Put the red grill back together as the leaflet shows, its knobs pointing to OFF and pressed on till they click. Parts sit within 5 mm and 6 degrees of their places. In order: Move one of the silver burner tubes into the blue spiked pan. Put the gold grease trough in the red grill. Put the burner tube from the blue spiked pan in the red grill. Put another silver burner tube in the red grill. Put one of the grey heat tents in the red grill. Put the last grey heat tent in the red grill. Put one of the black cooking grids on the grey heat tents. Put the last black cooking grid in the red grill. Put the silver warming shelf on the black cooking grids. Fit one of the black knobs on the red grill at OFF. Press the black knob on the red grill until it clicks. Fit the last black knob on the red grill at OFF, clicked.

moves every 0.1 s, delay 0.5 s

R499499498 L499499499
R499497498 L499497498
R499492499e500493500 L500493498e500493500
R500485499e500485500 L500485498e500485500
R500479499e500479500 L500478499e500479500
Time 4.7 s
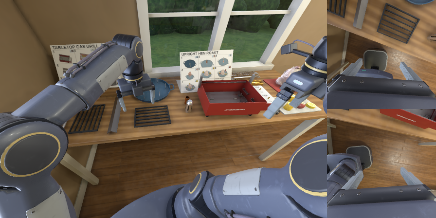C546 R593572319500600500591500541110e551535257 L476594346500600500591500541110e449545273 E477545

R500474498e501478501 L499474499e501478500
R499472498e501478501 L499472499e501478500
R499475498e500478500 L499475499e500479500
R499477498e500478500 L500477498e499478500
R499478499e500478500 L499478498e500478500
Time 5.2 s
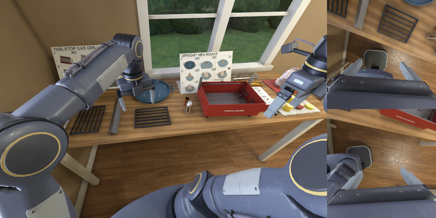C546 R593571319500600500591500541110e551535257 L476594345500600500591500541110e449545273 E477545

R499478499e500479500 L499478498e500478500
R499478498e500479500 L499479499e500478500
R500477498e500478500 L500478499e500478500
R500478498e500478500 L500479498e500478500
R499477499e500478500 L500476498e500477500
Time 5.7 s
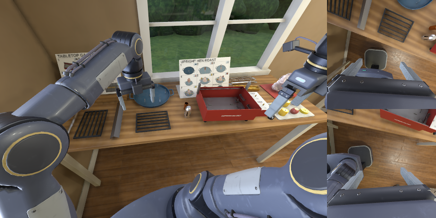C546 R593570319500600500591500541110e551536257 L476592346500600500591500541110e449546273 E477545

R499478498e499478499 L499477498e500477499
R499481498e499478499 L499481499e499477499
R499488498e498482498 L499488498e498481499
R499494498
hold
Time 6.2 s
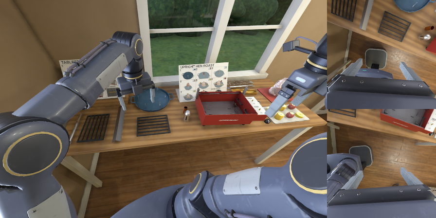C546 R593570319500600500591500541110e551535257 L476592346500600500591500541110e449545273 E477545

hold
hold
hold
E504501
E523505
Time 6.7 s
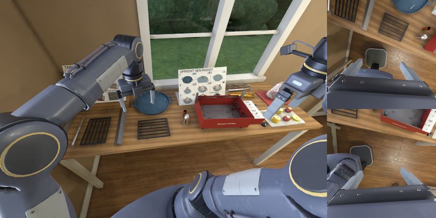C545 R593572319500600500591500541110e551535257 L476594346500600500591500541110e449545273 E477545

E552510
E578515
E587516
L499499499 E571514
hold
R499499499
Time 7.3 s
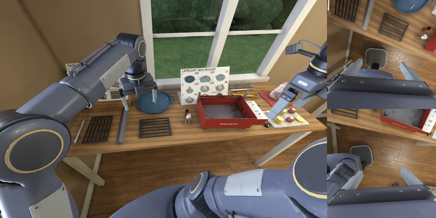C546 R596572316500600500593500537110e552535255 L481594347500600500593500537110e450545275 E479546

hold
hold
hold
hold
hold
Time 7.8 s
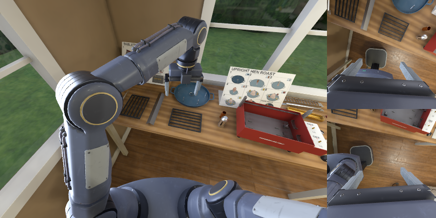C550 R620570280500600500600500503110e557534238 L522592348500600500600500503110e469544291 E499550

B504500500
B514499500
B529498500
B543497500
B554497501
B559497501
B561497500
B557497500
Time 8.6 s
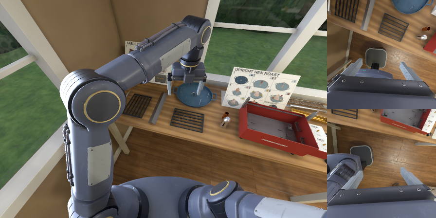C550 R620570278500600500600500502110e557534239 L523592348500600500600500502110e470544293 E500550

B549497500
B537497501
B523498500
hold
hold
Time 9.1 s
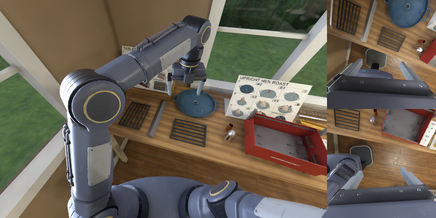C550 R620570278500600500600500502110e557534237 L523592348500600500600500502110e470544292 E500550

hold
hold
hold
hold
hold
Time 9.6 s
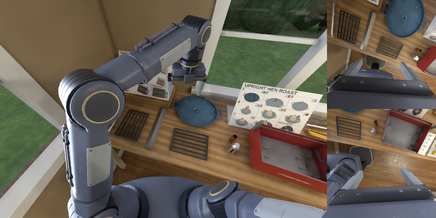C550 R620570277500600500600500502110e557534236 L523593347500600499600500502110e469543290 E500550

hold
R497506511500494500500 L486508501500501500460
R496514525500488500500 L473518504500502500460
R494521537500483500500 L461525507500502500460
R493524543500479500500 L455529508500503500500
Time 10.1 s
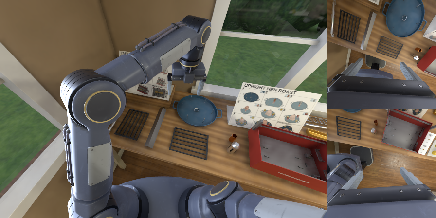C550 R620570278500600500600500502110e557534237 L523592348500600500600500502110e470544292 E500550

R493525545500478500500 L453531508500503500500
R494525546501478500500 L453532507500503500500
R494526546501478500500 L452532507500503500500
R494526546501478499500 L453531508501504500500
R494525546501478499500 L453531508501504500460
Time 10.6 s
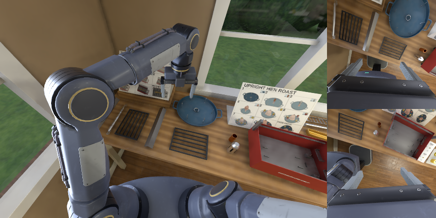C550 R619576287500600499599500516110e561534238 L514599350500600500600500500110e463542291 E500550

R494525545501478500500 L454531507500503500460
R494525545501478500500 L453531507500503500500
R494526546501478500500 L453532507500503500500
R493525546500479500500 L454531508500503500500
R494526546500478500500 L453531508500503500500
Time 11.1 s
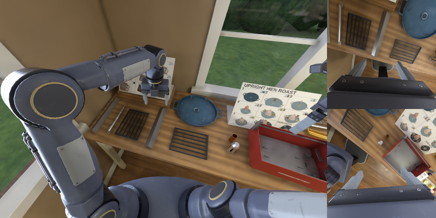C550 R616589311500600499585501553110e574535246 L491615354500600500600500494080e450540289 E500550

R494525546501478500500 L453531508500503500500
R494525544501478500500e522520538 L454531507501503500500
R494525544501479500500 L454531507501503500500
R495524542501480500500 L454531507500503501500
R495521539501482499500 L453532508500504501500
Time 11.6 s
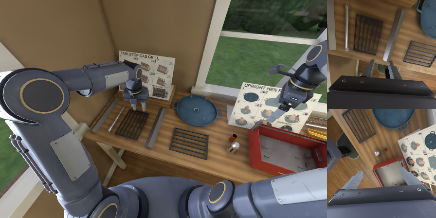C550 R613603335500600499558501581110e587539262 L467632358500600500599500488040e441542291 E500550

R496517532501485499500 L454532508500504500500
R497512521501489500500 L454531507501503500500
R498507513500493500500 L456530507501503500500
R499503506 L459528506
L465523506500502500500
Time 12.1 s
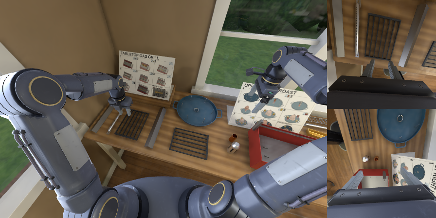C550 R610616359500600500523500597110e597549282 L444648362500600500598500482040e433547296 E500550

R500499498501500500500 L474516504500502500500
R500499498 L481512503
L488508502
L492505501
hold
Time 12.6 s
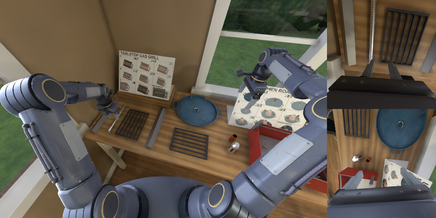C550 R608622370500600499505500600110e599556292 L421665365500600500597500476040e424557304 E500550

L499500499
hold
L500499499500501500500
hold
hold
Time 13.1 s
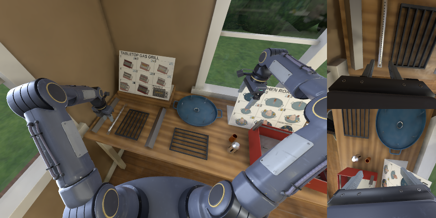C550 R608622370500600500505500600110e599556292 L412671367500600500597500475040e420562307 E500550

hold
hold
hold
R500499498 L500499498
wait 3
L503503513
L507506529501499500500
R499499499 L511510542
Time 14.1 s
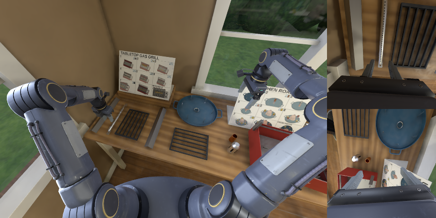C550 R609622370500600500505500600110e599556291 L411671367500600500597500474040e420562307 E500550

L512514544
L509523531500499500500
L504529516
L500528504
L499522500
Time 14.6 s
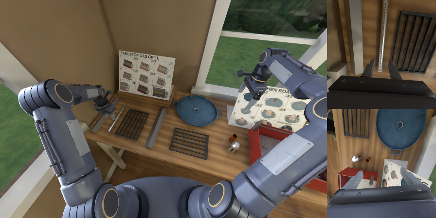C550 R609622370500600500505500600110e599556291 L413673375500600500597500475040e421565311 E500550

L499515499
L500509499
hold
hold
hold
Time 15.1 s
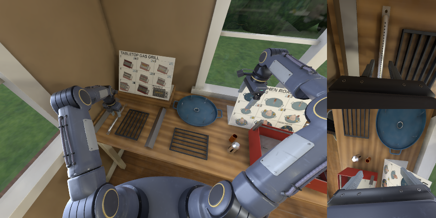C550 R608622369500600500505500600110e599556291 L416684386500600500597500476040e424580322 E500550

L499499499500500500460
hold
L500500499
hold
hold
L500499499
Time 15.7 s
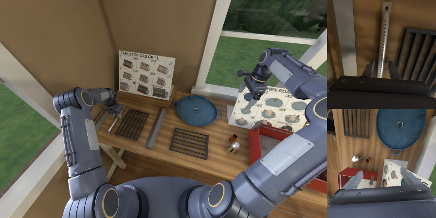C550 R608622369500600500505500600110e599556291 L416689386500600500597500476040e424583324 E500550

L500497499
L500486499
L500473499
L501461498
L503457494500498500500
L509458484500494500500
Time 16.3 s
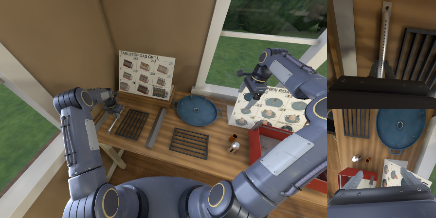C550 R608622369500600500505500600110e599556291 L416689386500600500597500476017e424583324 E500550

L515460474500490500500
L519463468500489500500
L519466466500488500500
L517472470500489500500
L514478476500491500500
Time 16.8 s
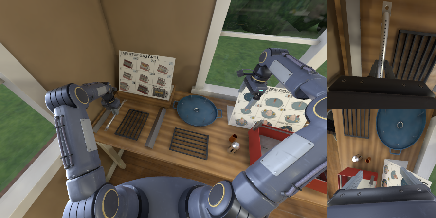C550 R608622369500600500505500600110e599556291 L417675386500600500597500476017e424574319 E500550

L510484483499494500500
L506489489499496499500
L502494494
hold
hold
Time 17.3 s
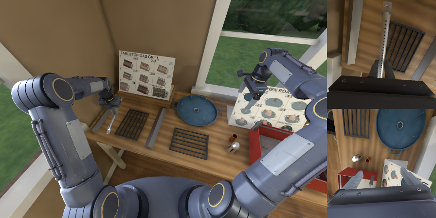C550 R608622369500600500505500600110e599556291 L425659373500600501600500493017e429555305 E500550

hold
L500499499 B500497499
B500488496
B500475492
B499462488
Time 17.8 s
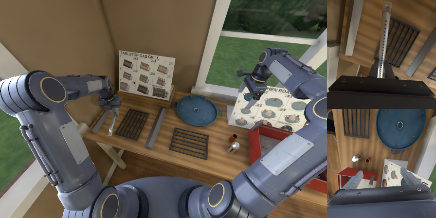C550 R608622369500600500505500600110e599556291 L429653367501600500600499502017e430551300 E500550

B499451485
B499442482
B499435479
B498433478
B498433478
B498436480
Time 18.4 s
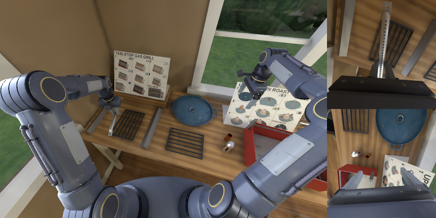C550 R609622369501600500505500600110e601556291 L429653367501600500600499502017e431551300 E500550

B498443482
B498449484
B499461487
B500474491
B500488496
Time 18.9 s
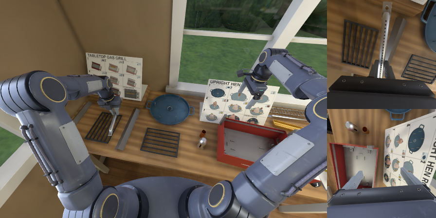C550 R608622369500600500505500600110e603556290 L429653366501600500600499502017e434551301 E500550

B501492497
B502485495
B504472491
B505458488
B506448485
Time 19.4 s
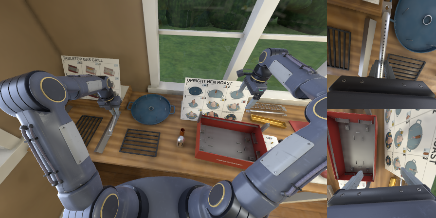C550 R608622369500600500506500600110e597556291 L428653367500600500600500502017e428551301 E500550

B507439482
B507435480
B507435480
B507435480
B508438481
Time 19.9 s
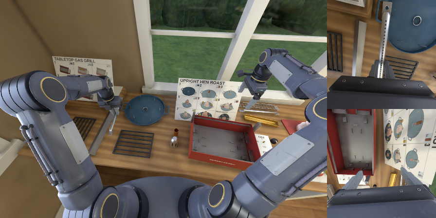C550 R609622369500600500505500600110e600556291 L429653367501600500600499502017e431551301 E500550

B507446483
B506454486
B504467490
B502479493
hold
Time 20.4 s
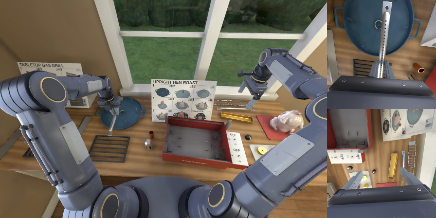C550 R608622369500600500505500600110e599556291 L429653367501600500600499502017e430551300 E500550

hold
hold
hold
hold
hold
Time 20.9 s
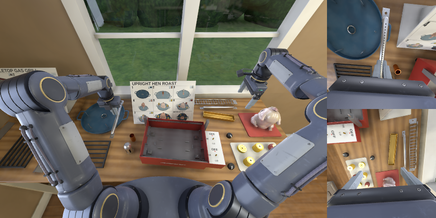C550 R608622369500600500505500600110e598556291 L428653366500600500600500502000e428551300 E500550

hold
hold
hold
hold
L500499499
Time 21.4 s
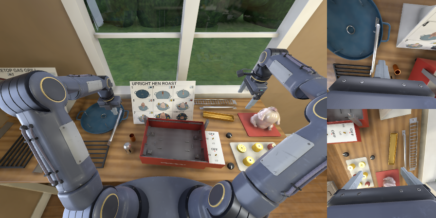C550 R608622369500600500505500600110e599556291 L429653367501600500600499502000e430551300 E500550

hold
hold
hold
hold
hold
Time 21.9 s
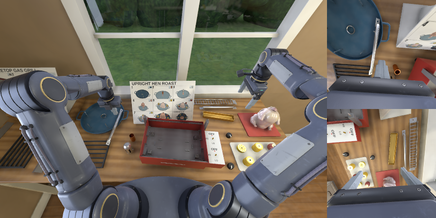C550 R608622369500600500505500600110e599556291 L429653367501600500600499502000e430551300 E500550

hold
R500513504500501500460 L495505487500501500540
R501527509500502500460 L490511475500502500500
R502541514500503500460 L485515464500503500500
R503546517500503500500 L484516461500504500500
R503549518500503500460 L485515463500504500500
R503550518500503500500 L488514468500503500500
R503548518501503499500 L491510476500502500500
R503547518501503499500 L493507482
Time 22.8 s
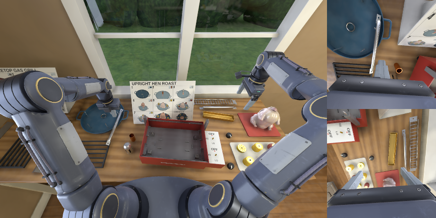C550 R608625371500600500506500600110e600558294 L428654364500600500600500501000e429550298 E500550

R503541515501503500500 L495504488500501500500
R502535512500502500500 L497502492
R502525509500502500500
R501519507 L499500498
R501511504
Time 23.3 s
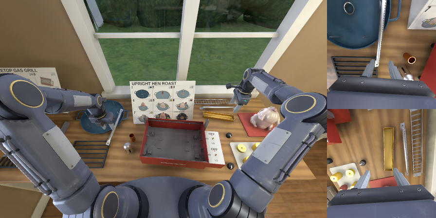C550 R610652381500600500512500599068e602571306 L421662345500600500600500495040e424547291 E500550

R500507502
hold
hold
hold
hold
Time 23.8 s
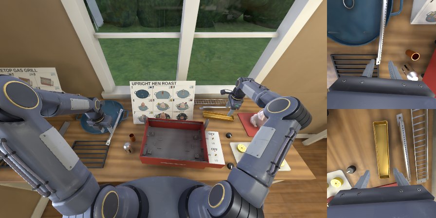C550 R611669387500600499516501599068e602583314 L419664342500600500600500494040e423547289 E500550

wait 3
R501513500 L499505508500500508500
R502526502 L498511518500501517500
R502534502 L500516528501501524500
R501531501 L499519530502501526500
R500525498 L499525523502501520500
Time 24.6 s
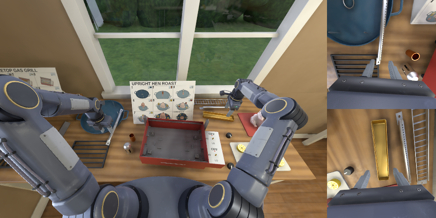C550 R611671388500600500516500599068e602584315 L419664342500600500600500494040e423547289 E500550

R500519498 L499531513502501512500
R499512498 L498530504501500505500
R499507499 L499523501
L499515499
L500510498
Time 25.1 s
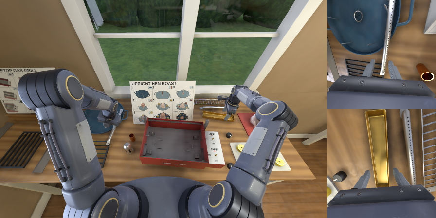C550 R612685389500600499516501599068e602592318 L418671353468595501594532493040e439551304 E500550

L500505499
hold
hold
hold
R499499499501500500475 L499500499500500500460
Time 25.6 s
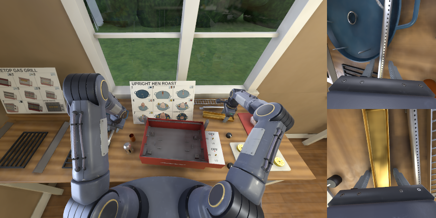C550 R612690389500600500516500599068e603595319 L418683355462592502592538493040e449561316 E500550

L499501499
hold
L499500499
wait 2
R500499499500499500494
hold
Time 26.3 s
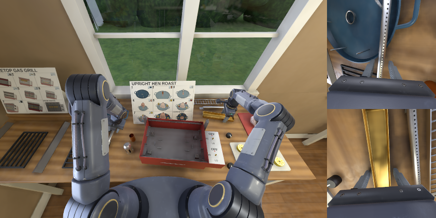C550 R612690389500600501516500599062e603595319 L418685355462592502592538493038e449562317 E500550

R499499499500500500500
hold
hold
hold
R500484499 L499485499
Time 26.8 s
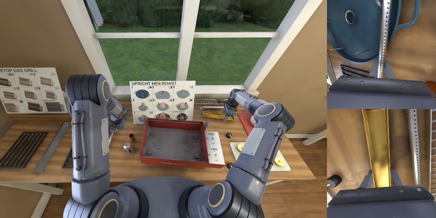C550 R612690389500600500515500599047e603595319 L418685355462592502592538493017e449562317 E500550

R499468499e501486494 L499470499
R499453499 L500456499
R500448498 L500451498
R500443499 L500446499
R498441499 L500443500
R496441497 L501443499500501499500
R492442494 L505444497500503498500
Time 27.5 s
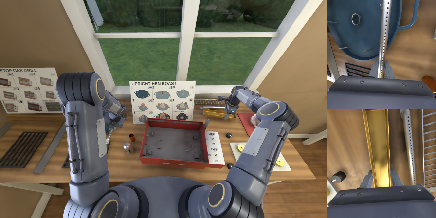C550 R612682389500600500516500599047e603592318 L418677355462592502592538493017e448558313 E500550

R483446488 L514446494500507495500
R473451481500499500500 L525450491499512492500
R464462474 L535460486498517488500
R458472471500499500500 L544469482497520485500
R453483468499499500500 L549479480495523483500
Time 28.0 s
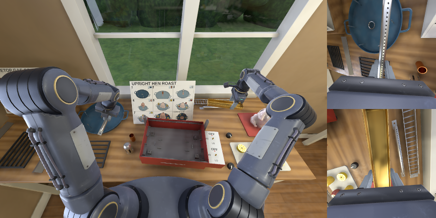C550 R611653388500600500516500599047e601578312 L419649355463593502592537492017e442545296 E500550

R451489467499498500500 L551486479493524483500
R450493466 L550492479492524484500
R450495466500498501500 L549494478491523485500
R451496466e492484480 L543495480491521487500
R452496467500499501500e493487483 L535496483492517489500
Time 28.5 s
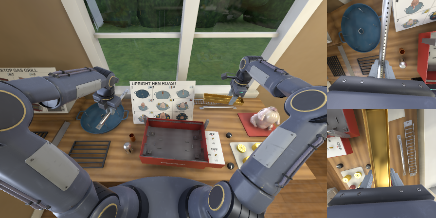C550 R596633377500600501514499599047e596561301 L435628349482598507592519466017e435537277 E500550

R450495466500498500500 L526497487494512492500
R451495466 L516498491496508495500
R450495466 L508498495
R451496466499499501500 L503499498
R452499467499498501500
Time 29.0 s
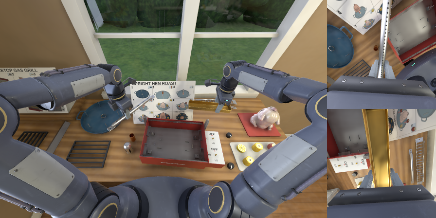C550 R571631360500600500512500599047e591549289 L460624340508599494572490431017e433537273 E500550

R451503466
R454513469500498500500
R460525473
R475540483
R490549492
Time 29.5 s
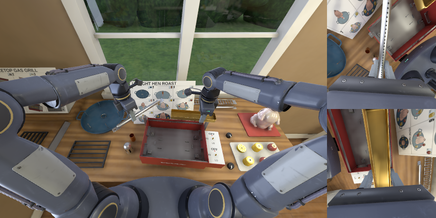C550 R546629343500600500509500600047e586543281 L466624337513598488564482425017e433537275 E500550

R498551497
R500544499
R500540499
R500538499
R500537499
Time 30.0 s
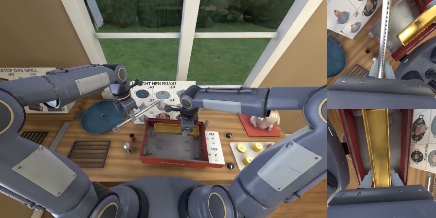C550 R528639331501600500507500600047e581543286 L466624337513598488564482425017e434537275 E500550

R500535499e493517525
R500530499
R501524499
R500515499
R500510499
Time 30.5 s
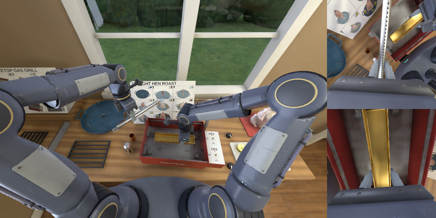C550 R527664330500600500507500600047e577550301 L466624337513598488564482425017e434537275 E500550

R500504499
hold
hold
hold
hold
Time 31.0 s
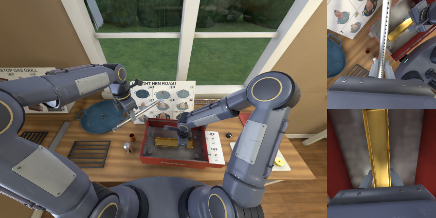C550 R527677330500600500507500600047e573557311 L466623337513598488564482425017e433537275 E500550

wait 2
R500500499
R499502499
R499504499
R499504500
R500504499500500501500
R500504499
R500504499
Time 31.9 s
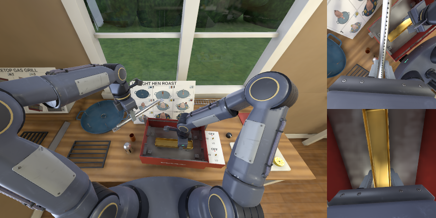C550 R527678330500600500507500600047e572557312 L466623337513598488564482425017e434537275 E500550

R500504499
R500503499
R500499499
hold
hold
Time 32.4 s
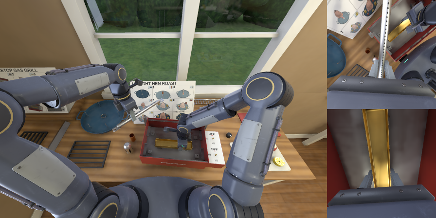C550 R527681330500600500507500600047e571559313 L466623337513598488564482425017e433537275 E500550

hold
hold
hold
R501499499500500500517
hold
R500498499
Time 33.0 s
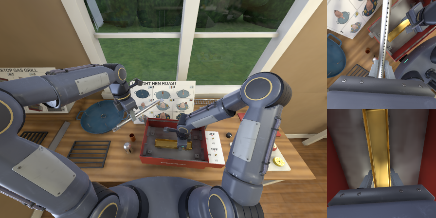C550 R527681330500600500507500600047e571559314 L466623337513598488564482425017e434537275 E500550

hold
R500498499
R500496499
R500486499
R500474499
R500464498
R500459498
R500458499
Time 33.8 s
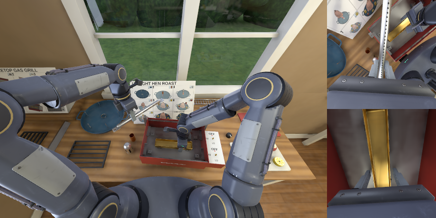C550 R527680330500600500507500600064e571559314 L466623337513598488564482425017e434537275 E500550

R500457500
R500454499
R500450499
R501447499
R503446502
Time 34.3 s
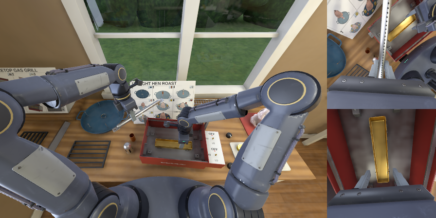C550 R527665330500600500507500600064e576552304 L466623337513598488564482425017e434537275 E500550

R511449511501500500500
R520458522 L502500498500501500500
R530474533502499499500 L512505493500507500500
R536490540502498499500 L524512487500513500500
R540501543503498499500 L535519480500519500500
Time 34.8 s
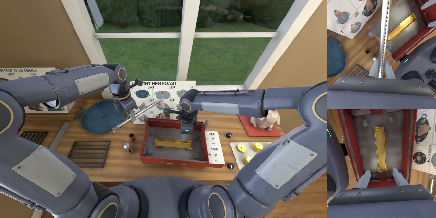C550 R527640330500600500507500600064e580544288 L466623337513598488564482425017e434537275 E500550

R539508542503499500500 L540522477500523500500
R538511542503499500500 L544523474500525500500
R537512541503499500500 L543523476500524499500
R538513542503498499500 L544524475500525499500
R538512542503498499500e512521525 L543524476500525499500
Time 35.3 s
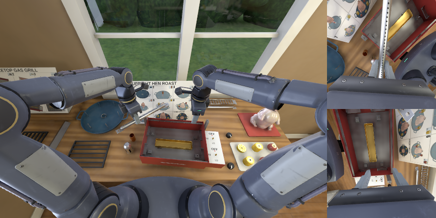C550 R540625345500600502505498600064e584542282 L472627334512598486555482418017e435537276 E500550

R537512542503499500500 L539527478501523499500
R538512541503499500500 L533532481500518499500
R537512541503498499500 L519535488500511500500
R537512542503498499500 L507537495
R536512542503499500500 L499536499
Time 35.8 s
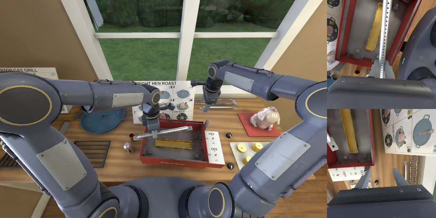C550 R559631367500600507502493600064e587549292 L494639322505598483515482403017e444539285 E500550

R536512542503499500500 L498534500
R536511541503499499500 L499527500
R535511540503498499500 L499520499
R529514535503498500500 L498513499
R522516527503499500500 L498508499
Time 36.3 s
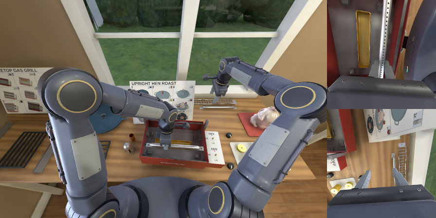C550 R576637387500599510500490599064e591561306 L506655316500598482493482402017e457544296 E500550

R514517517 L499504499
R507516508
R502514503
R500509500
R499504499
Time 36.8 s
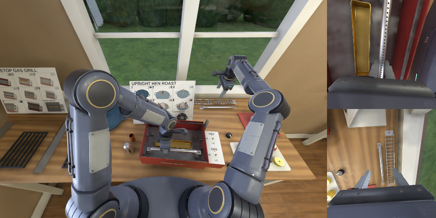C550 R595645409499599515497485599064e590581321 L505669316501598482493482402017e462549303 E500550

L499499499500500499500
hold
hold
hold
hold
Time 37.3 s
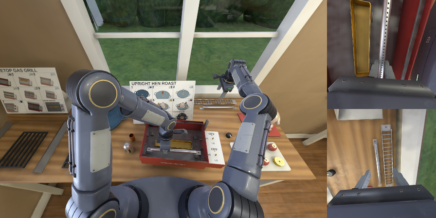C550 R599652413499599516497484599064e589590326 L505670316501598482493482402017e463550303 E500550

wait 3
R498498498
hold
hold
R498499499
hold
L499499499500500500500
L498501499500501503500
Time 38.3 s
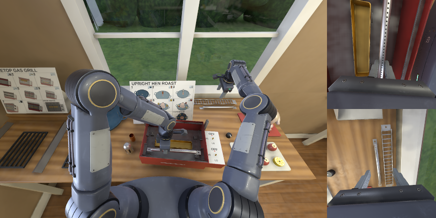C550 R598652413499599516497484599064e589590326 L505670316501598482493482402017e462550303 E500550

L498503499500501505500
L499504499
L499504499500500501500
L499505499
L499506499
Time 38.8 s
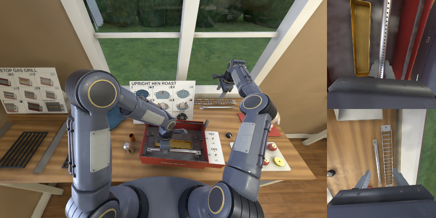C550 R598652413499599516497484599064e589590326 L505670316501598482493482402017e462550303 E500550

L499505499500500500500
L499504499
L499505499
L499505499
L499505499
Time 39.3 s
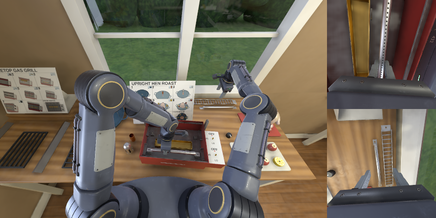C550 R598652413499599516497484599064e589590326 L505672316496598482493481402017e466551304 E500550

L499505499
L499505499
L499504499
L499504499
L499504499
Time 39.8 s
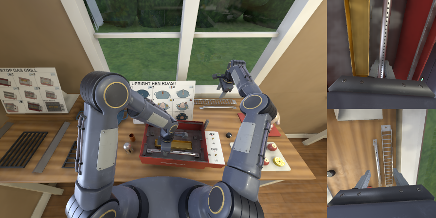C550 R598652413499599516497484599064e589590326 L505675316496598482493481402017e468553306 E500550

hold
hold
hold
R499499498500500500468 L499500499500500501516
hold
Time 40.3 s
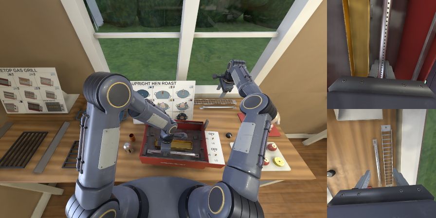C550 R598652413499599516497484599064e589590326 L505678316497598482493481402017e468555308 E500550

L499499499
hold
L499498499
R499500499 L499496499
R499512499 L499485499
R499525500 L500473499
R500539499500499500500 L499462499e486481480
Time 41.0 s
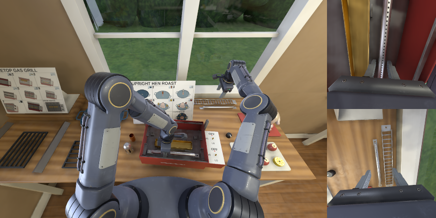C550 R598652413499599516497484599055e589590326 L505678316496598481493481402033e469555308 E500550

R500545500 L499458499
R500549500 L499455499
R500546500501499499500 L497456501
R500539500 L483463508502500500500
R500531499 L466474517504500499500
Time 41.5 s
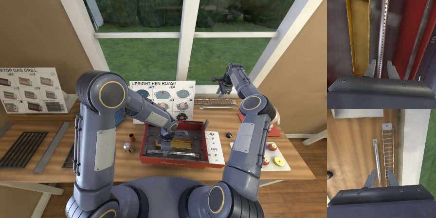C550 R598659414499599516497484599032e589592326 L505671316496598481493481402033e466552305 E500550

R499524499500500500500 L453486524506500499500
R499517499 L448494526506500499500
R499511499 L447498528507500499500
R499506499 L449498527507500498500
R499502499 L454499524506500499500
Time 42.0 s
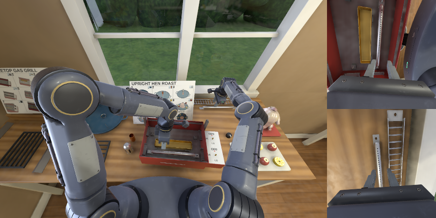C550 R599682414499599516495484599032e590603329 L501650319496599484493483402033e456543293 E500550

L460498521506500499500
L471499515
L481499509503500500500
L491499504502500500500
hold
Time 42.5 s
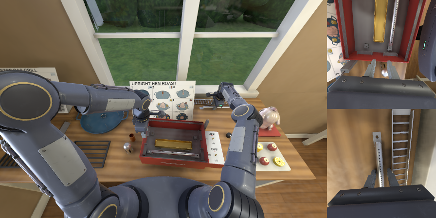C550 R599690414499599516495484599032e590609330 L475648332499600495493495400033e441540286 E500550

hold
hold
hold
R499499498500500500468 L500500499500500500538
hold
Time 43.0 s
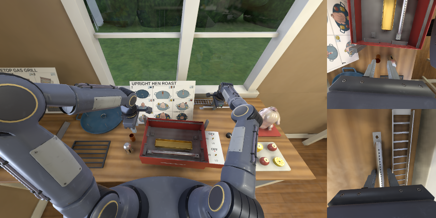C550 R599690414499599516495484599032e590609330 L464647338500600500493500400033e435540283 E500550

hold
hold
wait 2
R500496499 L497499498500499500500
R500485499 L485501496500495500500
R499470499 L470504493500490500500
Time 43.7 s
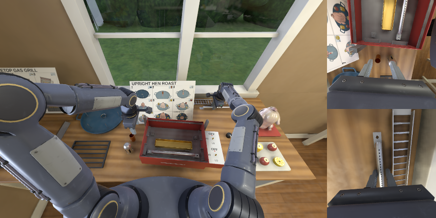C550 R599690414499599516495484599018e590609330 L465648338500600500493500400058e435540284 E500550

R499457499 L456506489500485500500
R499450499 L448506487500482500500
R499446498 L445506487500481500500
R499445498 L445507488500482500500
R499443497e496480496 L445507487500482500500
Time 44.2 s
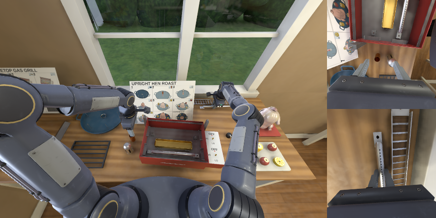C550 R599687414499599516496484599017e590608329 L461648337500600500497500400071e434540282 E500550

R498444496e496482496 L446507487500481500500
R496444493 L446507487500481501500
R492446491 L446507488500482501500
R484448488 L445507488500482500500
R476455485 L446506488500481500500
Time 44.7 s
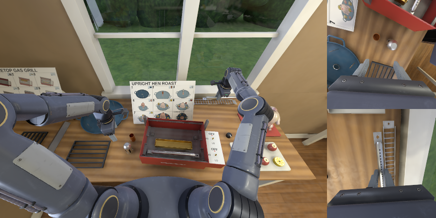C550 R599664414499599516495484599017e590595327 L438651332500600500525500403071e427539275 E500550

R467468478 L446507488500481501500
R461483471 L446507488500482501500
R457497467 L446507488501482501500
R455505466 L445507487501481500500
R456511467 L446507487500481500500
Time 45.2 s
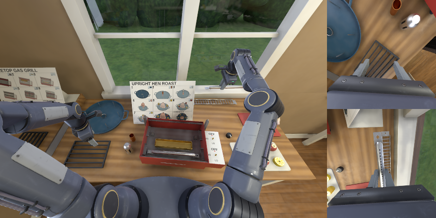C550 R594634410499599516495484599017e588582323 L407655325501600500558499419071e422540272 E500550

R456513467 L446507487500481500500
R456514467 L446507488500482501500
R456513467 L445506488500481501500e481520517
R456513467 L445506488500481500500
R457513467 L446507488500481500500
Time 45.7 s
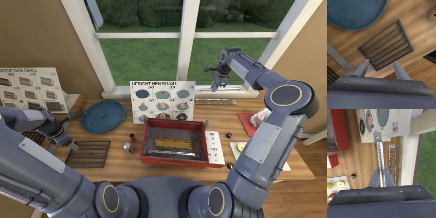C550 R574629395499599516496484599017e589564310 L379659318500600500582500443071e416544276 E500550

R457513467e491493497 L447507487500482501500
R459512469 L449507488500482501500
R464511472 L456509490500485501500
R471509477 L465513492500488500500
R479507483 L478516494501492500500
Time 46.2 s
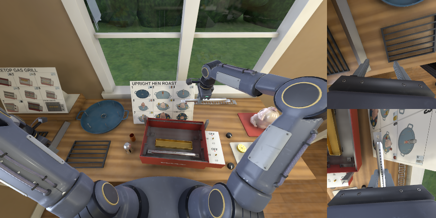C550 R552636379499599516496484599017e586555302 L351663312501600500596499473071e406553283 E500550

R487504489 L489516497501495501500
R495501493 L497512498
L500508499
R501499499
L501501499
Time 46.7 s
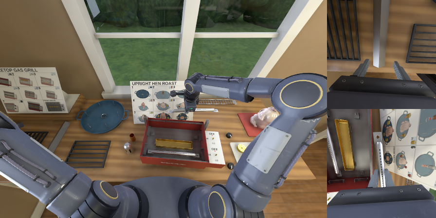C550 R533643365499599516496484599017e581551301 L329669307501600500600499499071e394568287 E500550

hold
hold
hold
hold
hold
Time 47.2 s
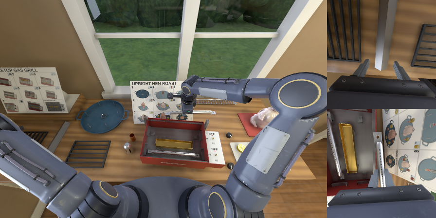C550 R531643363499599516496484599017e579551301 L327674306500600500600500502071e391573288 E500550

hold
hold
R502499499 L502498499
R503499500 L503498499
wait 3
L501488507
L501481517
L502490532
R501500499 L503509543
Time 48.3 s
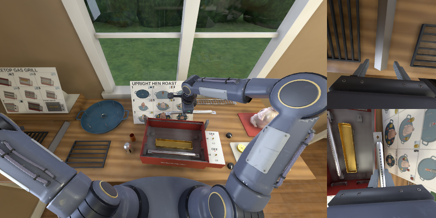C550 R531643363499599516495484599017e579551301 L328674306500600500600500502071e391572288 E500550

L504522549
L503526546
L502529530
L502531514
L501529503
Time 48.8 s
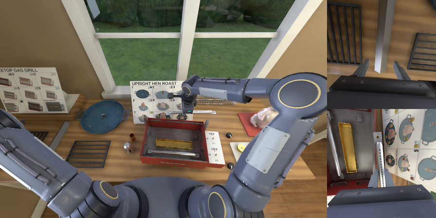C550 R531643363499599516495484599017e579551302 L327670316500600500600500502071e392572290 E500550

L501521500
L501513499
L501508499
hold
hold
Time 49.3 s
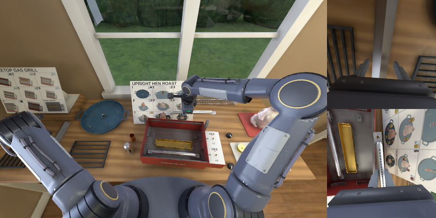C550 R531644363499599516495484599017e579551301 L328685332500600500600500502071e390588300 E500550

L501500499
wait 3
L500501499
L500502499
L501499499
hold
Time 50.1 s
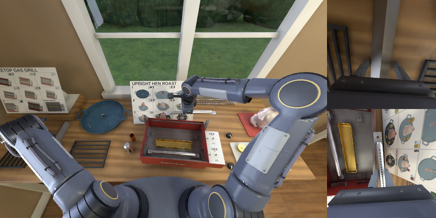C550 R531644363499599516495484599017e579551301 L328691332500600500600500502071e388593301 E500550

hold
hold
hold
hold
L501499499500500500481
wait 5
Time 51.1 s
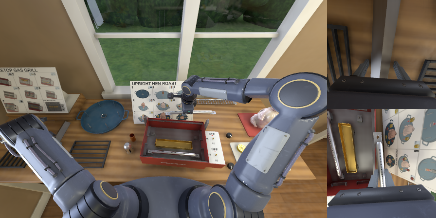C550 R531644363499599516495484599017e579551301 L328691332500600500600500502071e389593301 E500550

R501497499 L501496499500500500495
R499484497 L501485499
R495470495500501500500 L500470499
R485463487500503500500 L500456499
R474465479500504500500 L504449499
R464478472500505500500 L520455500
R460494469500506500500 L537465501
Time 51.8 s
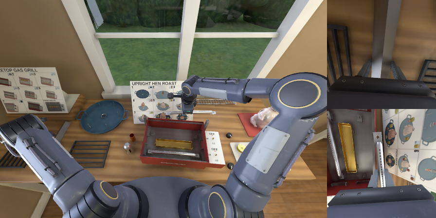C550 R531643363499599516495484599017e579551301 L328691332500600500600500502056e389593300 E500550

R464515471500506500500 L551478502
R472531477500504500500 L555488502
R483545486500502500500 L558493503
R493550494 L559495503
R500547498 L558495502
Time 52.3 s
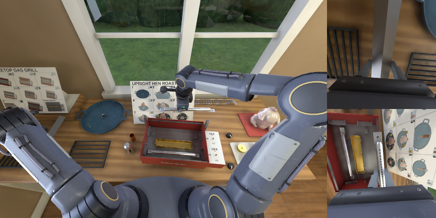C550 R521629355500599516501484599017e576546295 L331672332500600500600500502056e393579298 E500550

R501542498 L559495502
R501537498 L558495502e527480496
R501532499 L554495502
R501527499 L549496502
R501521499e495512513 L542496501
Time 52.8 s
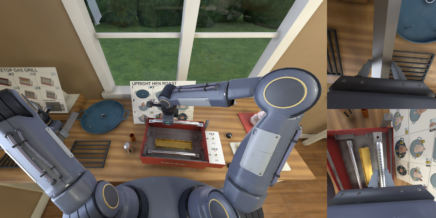C550 R508645346501599516507484598017e566548302 L358665334500600500600500502056e408560295 E500550

R501513499e498509509 L530497500
R501508499e498505506 L520497500
R501503499e498502503 L510498499
Re499501501 L504498499
hold
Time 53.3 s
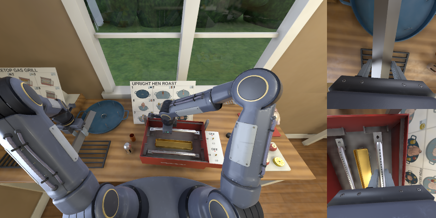C550 R508665346501599516507484598017e560554311 L386664336500600500600500502056e421550292 E500550

R501499499
hold
hold
hold
R501500499
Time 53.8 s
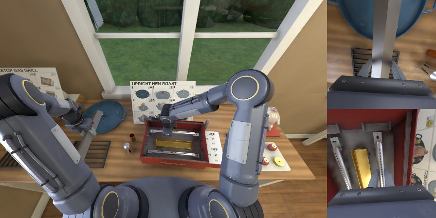C550 R508669346501599516507484598017e559557313 L395663337500600500600500502056e425547291 E500550

R501502500
R501504500
R501505500
R501505499
R501505499
R501505498
R501504499
R501504499
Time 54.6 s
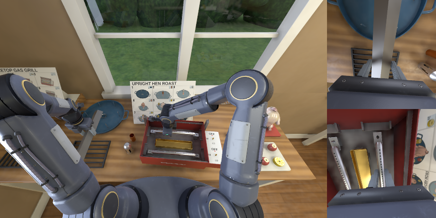C550 R508670346501599516507484598017e559557314 L395663337500600500600500502056e425547291 E500550

R501505499
R501505499
R501505499
R501505499
R500504499
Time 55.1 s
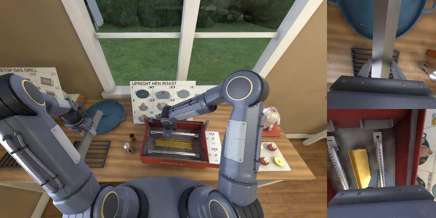C550 R509673346501599516507484598017e558558315 L395663337500600500600500502056e425547291 E500550

R500504499
R501504499
hold
hold
R501501499500500501516
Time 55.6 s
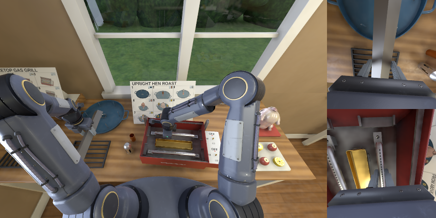C550 R509676346501599516507484598017e556560317 L395663337500600500600500502056e425547291 E500550

hold
R501500499
hold
R501499499
R501496499 L501496499
R501486499 L501482499
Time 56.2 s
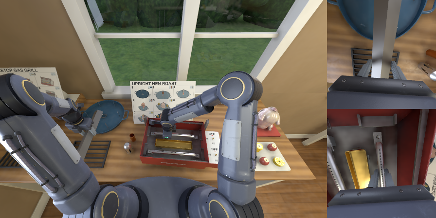C550 R508677346501599517507483598017e556560317 L395663337500600500600500502056e425547292 E500550

R501475499 L502466499501501500500
R501465498500500500500 L506452499501503500500
R501460498 L512445499500504500500
R501458499 L522445500500508500500
R503459501499501500500 L532453500500512500500
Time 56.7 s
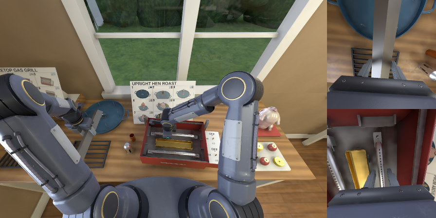C550 R508677346501599516507484598033e556560317 L395662337500600500600500502056e425547291 E500550

R511462508499506500500 L543463500500516500500
R522468515498512500500 L551473500500519500500
R534479524497519500500 L557483500500521500500
R542489530496523501500 L560490500500523500500
R544496532496525502500 L559496500500523500500
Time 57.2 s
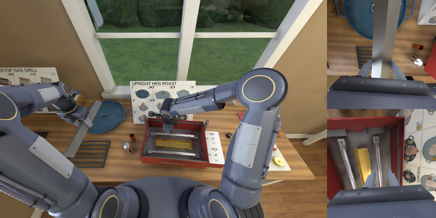C550 R508660346500599516507484598033e563553309 L400640337500600501600500495056e428540276 E500550

R545497533496526502500 L560498500500523500500
R545496533497526502500 L560499499500522499500
R544496532497525502500 L559499499500522499500
R543496531497524502500 L559499500500523499500
R541496531497524502500e510516514 L559499500500523500500e521499516
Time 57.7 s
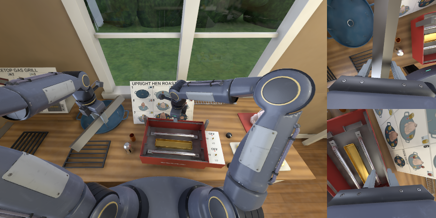C550 R522646357503599511534489593033e570550304 L428628338500600501591500458056e429537266 E500550

R536497528498521502500 L559499500500522500500
R530497523499517502500 L558498500500522500500
R522497516500513501500 L559498499500523499500
R513498509500509501500 L558499500500522499500
R506498504 L558500500500522499500
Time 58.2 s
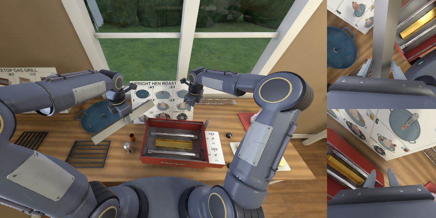C550 R545645375503600502572497569033e576555308 L459628339500600500567500425056e434536270 E500550

L559501500500523499500
L557505500501522499500
L554511499501521499500
L544525499500517500500
L533538499500513500500
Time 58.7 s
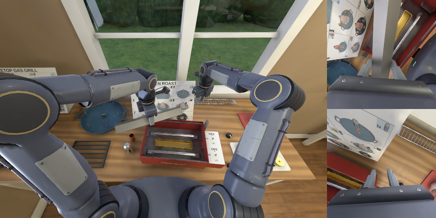C550 R557644384500600500587500549033e578561313 L489628340500600500532500405056e446537280 E500550

R500500499 L517543500500507499500
L504541500
R499499499 L498534499
L498526499
L498516499
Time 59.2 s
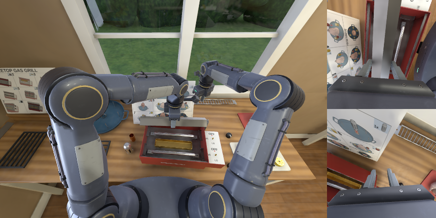C550 R557644384500600500587500549033e578561313 L516636340500600499497499400056e462542291 E500550

L498509499
L499503500
hold
L499499499
hold
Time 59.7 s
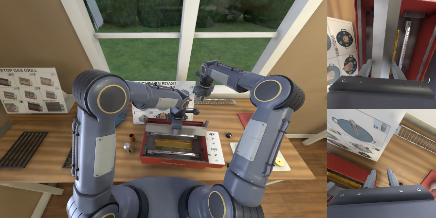C550 R557644384500600500587500549033e578561313 L519654341501600499493499400056e469548299 E500550

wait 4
L499499499
R498499499 L498499499
R497499499 L497500499
Le503500498
hold
L500498498
hold
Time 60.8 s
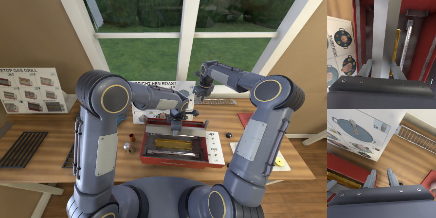C550 R557644385500600500587500549033e578561313 L518655341501600499493500400056e470549300 E500550

L499501500500500501500
L499503501
L500504501
L500504501
L500504502
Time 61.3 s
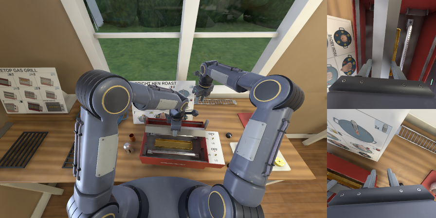C550 R556644385500600500587500549033e578561313 L518656341501600499493500400056e471549300 E500550

L499504502
L499504502
L499504501
L500504502
L500504502
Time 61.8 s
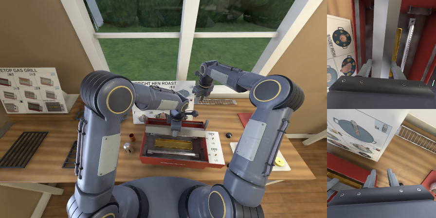C550 R556644385500600500587500549033e578561313 L518658341500600499493499400056e472550301 E500550

L499504502
L499504501
L499504501
L500504501
L500504501
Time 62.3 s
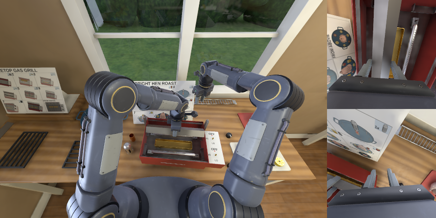C550 R556644385500600500587500549033e578561313 L518660343500600499493499400056e473551302 E500550

L499504501
L499504501
L499504500
L500505499
L499505499
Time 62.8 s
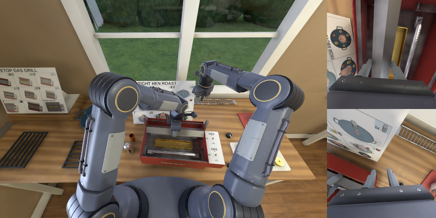C550 R556644385500600500587500549033e578561313 L518663344500600499493499400056e474553304 E500550

L499505499
L499504499
L499504499
L499504499
L499505499
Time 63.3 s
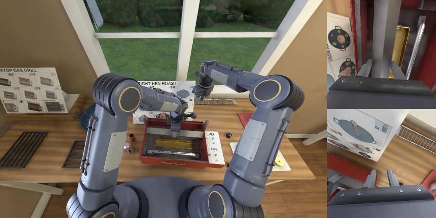C550 R556644385500600500587500549033e578561313 L518666345500600499493499400056e475555305 E500550

L499505499
L499505499
L499504499
L499504499
L499503499
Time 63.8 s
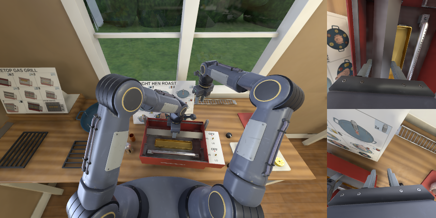C550 R556644385500600500587500549033e578561313 L518669345500600499493499400056e476556306 E500550

L499499499
hold
hold
hold
hold
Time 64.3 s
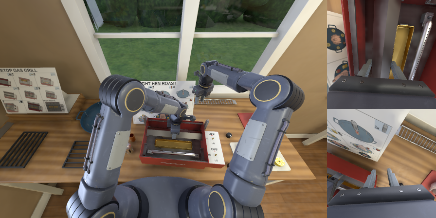C550 R556644385500600500587500549033e578561313 L518672345500600499493499400056e477557308 E500550

hold
L500499499500500500510
L500499498500500500508
L499498498
L499498499
L499497500
hold
L499496499
L499485499
L500472499
L500462499
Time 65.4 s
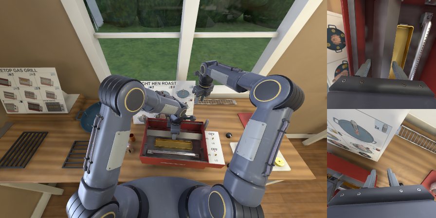C550 R556644385500600500587500549033e578561313 L518671345500600499493499400064e477557307 E500550

L498459499501499500500
L491456503501496500500
L482456508500491500500
L468463517500484500500
L457473522500478500500
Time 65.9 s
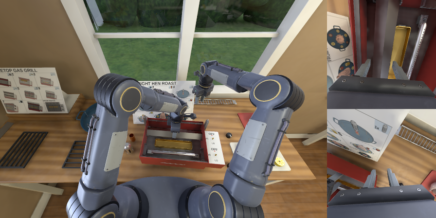C550 R556644385500600500587500549033e578561313 L518665345500600499493499400064e474554305 E500550

L451479525500475500500
L449480527500474500500
L451480526500475500500
L451480526500475501500
L451480525500475501500
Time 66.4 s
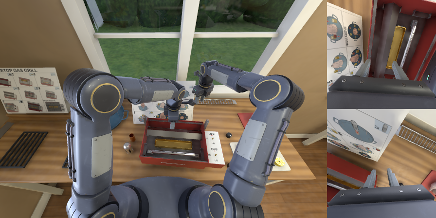C550 R556644385500600500587500549033e578561313 L511644348500600500505500400064e465546298 E500550

L450480526500475500500
L450484526500475500500
L450491526500475500500
L455508524500477500500
L459524522500479501500e498515521
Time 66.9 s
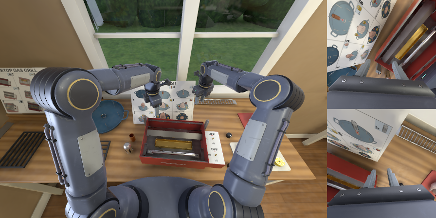C550 R556644385500600500587500549033e578561313 L486634362500600500548500412064e455544296 E500550

L472535514500486501500e501515520
L485537507501493500500e502513516
L495531501501497500500e501510512
L498520499
L500508499
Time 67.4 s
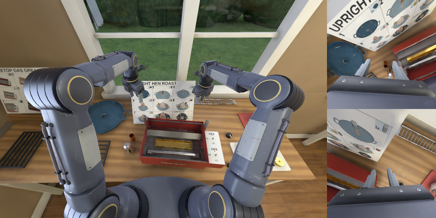C550 R556644385500600500587500549033e578561313 L461629375500600500581500442064e449547301 E500550

L500503499
hold
hold
B500501500
B499508504
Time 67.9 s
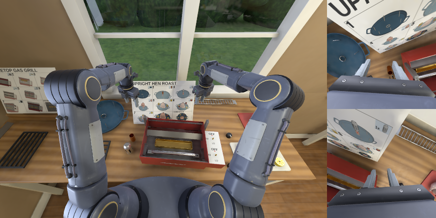C550 R556644384500600500587500549033e578561313 L453645379500600500589500454064e449553307 E500550

L499499499 B497521511
B495536519
B494548524
B492557529
B491562531
B491561531
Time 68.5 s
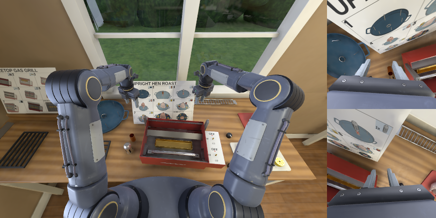C550 R556644384500600500587500549033e577561312 L453646379499600500589501454064e448553308 E500550

B492556529
B493547525
B495534518
B498519510
B500510505
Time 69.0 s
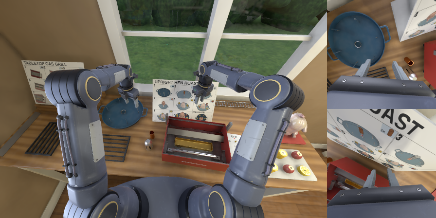C550 R556644384500600500587500549033e578561312 L453646379500600500589500454064e448553307 E500550

B501514507
B501528514
B502542521
B502554526
B502560529
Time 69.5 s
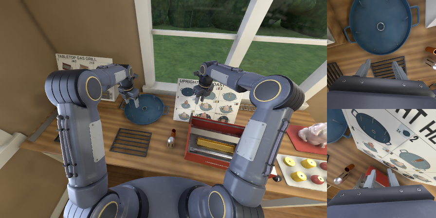C550 R557643385500600500587500549033e580561313 L454646379500600500589500454064e451553308 E500550

B502563531
B502559530
B501552526
B501542521
B501528515
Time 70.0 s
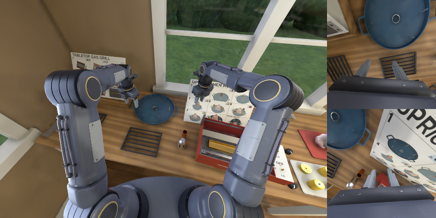C550 R555644384500600500587500549033e578561313 L452646379500600500589500454064e448553308 E500550

B501514508
B502510505
B504518508
B507533516
B509547522
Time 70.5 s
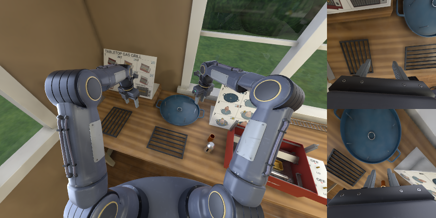C550 R557644384500600500587500549033e580561312 L454646379500600500589500454064e450553308 E500550

B511557527
B512562529
B513562530
B512557527
B510548524
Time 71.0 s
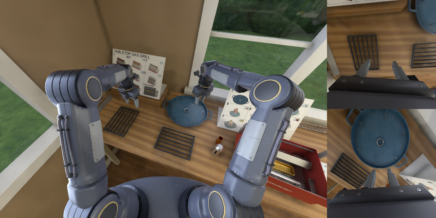C550 R556644385499600500587501549033e576561313 L453645379499600500589501454064e447553308 E500550

B507537518
B504522511
hold
hold
hold
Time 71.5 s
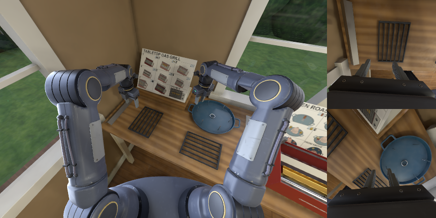C550 R556644384500600500587500549033e579561312 L454646379500600500589500454064e449553307 E500550

hold
hold
hold
hold
hold
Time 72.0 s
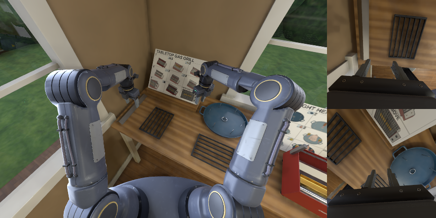C550 R557644384500600500587500549033e579561312 L454645379500600500589500454064e449553308 E500550

R485504496500506500536 L491509503500500500507
R468508492500512500500 L482520507
R453513489500517500500 L473530511
R448514488500520500500 L469533512500499500500
R446515487500521500500 L468535512
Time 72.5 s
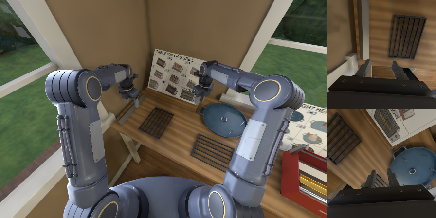C550 R556644384500600500587500549033e578561313 L453646379500600500589500454064e449553308 E500550

R444516486500521500500 L469535512501499500500
R445516486500521500500 L474530511
R444516486500522500500 L478525509
R446515487501522500500 L484517507
R447515487500521501500 L488512504
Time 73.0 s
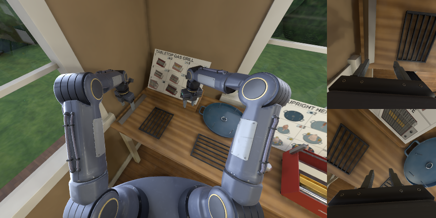C550 R537649380500600500597500525050e570560314 L442658384500600499589500454071e445560314 E500550

R446515487500521501500 L493508502
R448516488500521500500 L495505501
R454517489501518500500e466515505
R463519490500515501500
R477519494500509501500
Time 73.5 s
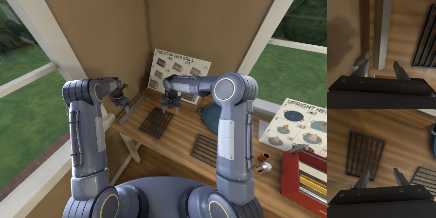C550 R509658373500600500599500487069e552561317 L431672389500600500589500455071e439571322 E500550

R488519496500505500500
R496515498 L501499499
R499510498
hold
R501501499
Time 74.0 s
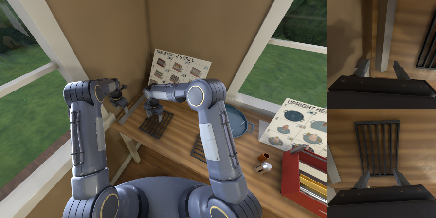C550 R487666368500600500591500458069e535567319 L429674389500600500589500455071e438573323 E500550

hold
hold
hold
hold
hold
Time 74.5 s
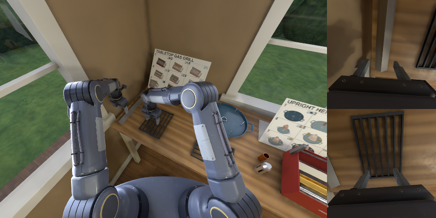C550 R484673367500600500589500454069e530571321 L429674389500600500589500455071e438573323 E500550

R501499499
L501499499
R503499499 L502499499
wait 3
R505509507 L508491511
R510520513500501501500 L517483525
R510530512 L525480539
R506531506 L528486542
R501527501501500500500 L523508534
R500520499 L516531523
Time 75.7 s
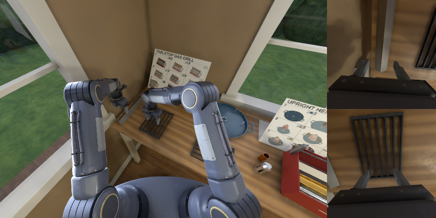C550 R484673367500600500589500455069e531571321 L429674390500600500589500455071e438573323 E500550

R500513498 L508545511
R500508499 L503544504
R501503499 L500534500
L500526498
L501516499
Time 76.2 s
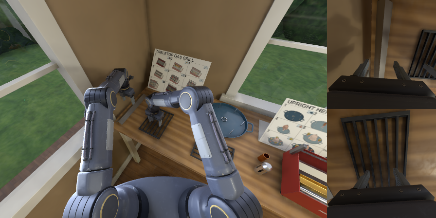C550 R487686371500600500589500454069e530579325 L439669407500600500589500455071e445588331 E500550

L501510498
L501504499500500500500
hold
hold
hold
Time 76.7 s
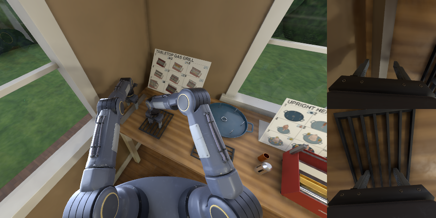C550 R487691371500600500589500454069e529582326 L441688410500600500589500455071e446605335 E500550

R501500499500500500460 L500500498500500500481
R501500499500500500460
R500499499500500500460
R500499499500500500460
R501499499500500500490
R501499499500500500490
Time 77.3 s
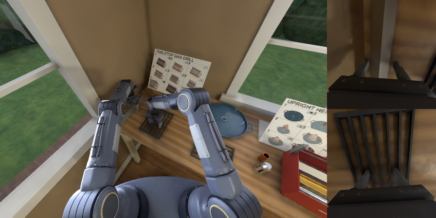C550 R487690371500600500589500454069e529582327 L441691410500600500589500455071e446607336 E500550

R501499499500500500490
L502500498500500500495
R501491499
R501477499
R503460501
R508448501
R520447503 L501492498
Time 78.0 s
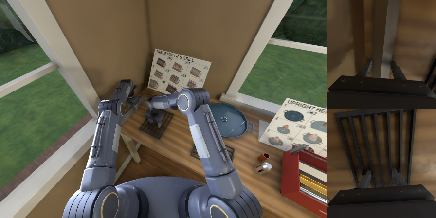C550 R487691371500600500589501454059e529582327 L441691410500600500589500455056e446607336 E500550

R534453505 L501478498
R545461506 L504463496500502500500
R549462507 L508453492500505500500
R549462507 L518454483500512500500
R549462507e533485490 L529462473500521500500
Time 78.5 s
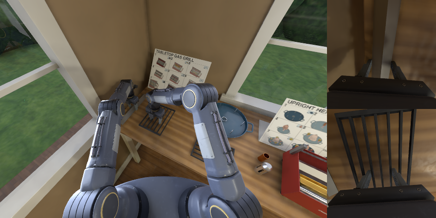C550 R489675371499600499589500454059e532574323 L441691410500600500589500455056e446607335 E500550

R548463506 L538470466500527500500
R548463507 L540473464500529500500
R547463507 L540474463500530500500
R547463508 L541474463500530500500
R548463507 L541474463500530500500e512469478
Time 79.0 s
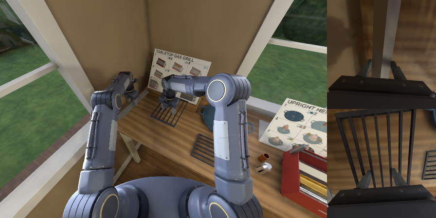C550 R511656375499600499589501454059e548562317 L446673406500600500583500445056e447591332 E500550

R546464506 L540475464499529500500
R545465506 L540474464499529500500
R538469505 L539474464500529500500
R529476504 L536476467500527500500
R520482503 L532479470500524500500
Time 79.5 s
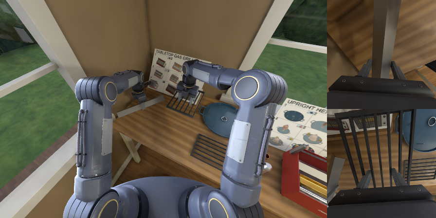C550 R535639380499600499589501454059e562555311 L466659389500600501544501410056e452567320 E500550

R511489502 L524484478499518500500
R504493501 L517489484499513500500
R500496499 L509493490500507500500
hold
hold
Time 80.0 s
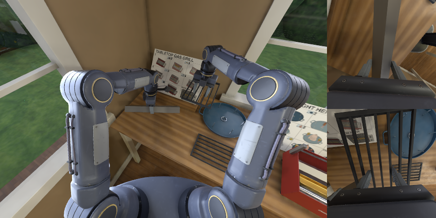C550 R555625383499600499589501454059e570553307 L486647372500600500495500400056e456554309 E500550

hold
hold
L500499499
R499496499502500499500
R497496499 L499499499
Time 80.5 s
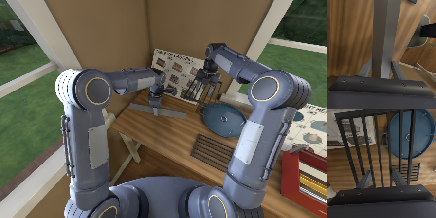C550 R557624384499600499589501454059e571553307 L493643366499600500478500402056e457551305 E500550

hold
R498497499
hold
hold
hold
L499499498 B497494498
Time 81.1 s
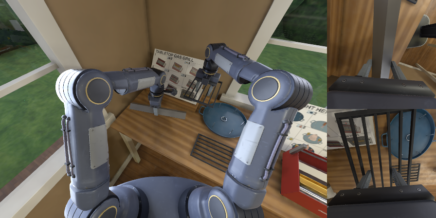C550 R556624384500600500589501454059e571553307 L493644366499600500479500402056e457551305 E500550

B491484495
B484471491
B477460487
B472450483
B469446481
B469444481
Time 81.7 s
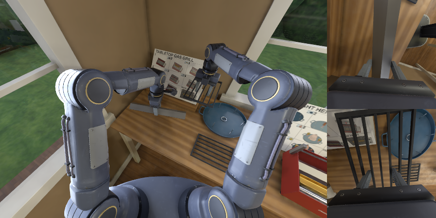C550 R556624384500600500589500454059e571553306 L493644366500600500479500402056e458551305 E500550

B469445482
B472450483
B476458485
B482468489
L496499500500500499500 B489479493
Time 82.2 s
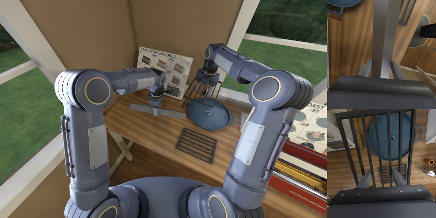C550 R556624384500600501589501454059e571553307 L493643366499600500479500402056e456551305 E500550

B495491497
B496491497
B492480494
B487466489
B482454485
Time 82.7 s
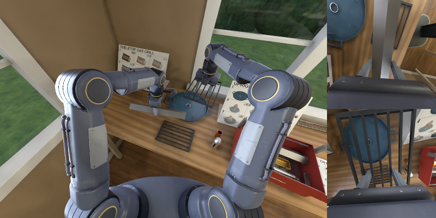C550 R556624384499600500589501454059e570553307 L492644366499600500479500402056e456551305 E500550

B479446483
B476441482
B475439481
L500499499 B477443482
B479447483
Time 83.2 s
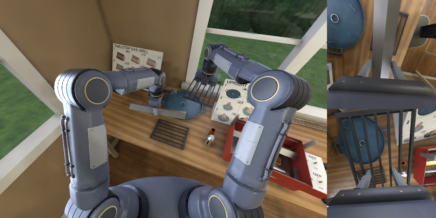C550 R557624384500600500589500454059e573553306 L494644366501600500479500402056e458551304 E500550

B482456486
B486466489
B492480493
B497491497
B497489496
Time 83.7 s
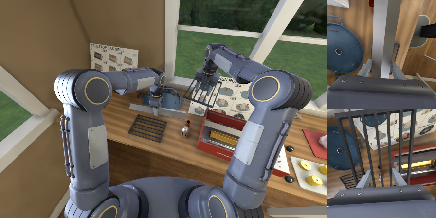C550 R556624384499600500589501454059e571553307 L493643366500600500479500402056e456551305 E500550

B494478493
B490463488
B486451485
B484442482
B482438481
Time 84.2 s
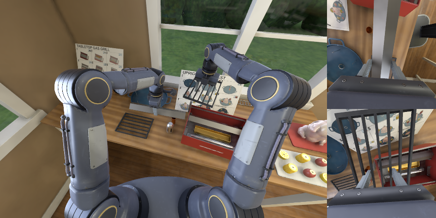C550 R555624384499600500589501454059e569553308 L492644367500600500479500402056e455551305 E500550

B482438480
B483441481
B485448483
B488459487
B491470490
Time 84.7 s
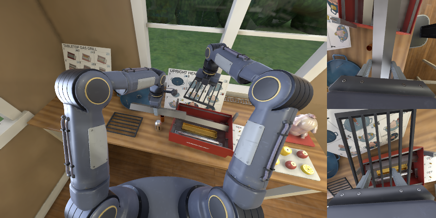C550 R557624384500600500589500454059e571553306 L493644366500600500478500402056e457551305 E500550

B496483494
hold
hold
hold
hold
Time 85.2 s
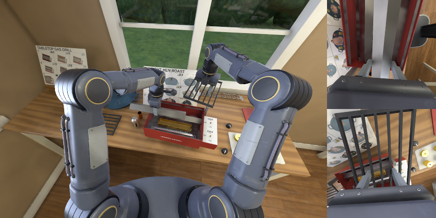C550 R556624384499600500589501454059e572553306 L492644366500600500479500402056e457551305 E500550

hold
hold
hold
L501499497
L510499489
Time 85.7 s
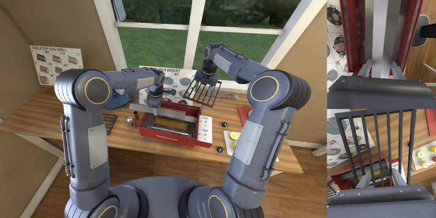C550 R556624384500600500589500454059e571553307 L493644366500600500479500402056e457551305 E500550

L522500480
R500496498 L532501472
L536504467
L529511473
L519519481499501499500
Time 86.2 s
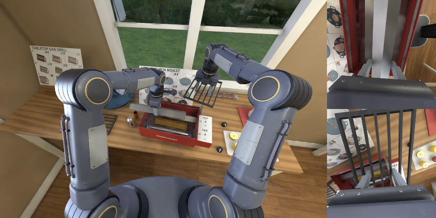C550 R556624384500600500589501454059e571553307 L493644366500600500479500402056e457551305 E500550

L508521491
L501518496
L499512499
L499508499
hold
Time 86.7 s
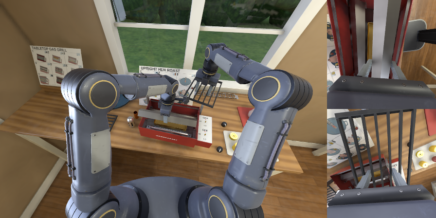C550 R556624384500600500589501454059e571553307 L508646354500600500478500402056e463549302 E500550

L499500499
L499499499
hold
hold
hold
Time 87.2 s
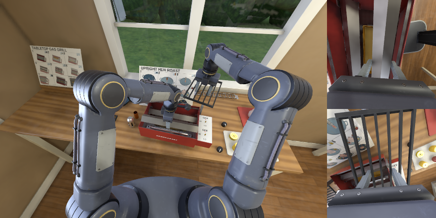C550 R556624384500600500589501454059e571553307 L510655352501600499478499402056e466551304 E500550

hold
L499500499
L499502499501500500500
L498504498
L499504498
L499505499
L499505499
L499505499
L499504498
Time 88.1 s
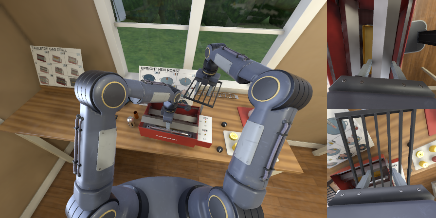C550 R556624384500600500589501454059e571553307 L510656352500600500478500402056e466552305 E500550

L499504499
L499505499
L499505499
L499504498
L499504498
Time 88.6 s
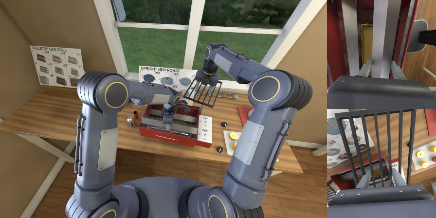C550 R556624384500600500589501454059e571553307 L510659352500600500478500403056e467553306 E500550

L499505499
L499505499
L499505499
L499504498
L499504499
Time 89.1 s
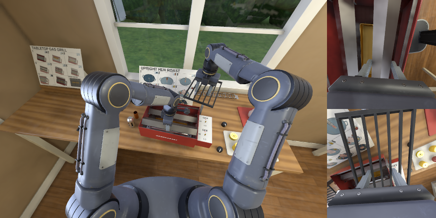C550 R556624384500600500589501454059e571553307 L510662352500600500478500402056e468554307 E500550

L499504499
L499505499
L499505498
L499505499
L499505499
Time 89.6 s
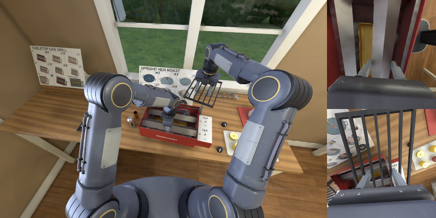C550 R556624384500600500589501454059e571553307 L510665352500600500478500402056e469555308 E500550

L499505499
L499504499
L499504499
L499504499
L499504498
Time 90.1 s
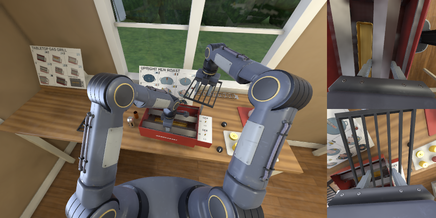C550 R556624384500600500589501454059e571553307 L510668352500600500478500402056e470557309 E500550

hold
L500502498
L499499499
hold
hold
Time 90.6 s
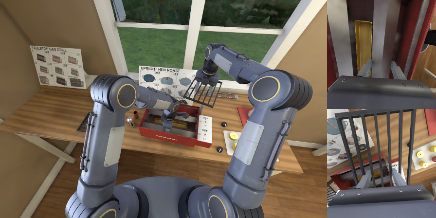C550 R556624384500600500589501454059e571553307 L510671352500600500478500402056e470558310 E500550

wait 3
L500499498500500500510
L500498498500500500508
hold
L499497499
L499497499
L499496499
L499486499
L499473499
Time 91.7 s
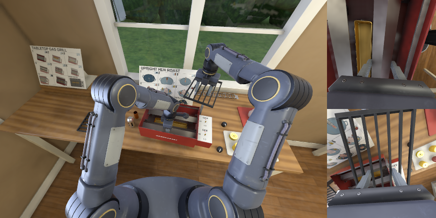C550 R556624384500600500589501454059e571553307 L510671352500600500478500402056e471558310 E500550

L499462499
L499458498
L498453499
R498496497 L493452500
R490497489501497499500 L475464503
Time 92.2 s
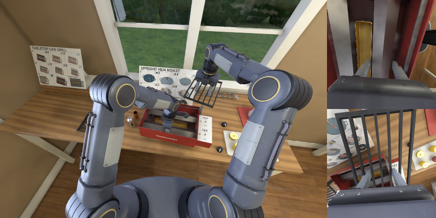C550 R556624384500600500589501454059e571553307 L510669352500600500478500402064e470557309 E500550

R480498478501495499500 L456480506500499500500
R469499468501492500500 L443496509
R465499463501491500500 L442505509500499500500
R464502462501490500500 L443510509500499500500
R464506462501491499500 L443510509500498500500
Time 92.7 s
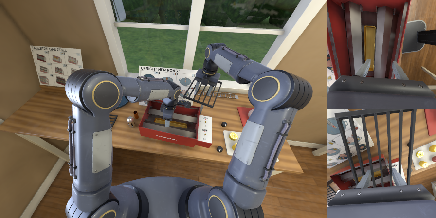C550 R556624384500600500589501454059e571553307 L509647352500600500478500403064e463549301 E500550

R467513464501492499500 L443510508
R470521467501492500500 L442510509
R479532476500494500500 L442511509500499501500e481504502
R488539486500497500500 L443510510e482505503
R496538495501499500500 L444510510500499500500e481507504
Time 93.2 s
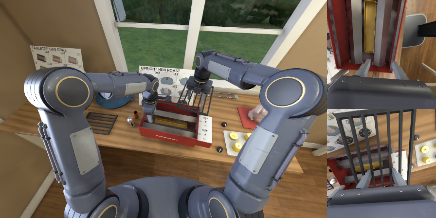C550 R542625369500600501594501466059e570546297 L483644356501600500479500402064e448546298 E500550

R499533498 L444510509500498500500
R500523499 L444510508
R501517499 L443510509
R501509499 L444510509501499500500
R501505499 L443510509
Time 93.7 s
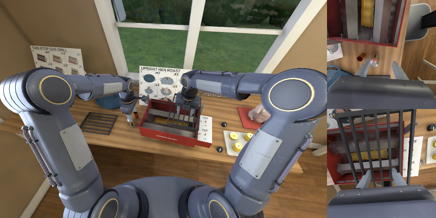C550 R530640355500600501597500477059e568544296 L454650361500600500481500402064e437547298 E500550

R500501499 L444510509
L443510509500498501500
L444510509
L443510509
L444509509501499500500
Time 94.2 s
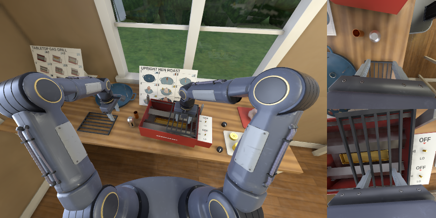C550 R530653354500600502597501478059e566547301 L425656366501600500483500401064e426553300 E500550

L445510509
L453512508
L461515506500499501500
L476517504
L487517501
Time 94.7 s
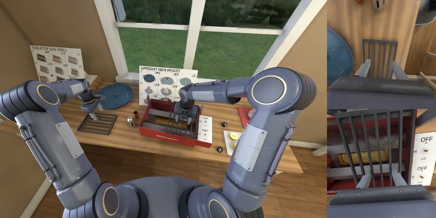C550 R530654354500600502597501477059e566548302 L396661370500600499486500401064e415563305 E500550

L495514500
L499508500
L501504499
hold
hold
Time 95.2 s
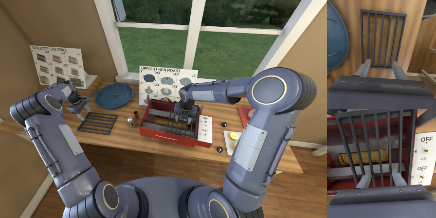C550 R530654354500600502597501477059e566548302 L373669374500600500487500401064e406578310 E500550

hold
hold
hold
hold
hold
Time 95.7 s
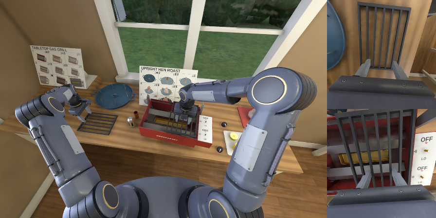C550 R530654354500600502597501477059e566548302 L372674374500600500487500401064e405581311 E500550

hold
R503496500 L501498499
hold
L502498499
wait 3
R502498498
R504500498
R505501498
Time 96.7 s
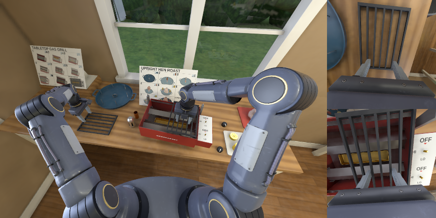C550 R531654355500600502597501478059e566548302 L372673374500600500487500401064e405580311 E500550

R504501499
R503502499
R502502499
R502502499
R502502499
R502502499
R502502499
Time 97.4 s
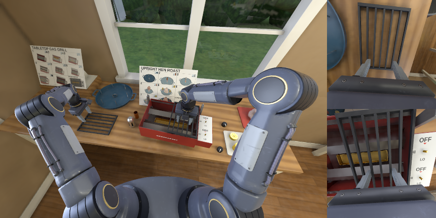C550 R532656354500600502597501477059e566548302 L372673374500600500487500401064e405580311 E500550

R501502499
R501502499
hold
hold
R501501499500500500510 L500499499500500500505
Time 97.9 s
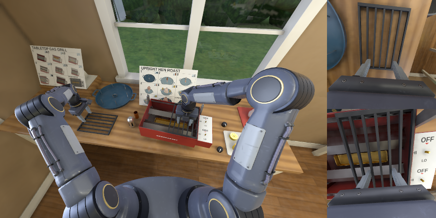C550 R532658354500600502597501477059e566549303 L372673374500600500487500401064e405580311 E500550

R501501499500500500509
R501500499
hold
R501498499
R501496499 L503500499
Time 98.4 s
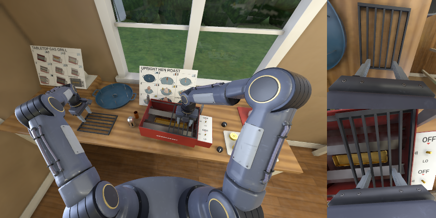C550 R532660354500600501597500478059e566549304 L372673374500600500487500401064e405580311 E500550

R501487499 L510509500
R503478498 L517519500
R512470499500502500500 L515528500
R523470498500505500500 L508529499501499500500
R536479498499507500500 L503526499
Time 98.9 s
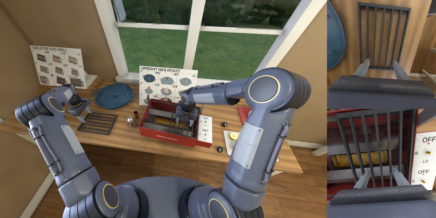C550 R533659354500600501597500478068e566549304 L372673374500600500487500401069e405581311 E500550

R544489498499509500500 L501520499
R543497499499508500500 L500512500
R536498499500507500500 L500508499
R525499498500505500500 L501503499
R517499498500504500500
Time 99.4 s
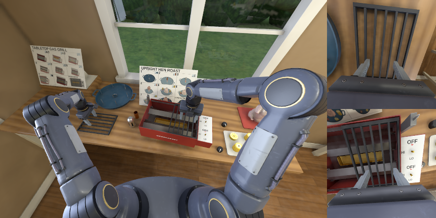C550 R539648354500600502596500473068e570546297 L377685374500600500488500401069e406584314 E500550

R509499499
hold
hold
hold
hold
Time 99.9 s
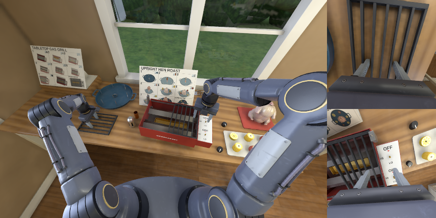C550 R556646354500600500592500462068e576544292 L377691375500600500488500401069e405588315 E500550

L500499499500500500460
L500499499500500500460
L501499499500500500460
hold
L501499499500500500460
L501499499500500500490
L501496499500500500490
L501484499500500500490
L500468499
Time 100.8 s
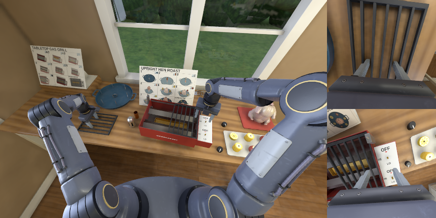C550 R557646355500600500592500461068e577544291 L377691375500600500488500401062e405588315 E500550

R501499498 L500451500e507474492
L502441499
L508439499500498499500
L515442497500495500500
L529449496500490500500
L542457495500486499500
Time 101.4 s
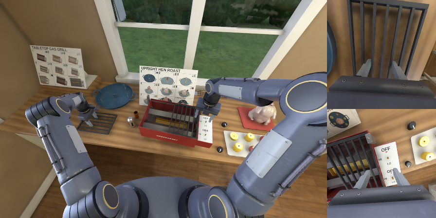C550 R557646354500600500592500461068e577544291 L377686374500600500488500401059e406585314 E500550

L551466494500483499500
L553471493500482499500
L556475493500481499500
L556477492500480499500
L557478492500480499500
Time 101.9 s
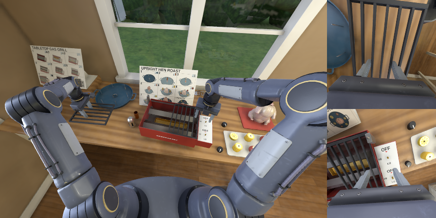C550 R557646354500600500592500461068e577544291 L383659374499600500496500400059e412568307 E500550

L557477492500480499500
L557477493500481499500
L555477493501481499500
L556477493501481499500
L557477493501480498500e525491493
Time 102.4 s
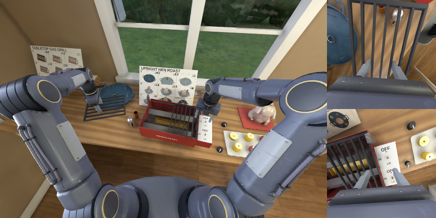C550 R557646354500600500592500461068e577544291 L406647372499600500525500403059e424554301 E500550

L557477493500480498500
L556478493500481499500
L556477493501481500500
L556479493501481499500
L556482493501480499500
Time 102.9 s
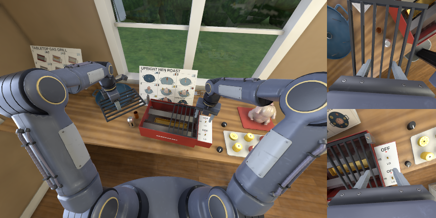C550 R557646354500600500592500461068e577544291 L438636369499600500561501421059e436546296 E500550

L556487492501480499500
L555499493501481499500
L551514493501482499500
L534533495500488499500
L515545498501495499500
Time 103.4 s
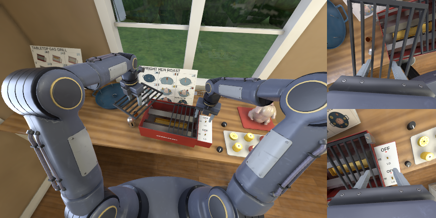C550 R557646354500600500592500461068e577544291 L466625366499600500585501447059e449543293 E500550

L503550499
L499543499501499500500
L498532499
L498523499
L499514499
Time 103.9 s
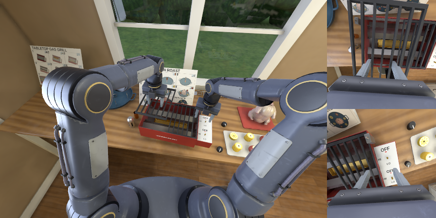C550 R557646354500600500592500461068e576544291 L492630364499600500597501476059e463545295 E500550

L499507499
L499501499
L499498499
hold
hold
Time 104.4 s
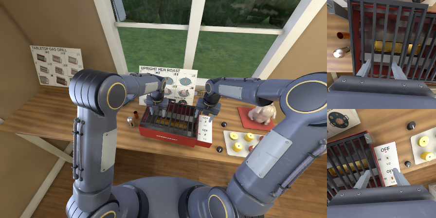C550 R557646354500600500592500461068e576544291 L493651363499600499598501478059e467550302 E500550

hold
hold
L500497499502500499500
hold
hold
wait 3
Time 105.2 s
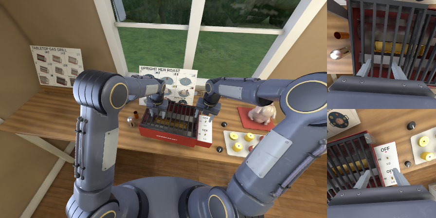C550 R557646354500600500592500461068e577544291 L493654363499600500598500478059e467551304 E500550

L498497500
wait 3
L499497499
L498498500
L496499500
L495500500
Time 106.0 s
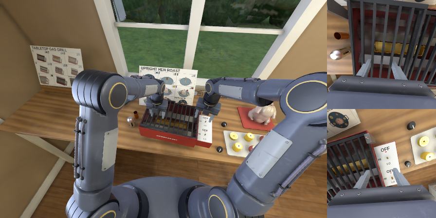C550 R557646354500600500592500461068e577544291 L493654363500600500598500478059e467551303 E500550

L495501499502500500500
L497502499
L499502499
L499502499
L499502500
L499503500
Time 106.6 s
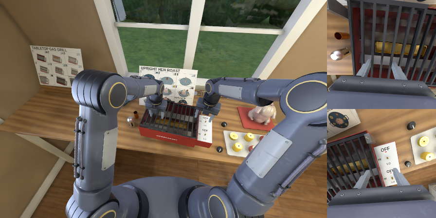C550 R557646354500600500592500461068e577544291 L492655364500600501598500478059e466551304 E500550

L499503499
L499502499
L500501499
L500500499
hold
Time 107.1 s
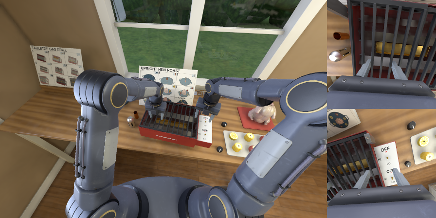C550 R557646354500600500592500461068e576544291 L491658364500600501598501478059e467552305 E500550

hold
L499501499499500500510
L499501499499500500509
L499500499500500500500
hold
L499499499
L500496498
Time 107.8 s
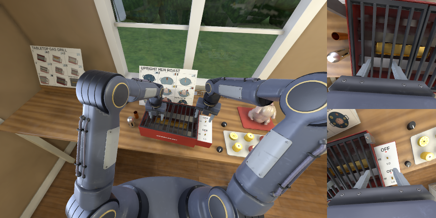C550 R557646354500600500592500461068e577544291 L491660364500600502598501478059e467552306 E500550

L500488498
L499479499e499493492
L499473499e498491490
L499472499
L500478499499500500500
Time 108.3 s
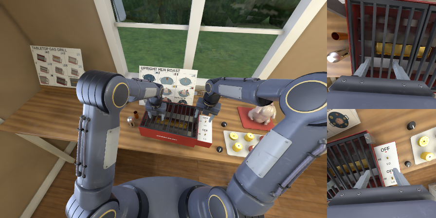C550 R557646355500600500592500461068e576544291 L491660364500600501598500478068e467553306 E500550

L499485499
L500493498
hold
hold
L499499499
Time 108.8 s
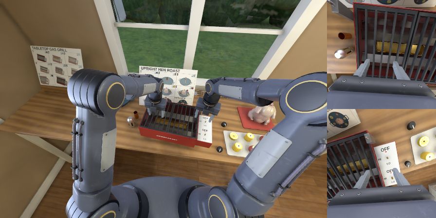C550 R557646355500600500592500461068e576544291 L491651364500600501598500478068e466549302 E500550

B500500499
B500498491
B499495477
L501499499 B498491460
B497487446
B496485436
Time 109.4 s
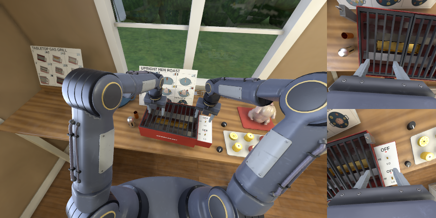C550 R557646355500600500592500461068e576544291 L491646364500600500598500478068e465548300 E500550

B495483428
B496484428
B496484430
B497486436
B497488447
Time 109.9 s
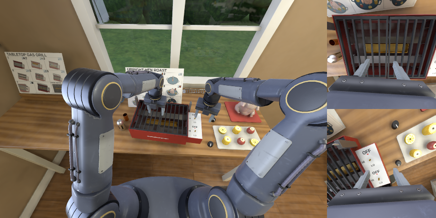C550 R557646354500600500592500461068e575544293 L491646364500600500598500478068e463548299 E500550

B498492463
B499495480
B500498489
B502497483
B505494468
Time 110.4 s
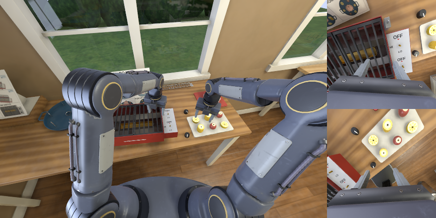C550 R557646354500600500592500461068e576544291 L491646364500600500598500478068e465548300 E500550

B507490452
B508488439
B509486430
B509486427
B509486428
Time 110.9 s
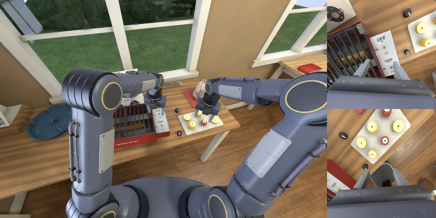C550 R557646355500600500592500461068e576544292 L491646364500600500598500478068e465548300 E500550

B508487434
B508489446
B506492461
B503496477
B501498488
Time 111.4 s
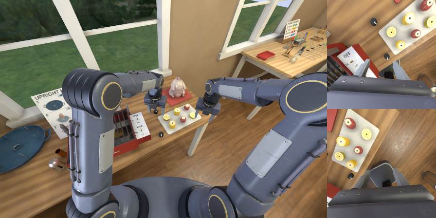C550 R557646354500600500592500461068e574544293 L491646364500600500598500478068e463548299 E500550

B503499485
B508499471
B512498454
B515497442
B517496433
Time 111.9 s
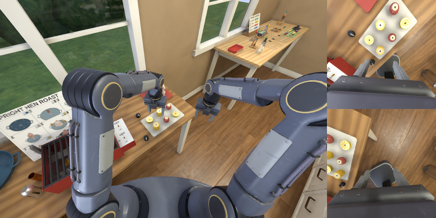C550 R557646354500600500592500461068e576544291 L491646364499600500598501478068e465548300 E500550

B519496429
B519496428
B517496433
B514496442
B511497454
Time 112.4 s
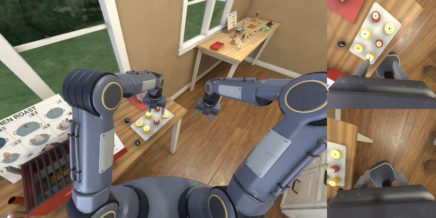C550 R557646355500600500592500461068e575544292 L491646364500600500598500478068e464548299 E500550

B507499472
B504500486
B503502488
B507504476
B512506459
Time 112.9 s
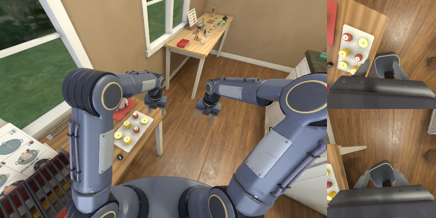C550 R557646354500600500592500461068e575544292 L491646364500600500598500478068e464548299 E500550

B517508445
B520509435
B522510429
B522510427
B520509432
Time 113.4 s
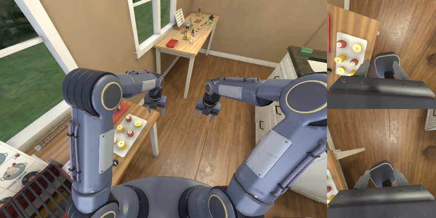C550 R557646355500600500592500461068e576544293 L491646364500600501598500478068e465548300 E500550

B517508439
B514507450
B509505467
B505503483
hold
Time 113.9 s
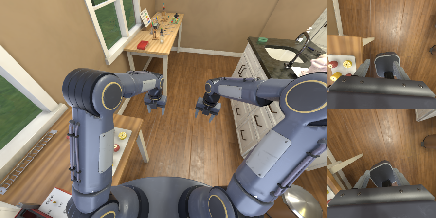C550 R557646354500600500592500461068e576544292 L491646364500600500598500478068e464548298 E500550

hold
hold
hold
L484499490500500500497
L467498480500499500500
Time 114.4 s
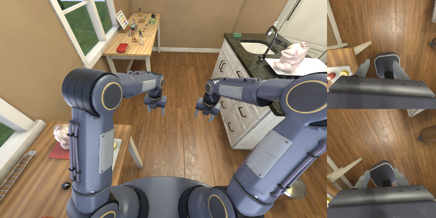C550 R557646354500600500592500461068e577544291 L491646364500600500598500478068e465548300 E500550

L453497472
L447497468500498500500
L444497466
L445497467
L446497468500499500500
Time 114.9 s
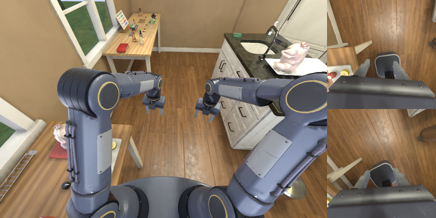C550 R557646354500600500592500461068e576544291 L487646361500600500598500479068e464547299 E500550

L445497467500498500500
L444497466499498501500
L446497467499498501500
L446497467
L446497468500499500500
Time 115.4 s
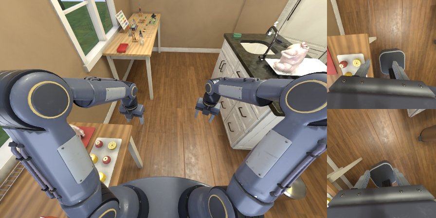C550 R557646355500600500592500461068e577544292 L461645345500600501598500481065e447539286 E500550

L445497467500498500500
L446498468
L445498466500498501500
L446497467
L445497467499498501500
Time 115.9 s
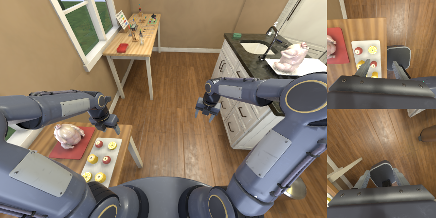C550 R557646355500600500592500461068e577544292 L433643328500600501599500484065e432536268 E500550

L445497467
L446497468500498500500
L445497468
L445497467
L446497467499499501500
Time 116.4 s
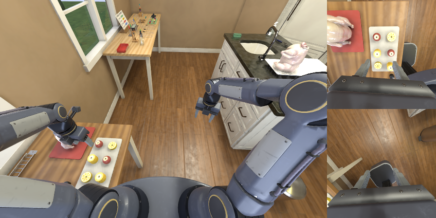C550 R557646355500600500592500461068e577544292 L405642311500600501599500486065e424537252 E500550

L445497467499498501500
L445497467
L446498468500499501500
L445497466500499501500
L445497466500498500500e470523538
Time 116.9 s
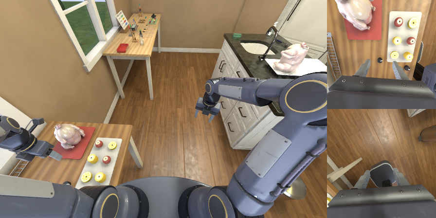C550 R557646355500600500592500461068e577544292 L378641295501600501599499489065e424537250 E500550

L446497467e465528529
L446498467500499501500e460531519
L446498467500499501500e458534509
L446500466500498501500e455538501
L447504467e454543493
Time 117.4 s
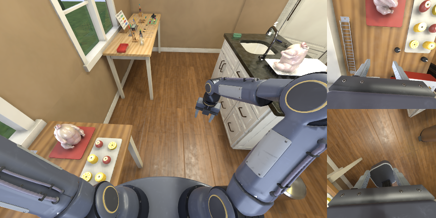C550 R557646355500600500592500461068e577544292 L350640277500600500600500492065e419541269 E500550

L448512468500498501500
L452521470
L460533474
L469543480500499501500
L479547487
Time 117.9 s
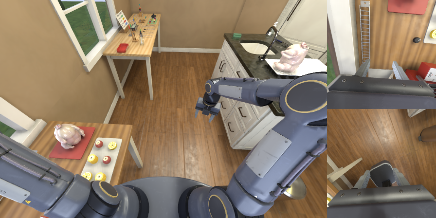C550 R557646355500600500592500461068e577544292 L322640261501600500600499495065e398558277 E500550

L487546492500499501500
L494538496
L499530498
L500519499
L501512500
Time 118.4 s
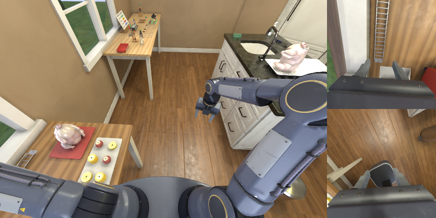C550 R557646355500600500592500461068e577544292 L303653249501600500600499496065e378583267 E500550

L501505499
hold
hold
hold
hold
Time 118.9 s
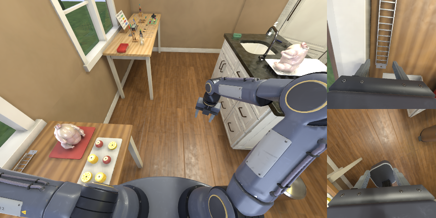C550 R557646355500600500592500461068e577544292 L299672246500600500600500497065e373595265 E500550

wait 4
L502499499
hold
hold
hold
L502488508500500500505
L503480519
L504489536e506494522
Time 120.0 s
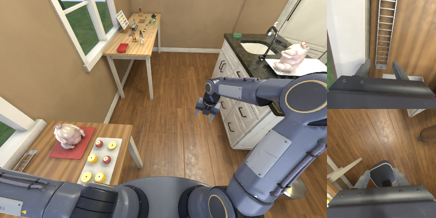C550 R557646355500600500592500461068e577544292 L299673246500600500600500497065e373595265 E500550

L505508547e505504527
L505520553e505510528
L505522549e504512524
L505528535e501517517
L503532519e498521509
L501531507
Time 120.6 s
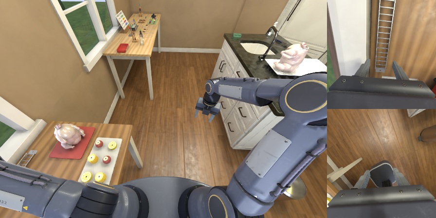C550 R557646355500600500592500461068e577544292 L300669257500600500600500497067e374592270 E500550

L500524502
L501515499
L501509500
hold
L501500499
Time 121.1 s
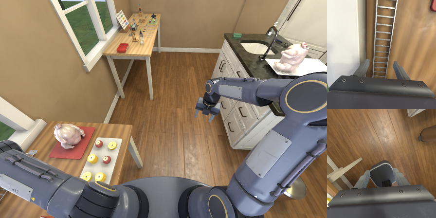C550 R557646355500600500592500461068e577544292 L301684275500600500600500497070e376599280 E500550

hold
hold
L501499499500500500477
hold
hold
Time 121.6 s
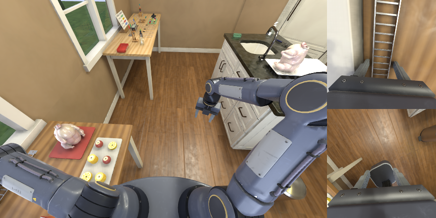C550 R557646355500600500592500461068e577544292 L301690276500600500600500497070e375604280 E500550

hold
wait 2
L501496499501500500494
L501485499
L501470499
L501456499
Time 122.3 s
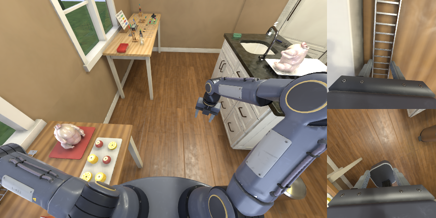C550 R557646355500600500592500461068e577544292 L301690276500600500600500497052e375604280 E500550

L501449499
L501445500
L503444501
L510443505500502500500e514469506
L520447511500504500500
L530455519500506500500
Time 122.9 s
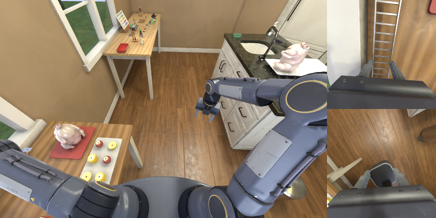C550 R558646355500600500592500461068e577544292 L301678276500600501600500497052e376598280 E500550

L537465523500506500500
L543472526500507500500
L545478527500508500500
L547482529500509500500
L547485530500509499500
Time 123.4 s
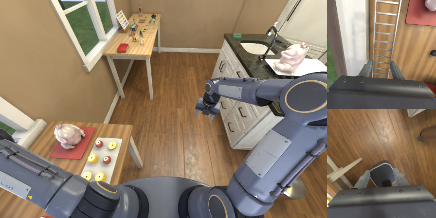C550 R558646355500600500592500461068e577544292 L306651279500600500600500493052e382582281 E500550

L547486530500509499500e536473501
L547486530500508500500
L548485531500509500500
L546485529500508500500
L546486530500509499500
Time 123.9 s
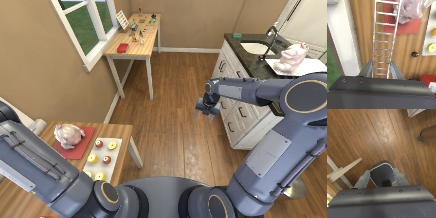C550 R557646355500600500592500461068e577544292 L328640294499600500598501480052e401560287 E500550

L547487530500509499500
L548486530500509499500e522486489
L548486530501508500500e520488489
L547486530501508500500
L546486529500509500500
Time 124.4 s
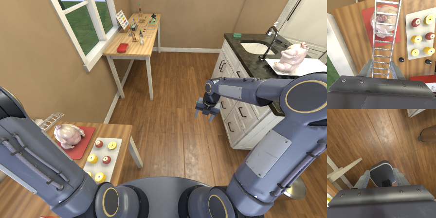C550 R557646355500600500592500461068e577544292 L351633310499600500594501465052e418547285 E500550

L546486529500509499500
L548486530500509499500
L547486530500509500500
L546486530500508500500
L547486530501508500500e517500509
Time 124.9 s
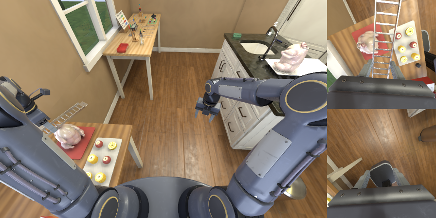C550 R557646355500600500592500461068e577544292 L372627325499600500588501452052e429540278 E500550

L544489528501508499500e517501512
L538497524500508500500
L529507517500506500500
L516512509
L507512503
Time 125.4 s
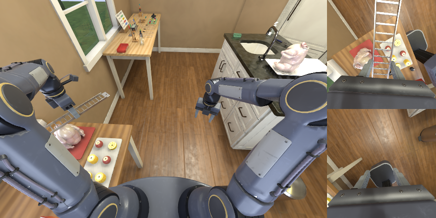C550 R557646355500600500592500461068e577544292 L397620342500600499579500438052e435538278 E500550

L501508499
L500503499
hold
hold
hold
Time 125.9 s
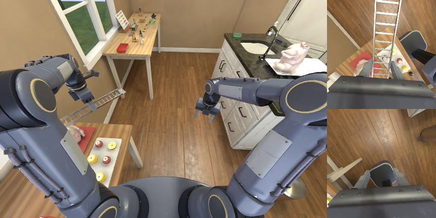C550 R557646355500600500592500461068e577544291 L412622352500600500572500431052e442539283 E500550

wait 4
B499500504
B496498514
B493496530
B489494546
B486493559
B483492568
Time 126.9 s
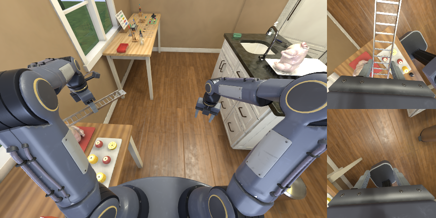C550 R557646355500600500592500461068e577544291 L412624352500600500572500431052e442539284 E500550

B482491574
B482491575
L500498499 B483491572
B485492565
B488494553
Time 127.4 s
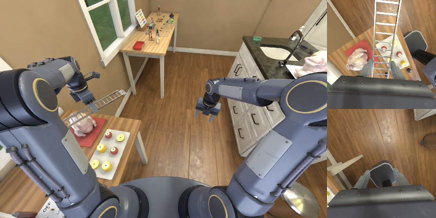C550 R557646354500600500592500461068e578544290 L412624352500600500572500431052e443539286 E500550

B491496538
B495498522
B497499511
B497500514
B494501527
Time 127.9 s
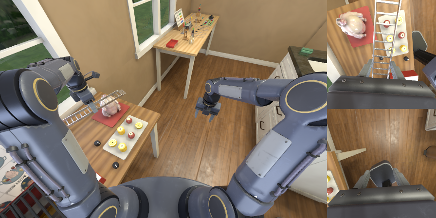C550 R557646355500600500592500461068e578544291 L412623352500600500572500431052e443539286 E500550

B491503544
B487503558
B485503566
B484503573
B484504576
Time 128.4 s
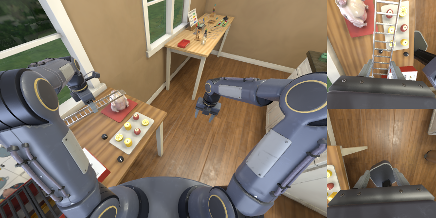C550 R557646354500600500592500461068e577544291 L412624352500600500572500431052e442539285 E500550

B484504573
B486503565
B488502554
B491502541
B494502526
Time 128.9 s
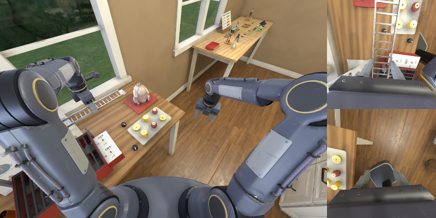C550 R557646354500600500592500461068e578544290 L412623352500600500572500431052e443539286 E500550

B498501513
B499502512
B498504525
B496507541
B494509555
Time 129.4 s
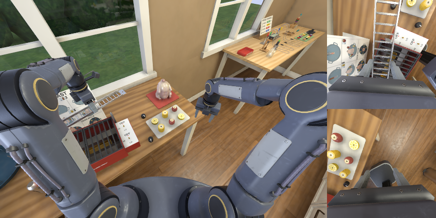C550 R557646355500600500592500461068e577544292 L412624352500600500572500431052e442539284 E500550

B492511566
B491512573
B491513576
B492512572
B493511566
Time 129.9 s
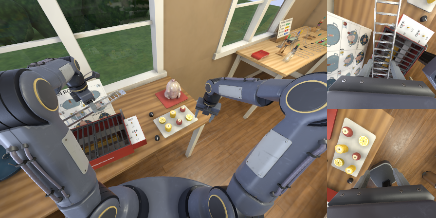C550 R557646354500600500592500461068e578544290 L412623352500600500572500431052e443539285 E500550

B494509556
B495508544
B497505528
hold
hold
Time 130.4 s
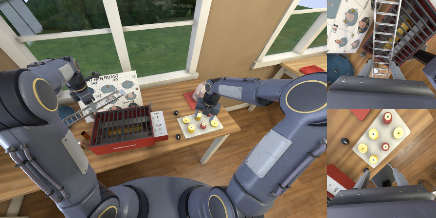C550 R557646355500600500592500461068e579544290 L412624352500600500572500431052e444539286 E500550

hold
hold
hold
R498505511500497500486 L512499506500505500500
R496512525500495500500 L526500515500511500500
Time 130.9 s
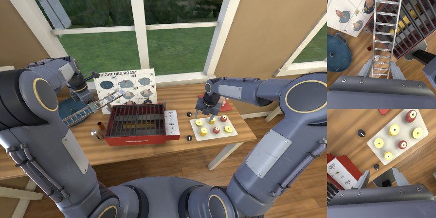C550 R557646355500600500592500461068e577544292 L412624352500600500572500431052e442539284 E500550

R494519538500493500500 L538501523500517500500
R492522544500491500500 L543502526500519500500
R491523546500490500500 L546501527500520500500
R492523547501490500500 L547501528500521500500
R492522546501491500500 L547501528500521500500e520512522
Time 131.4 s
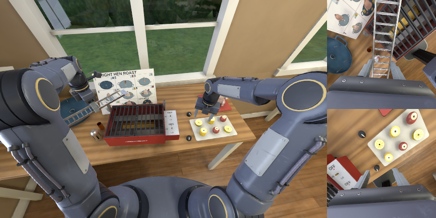C550 R557646356500600500593500462068e577545294 L414623353500600500571500429052e443539285 E500550

R492521543501491500500 L546501527501520499500e520514523
R493523536501492500500 L547502527501520499500
R496523526501495500500 L542504525500519500500
R498521514501497500500 L532511519500515500500
R499518507 L522518512500510500500
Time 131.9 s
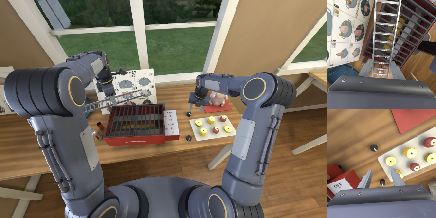C550 R552659380500600499598500478054e571559313 L437625368499600499540500409052e449543293 E500550

R499513502 L510520505
R499507500 L503518500
R500503499 L499513499501500500500
L499508499
hold
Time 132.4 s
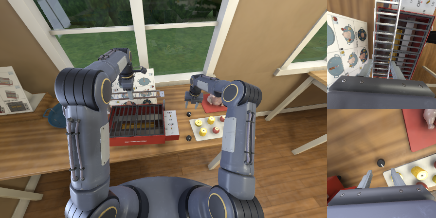C550 R549670394500600500599500489054e567575326 L457629381500600499510499400052e458550304 E500550

hold
hold
hold
hold
hold
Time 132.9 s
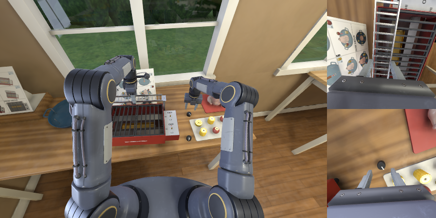C550 R549674395500600500599500488054e566578328 L459637382500600500508500400052e459553307 E500550

L500499498
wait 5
R499499498
hold
hold
hold
L499500499
L499502499
L499503499
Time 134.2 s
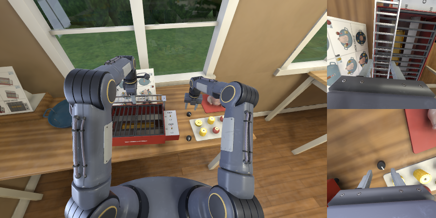C550 R549673395500600500599500488054e566577328 L459637382500600500508500400052e459553307 E500550

L500504499
L500504498
L500504498
L499504499
L499504499
L500504499
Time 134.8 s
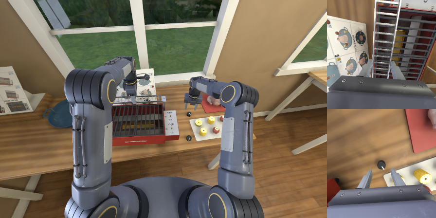C550 R549673395500600500599500488054e566577328 L458638382500600500508500400052e459553307 E500550

L500504498
L500503498
L500503499
L500502499
hold
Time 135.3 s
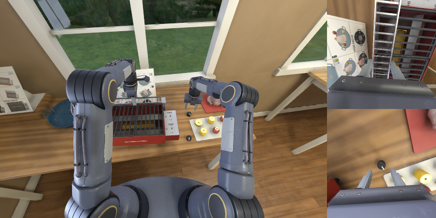C550 R549673395500600500599500488054e566577328 L458641382500600500508500400052e459554308 E500550

hold
L500501499500500500514
L500500499
hold
L500499499
hold
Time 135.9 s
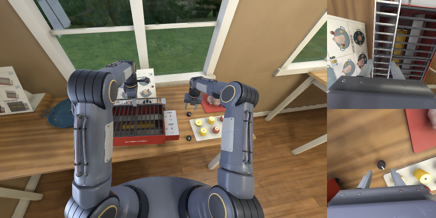C550 R549673395500600500599500488054e566577328 L458643382500600500508500400052e459554309 E500550

R499501499 L500496499
R499511498 L500484499
R499523497500499500500 L498472497
R500529497 L493464485e497485483
R500527499 L487464471
R500521499 L482469458
R499516499 L478476451
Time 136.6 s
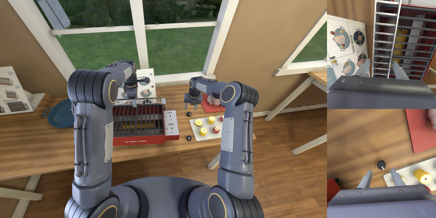C550 R549674395500600500599500488054e566577328 L458642382500600500508500400066e459554309 E500550

R499511499 L476481449
R500507499 L477482451
L479484455
R500500499 L483487462
L487490471499500500500
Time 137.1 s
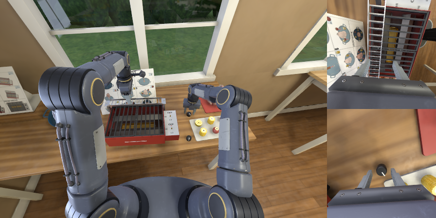C550 R549686395500600500599500489054e565584331 L454627372500600501508501400066e455544296 E500550

L492493481
L496496490
hold
hold
hold
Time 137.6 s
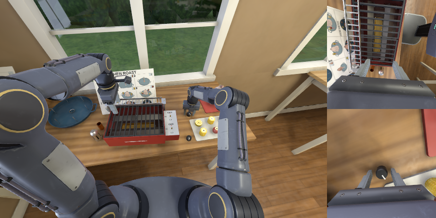C550 R549690395500600500599500489054e565586332 L444618349500600501508501400066e442535274 E500550

R500499499500500500460
R500499499500500500460
R500499499500500500460
hold
hold
R500499499500500500460
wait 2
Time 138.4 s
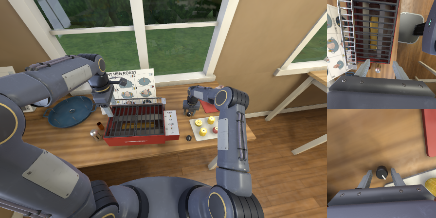C550 R549690395500600500599500489054e565587332 L442616344500600500508500400066e439535269 E500550

R500492499
R500478499
R499463498500498500500
R497455497500494500500
R493458495500486500500
R490468492500477500500
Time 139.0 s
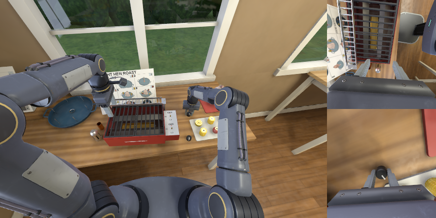C550 R549690395500600500599500489032e565587332 L442616344500600500508500400066e439535269 E500550

R487478489500472500500
R487482490500471500500
R486482489500470500500
R487482489500470500500e505493495
R485481489500469500500
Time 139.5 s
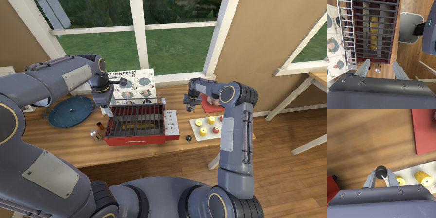C550 R547673394500600500600500499032e566577328 L442616344500600500508500400066e439535269 E500550

R486482490500470500500
R486482490500470500500
R486481489500470500500
R486481489500470500500
R487482490500470500500
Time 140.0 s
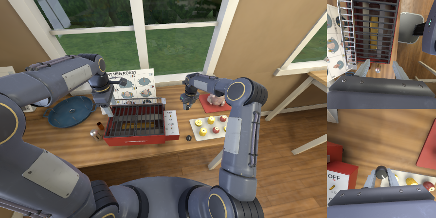C550 R541663389500600500588500548032e568570323 L442616344500600500508500400066e439535269 E500550

R487482489500470500500
R487482489500470500500
R486481489500470500500
R486482489500470500500
R486482490500470500500
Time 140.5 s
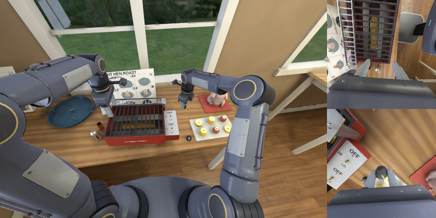C550 R534654384500600500550500586032e569566320 L442616345500600500508500400066e439535269 E500550

R487482490500470500500
R487482489500469500500
R486482489500469500500
R486482489500470500500
R486481490500470500500e501500500
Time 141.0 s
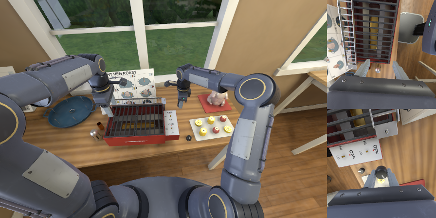C550 R527645379500600500498500600032e570563317 L442616345500600500508500400066e439535269 E500550

R487484489500470500500
R487489489500470500500
R487502490500472500500
R489521492500476500500
R493536494500484500500
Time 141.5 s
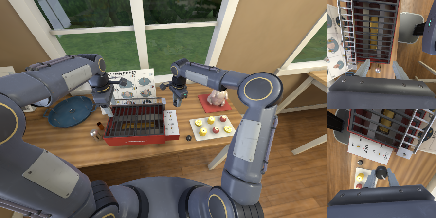C550 R520636374500600500447500585032e569560315 L442616345500600500508500400066e439535269 E500550

R497542496500492500500
R500538498
R501530499
R500520499
R500512499
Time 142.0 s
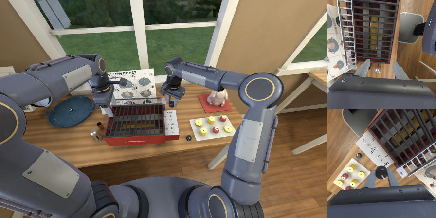C550 R514633370500600500415500552032e569562317 L442617345500600500508500400066e439535269 E500550

R500507499
hold
hold
hold
hold
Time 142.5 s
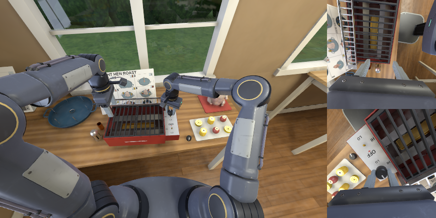C550 R512652369500600500410500543032e569568321 L442617345500600500508500400066e439535269 E500550

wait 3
R501501499
R501503499500499501500
R501505499
R500505499500499500500
R500505499
R500505499
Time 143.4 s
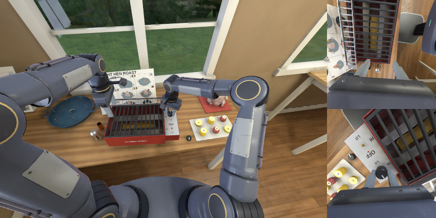C550 R512654369500600500410500543032e569568322 L442617345500600500508500400066e439535269 E500550

R500505499
R500505499
R500504499
R500504499
R500499499
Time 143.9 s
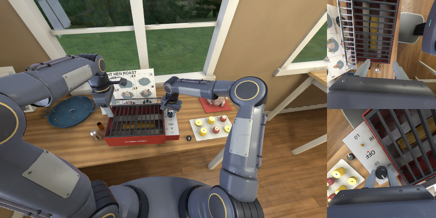C550 R512657369500600500409500542032e569569323 L442617345500600500508500400066e439535269 E500550

hold
hold
hold
hold
hold
R500501499
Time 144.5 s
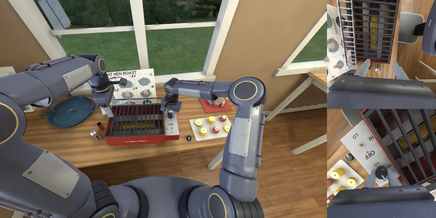C550 R512659369500600500409500542032e569570323 L442617345500600500508500400066e439535269 E500550

R500503499
R500504499
R500506499
R500507499
R500509499
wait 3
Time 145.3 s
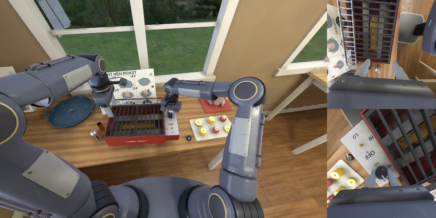C550 R512659369500600500409500542032e569570324 L442617345500600500508500400066e439535270 E500550

R500510499
hold
R500511499
hold
R500512499
hold
R500513499
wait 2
R500506499
R500500499
R500499499
hold
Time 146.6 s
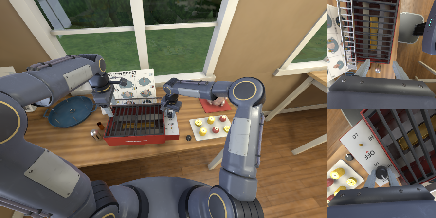C550 R512659370500600500409500542032e568571324 L442617345500600500508500400066e439535271 E500550

hold
hold
R499499499500500500512
R499497499
R499491499
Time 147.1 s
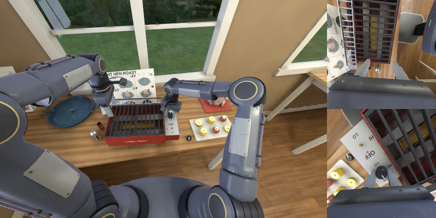C550 R512659369500600500409500542032e569570323 L442616345500600500508500400066e439535270 E500550

R499483499
R499479499
R500487498
R500495498
hold
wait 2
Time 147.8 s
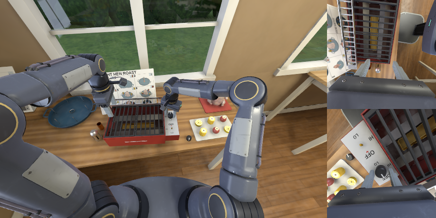C550 R512656369500600500409500542044e569569322 L442616344500600500508500400066e439535269 E500550

hold
hold
R501500499
hold
R501500499
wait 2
R501499499500500500469
hold
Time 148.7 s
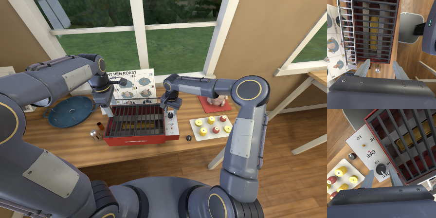C550 R512653369500600500409500542044e569568321 L442617345500600500508500400066e439535269 E500550

hold
R500500499
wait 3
R500501499
R500503499
R500505499
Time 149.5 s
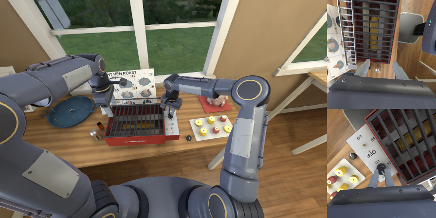C550 R512653369500600500409500542013e569568321 L442617345500600500508500400066e439535269 E500550

R501506499
R501506499
R501508499
R501511499
R501514499
R501516499
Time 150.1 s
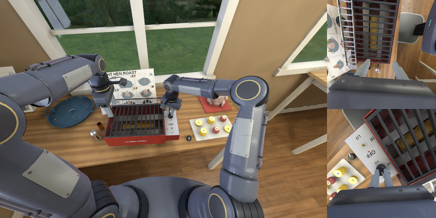C550 R512655369500600500409500542013e569568322 L442617345500600500508500400066e439535269 E500550

R501518499
hold
hold
hold
hold
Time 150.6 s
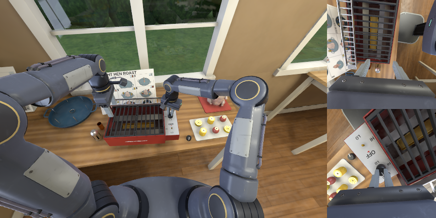C550 R512655370500600500409500542013e569569323 L442617345500600500508500400066e439535271 E500550

R501519499
hold
hold
hold
R501520499
hold
hold
R501521499
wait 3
R501522499
R501523499
R501524499
R501525499
hold
hold
R501515499
R501506499
R501501499
R501497498
hold
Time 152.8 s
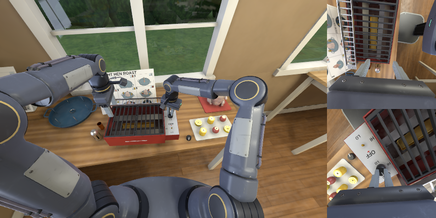C550 R512655370500600501409500542013e568569324 L442616345500600500508500400066e439535271 E500550

hold
R500499499
hold
R500500499500500500535
hold
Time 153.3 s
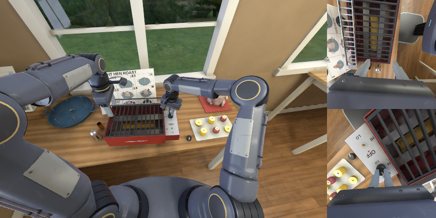C550 R512654369500600499409500542013e569568322 L442616345500600500508500400066e439535269 E500550

hold
hold
hold
hold
hold
hold
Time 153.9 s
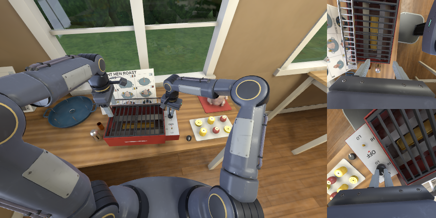C550 R512654369500600500409500542014e569568322 L442616345500600500508500400066e439535269 E500550

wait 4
R501501499
R501505499
R500510499
R500513499
R500512499
R501507499
hold
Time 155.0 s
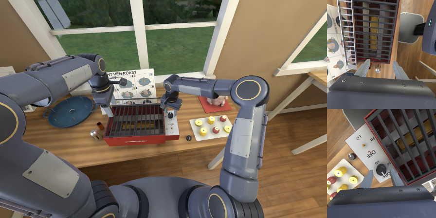C550 R512654369500600500409500542048e569568322 L442617345500600500508500400066e439535269 E500550

hold
hold
R500500499501500500474
hold
hold
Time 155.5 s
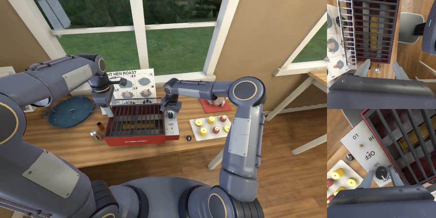C550 R512659368500600499409500542048e568570323 L442617345500600500508500400066e439535269 E500550

hold
hold
hold
hold
hold
hold
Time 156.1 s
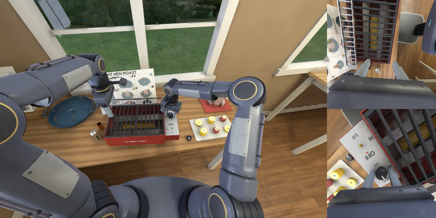C550 R512660368500600500409500542034e568570323 L442617345500600500508500400066e439535269 E500550

hold
R500499499
R500498499
hold
hold
R500497499
hold
hold
R500499499
hold
hold
hold
R500499499500500500516
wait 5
R501494499
R501479499500501500500
R505468496500506501500
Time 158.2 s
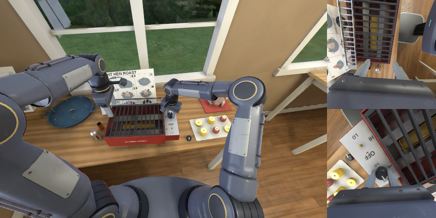C550 R512660368500600500409500542032e568570323 L442617345500600500508500400066e439535269 E500550

R515468488500515500500
R528478478500524500500
R538490471500528500500
R543501468499530500500
R543509467499530500500
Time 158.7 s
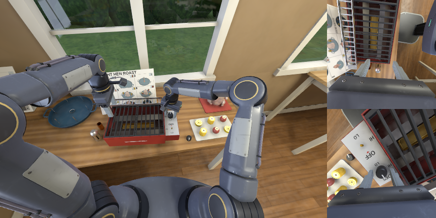C550 R512656368500600500409500542048e568568322 L442617345500600500508500400066e439535269 E500550

R539517470500530500500
R534529474500530500500
R526538480500527500500
R517541486499522500500
R509537492500516500500
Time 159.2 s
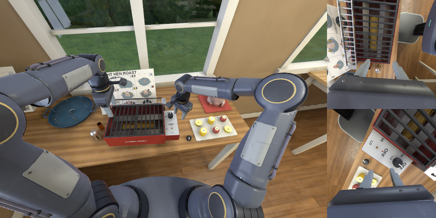C550 R527648358500600500433500574048e578556308 L442617345500600500508500400066e439535269 E500550

R504530496500511500500
R501522497500507500500
R500513498500504500500
R500507499500502500500
R501503500
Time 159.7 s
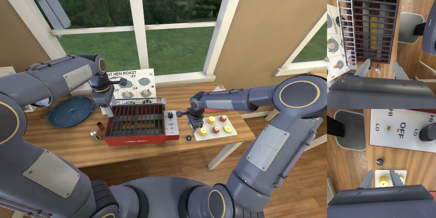C550 R542663347500600500476500597048e583553303 L442617345500600500508500400066e439535270 E500550

hold
hold
hold
hold
hold
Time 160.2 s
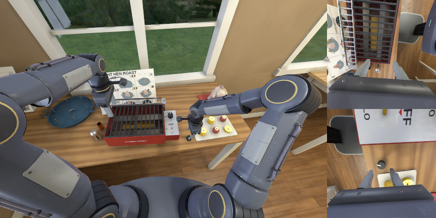C550 R544674346500600500488500599048e581557308 L442617345500600500508500400066e439535269 E500550

hold
hold
hold
R499499499
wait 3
R499510498500495500506
R498520498501491500500
R499528498500492500500
R500528499
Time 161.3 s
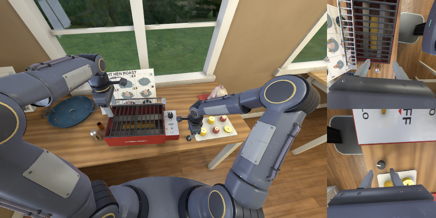C550 R543674346500600500488500599048e581558308 L442617345500600500508500400066e439535270 E500550

R500524499
R500518500e497512511
R500512499e499509508
R500507499e499506505
R500502499e499502502
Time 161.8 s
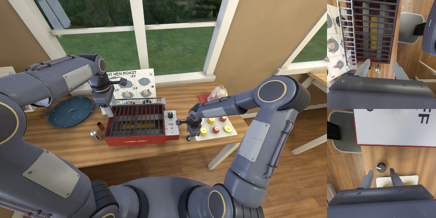C550 R543681346500600500480500598052e580561313 L442617345500600500508500400066e439535270 E500550

Re500501501
hold
R500500499
R500500499501500500460
R500500499501500500460
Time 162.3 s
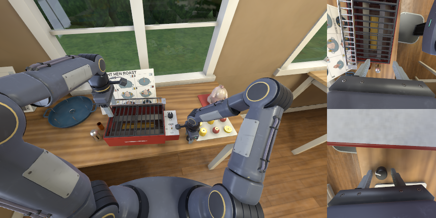C550 R543690346500600499479500598054e579567318 L442617345500600500508500400066e439535269 E500550

R500499499500500500460
hold
R500499499500500500460
R500499499500500500490
R500497499500500500490
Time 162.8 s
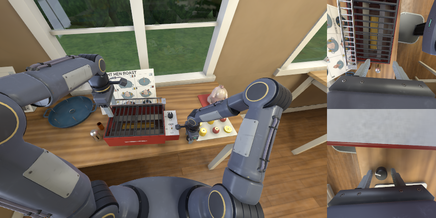C550 R543690346500600500479500598054e578567318 L442617345500600500508500400066e439535269 E500550

R500486499500500500490
R500472499500502500500
R500458499500508500500
R500451499500516500500
R499446499500522500500
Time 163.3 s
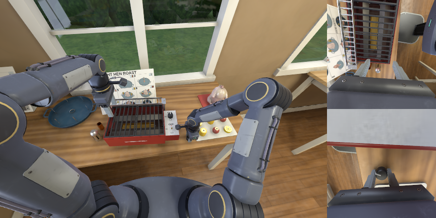C550 R543690346500600500479500598032e578567318 L442617345500600500508500400066e439535269 E500550

R499445499500524500500
R500444499500525500500
R500443499500526500500
R500444499499526500500
R499443499500527500500
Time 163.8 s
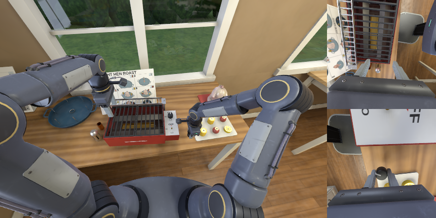C550 R543675346500600500490500600032e581558309 L442617345500600500508500400066e439535269 E500550

R499444499500527500500
R498446499500527500500
R495449500499528500500
R492454500499528500500
R489460500500528500500
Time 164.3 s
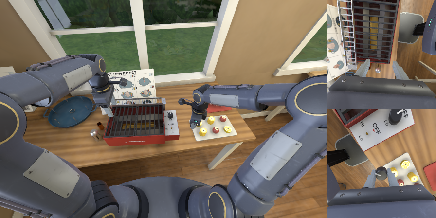C550 R543646346500600500535500594032e581545291 L442617345500600500508500400066e439535270 E500550

R486465499500529500500
R482473499500529500500
R478479500500530500500
R475486500500529500500
R473492500500529500500
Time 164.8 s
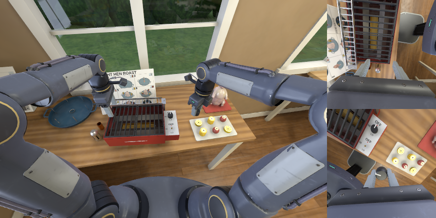C550 R541619346500600500575500566032e579540280 L442617345500600500508500400066e439535270 E500550

R472499500501529500500
R473505500501529501500
R476512499500529501500
R480518499500529501500
R483527499500530500500e490504512
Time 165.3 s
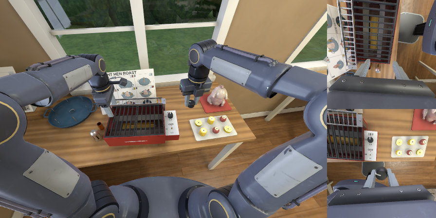C550 R531606346500600500598500520032e574539281 L442617345500600500508500400066e439535270 E500550

R487534500501529500500
R491542500500529500500
R495549499500528500500
R499554499500528501500
R500552499501525501500
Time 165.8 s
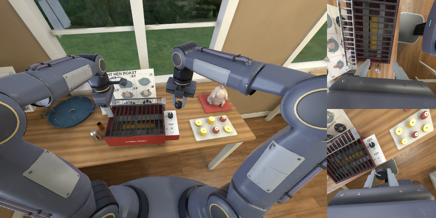C550 R518610346500600500595500469032e567539286 L442617345500600500508500400066e439535270 E500550

R501547499501523500500
R500540499501519500500
R500531499500514500500
R500522499500508500500
R501515499
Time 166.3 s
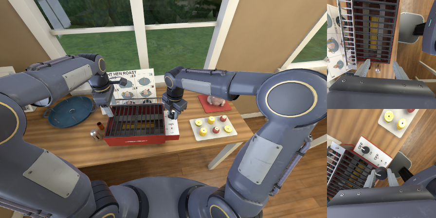C550 R514632346500600500568500426032e562542293 L442616345500600500508500400066e439535270 E500550

R501509499
hold
R500500499
hold
hold
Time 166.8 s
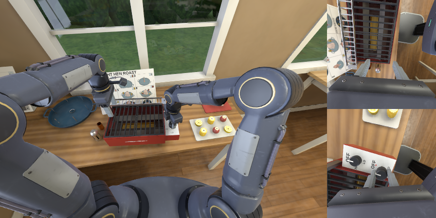C550 R514652346501600500543500410032e555545300 L442616345500600500508500400066e439535269 E500550

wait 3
R501501499
R501503499500498500500
R501504498
R501505498
R501505499
R501505499
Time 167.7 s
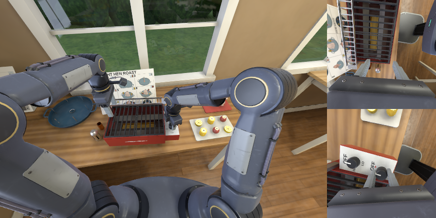C550 R514654346501600500542500409032e554546301 L442616345500600500508500400066e439535270 E500550

R500505499
R500505499
R500504499
R500504499
R500503499
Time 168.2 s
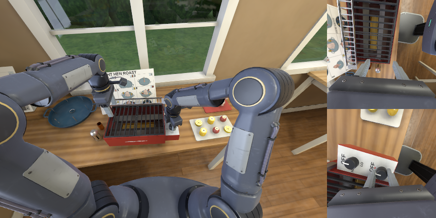C550 R514657346501600500544500410032e554547302 L442616345500600500508500400066e439535270 E500550

R500499499
hold
hold
hold
hold
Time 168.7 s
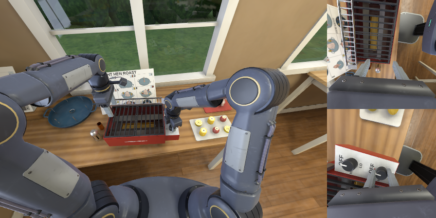C550 R514659346501600500544500410032e553547303 L442616345500600500508500400066e439535270 E500550

hold
R500501499
R500503499
R500504499
R500506499
R500508499
R500509499
R500511499
R500511499
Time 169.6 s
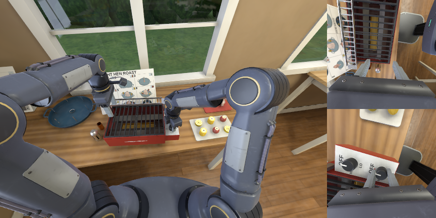C550 R514659346501600500544500410032e553547303 L442616345500600500508500400066e439535270 E500550

R500512499
hold
hold
R500506499
R500501499
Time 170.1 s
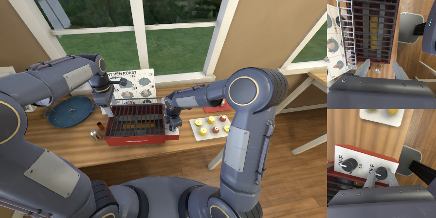C550 R514659347501600500544500410032e553548304 L442617345500600500508500400066e439535270 E500550

R500499499
hold
R499498499501499500500
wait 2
R500499499500500500500
hold
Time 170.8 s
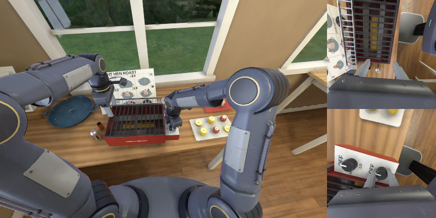C550 R514659346501600500544500410032e553547303 L442616345500600500508500400066e439535270 E500550

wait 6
R500499499500500500516
hold
hold
hold
R501500499
R501492499
R500479499501500501500
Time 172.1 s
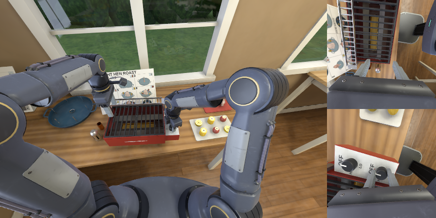C550 R514659346501600500544500410034e553547303 L442616345500600500508500400066e439535269 E500550

R505467497
R515463496
R529469494
R540477493
R548483491499500500500
R550485491
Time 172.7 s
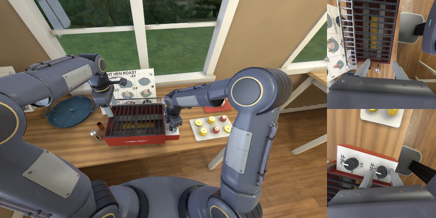C550 R514656346501600501544500410048e554546301 L442617345500600500508500400066e439535269 E500550

R549486491
R546487491
R542488492
R535489493
R526492495
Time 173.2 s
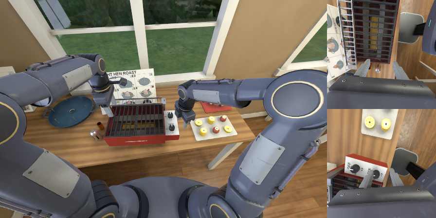C550 R529641344500600501544501410048e566540289 L442616345500600500508500400066e439535270 E500550

R519494496
R510497497
hold
hold
R500499499
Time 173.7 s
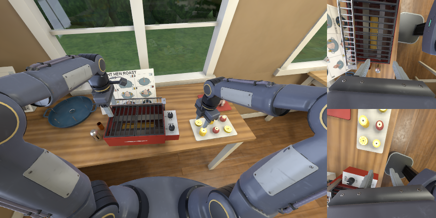C550 R552635341500600501544501410048e576538276 L442616345500600500508500400066e439535270 E500550

hold
hold
hold
hold
hold
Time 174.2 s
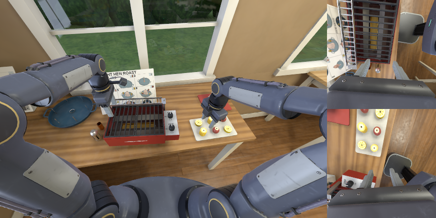C550 R557634340500600500544500410048e578538274 L442616345500600500508500400066e439535270 E500550

hold
hold
hold
hold
hold
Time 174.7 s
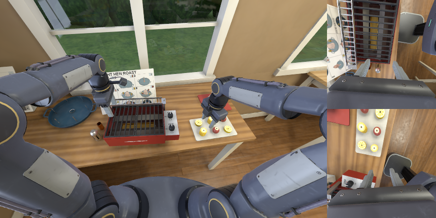C550 R557634340500600500544500410048e578538274 L442616345500600500508500400066e439535270 E500550

done
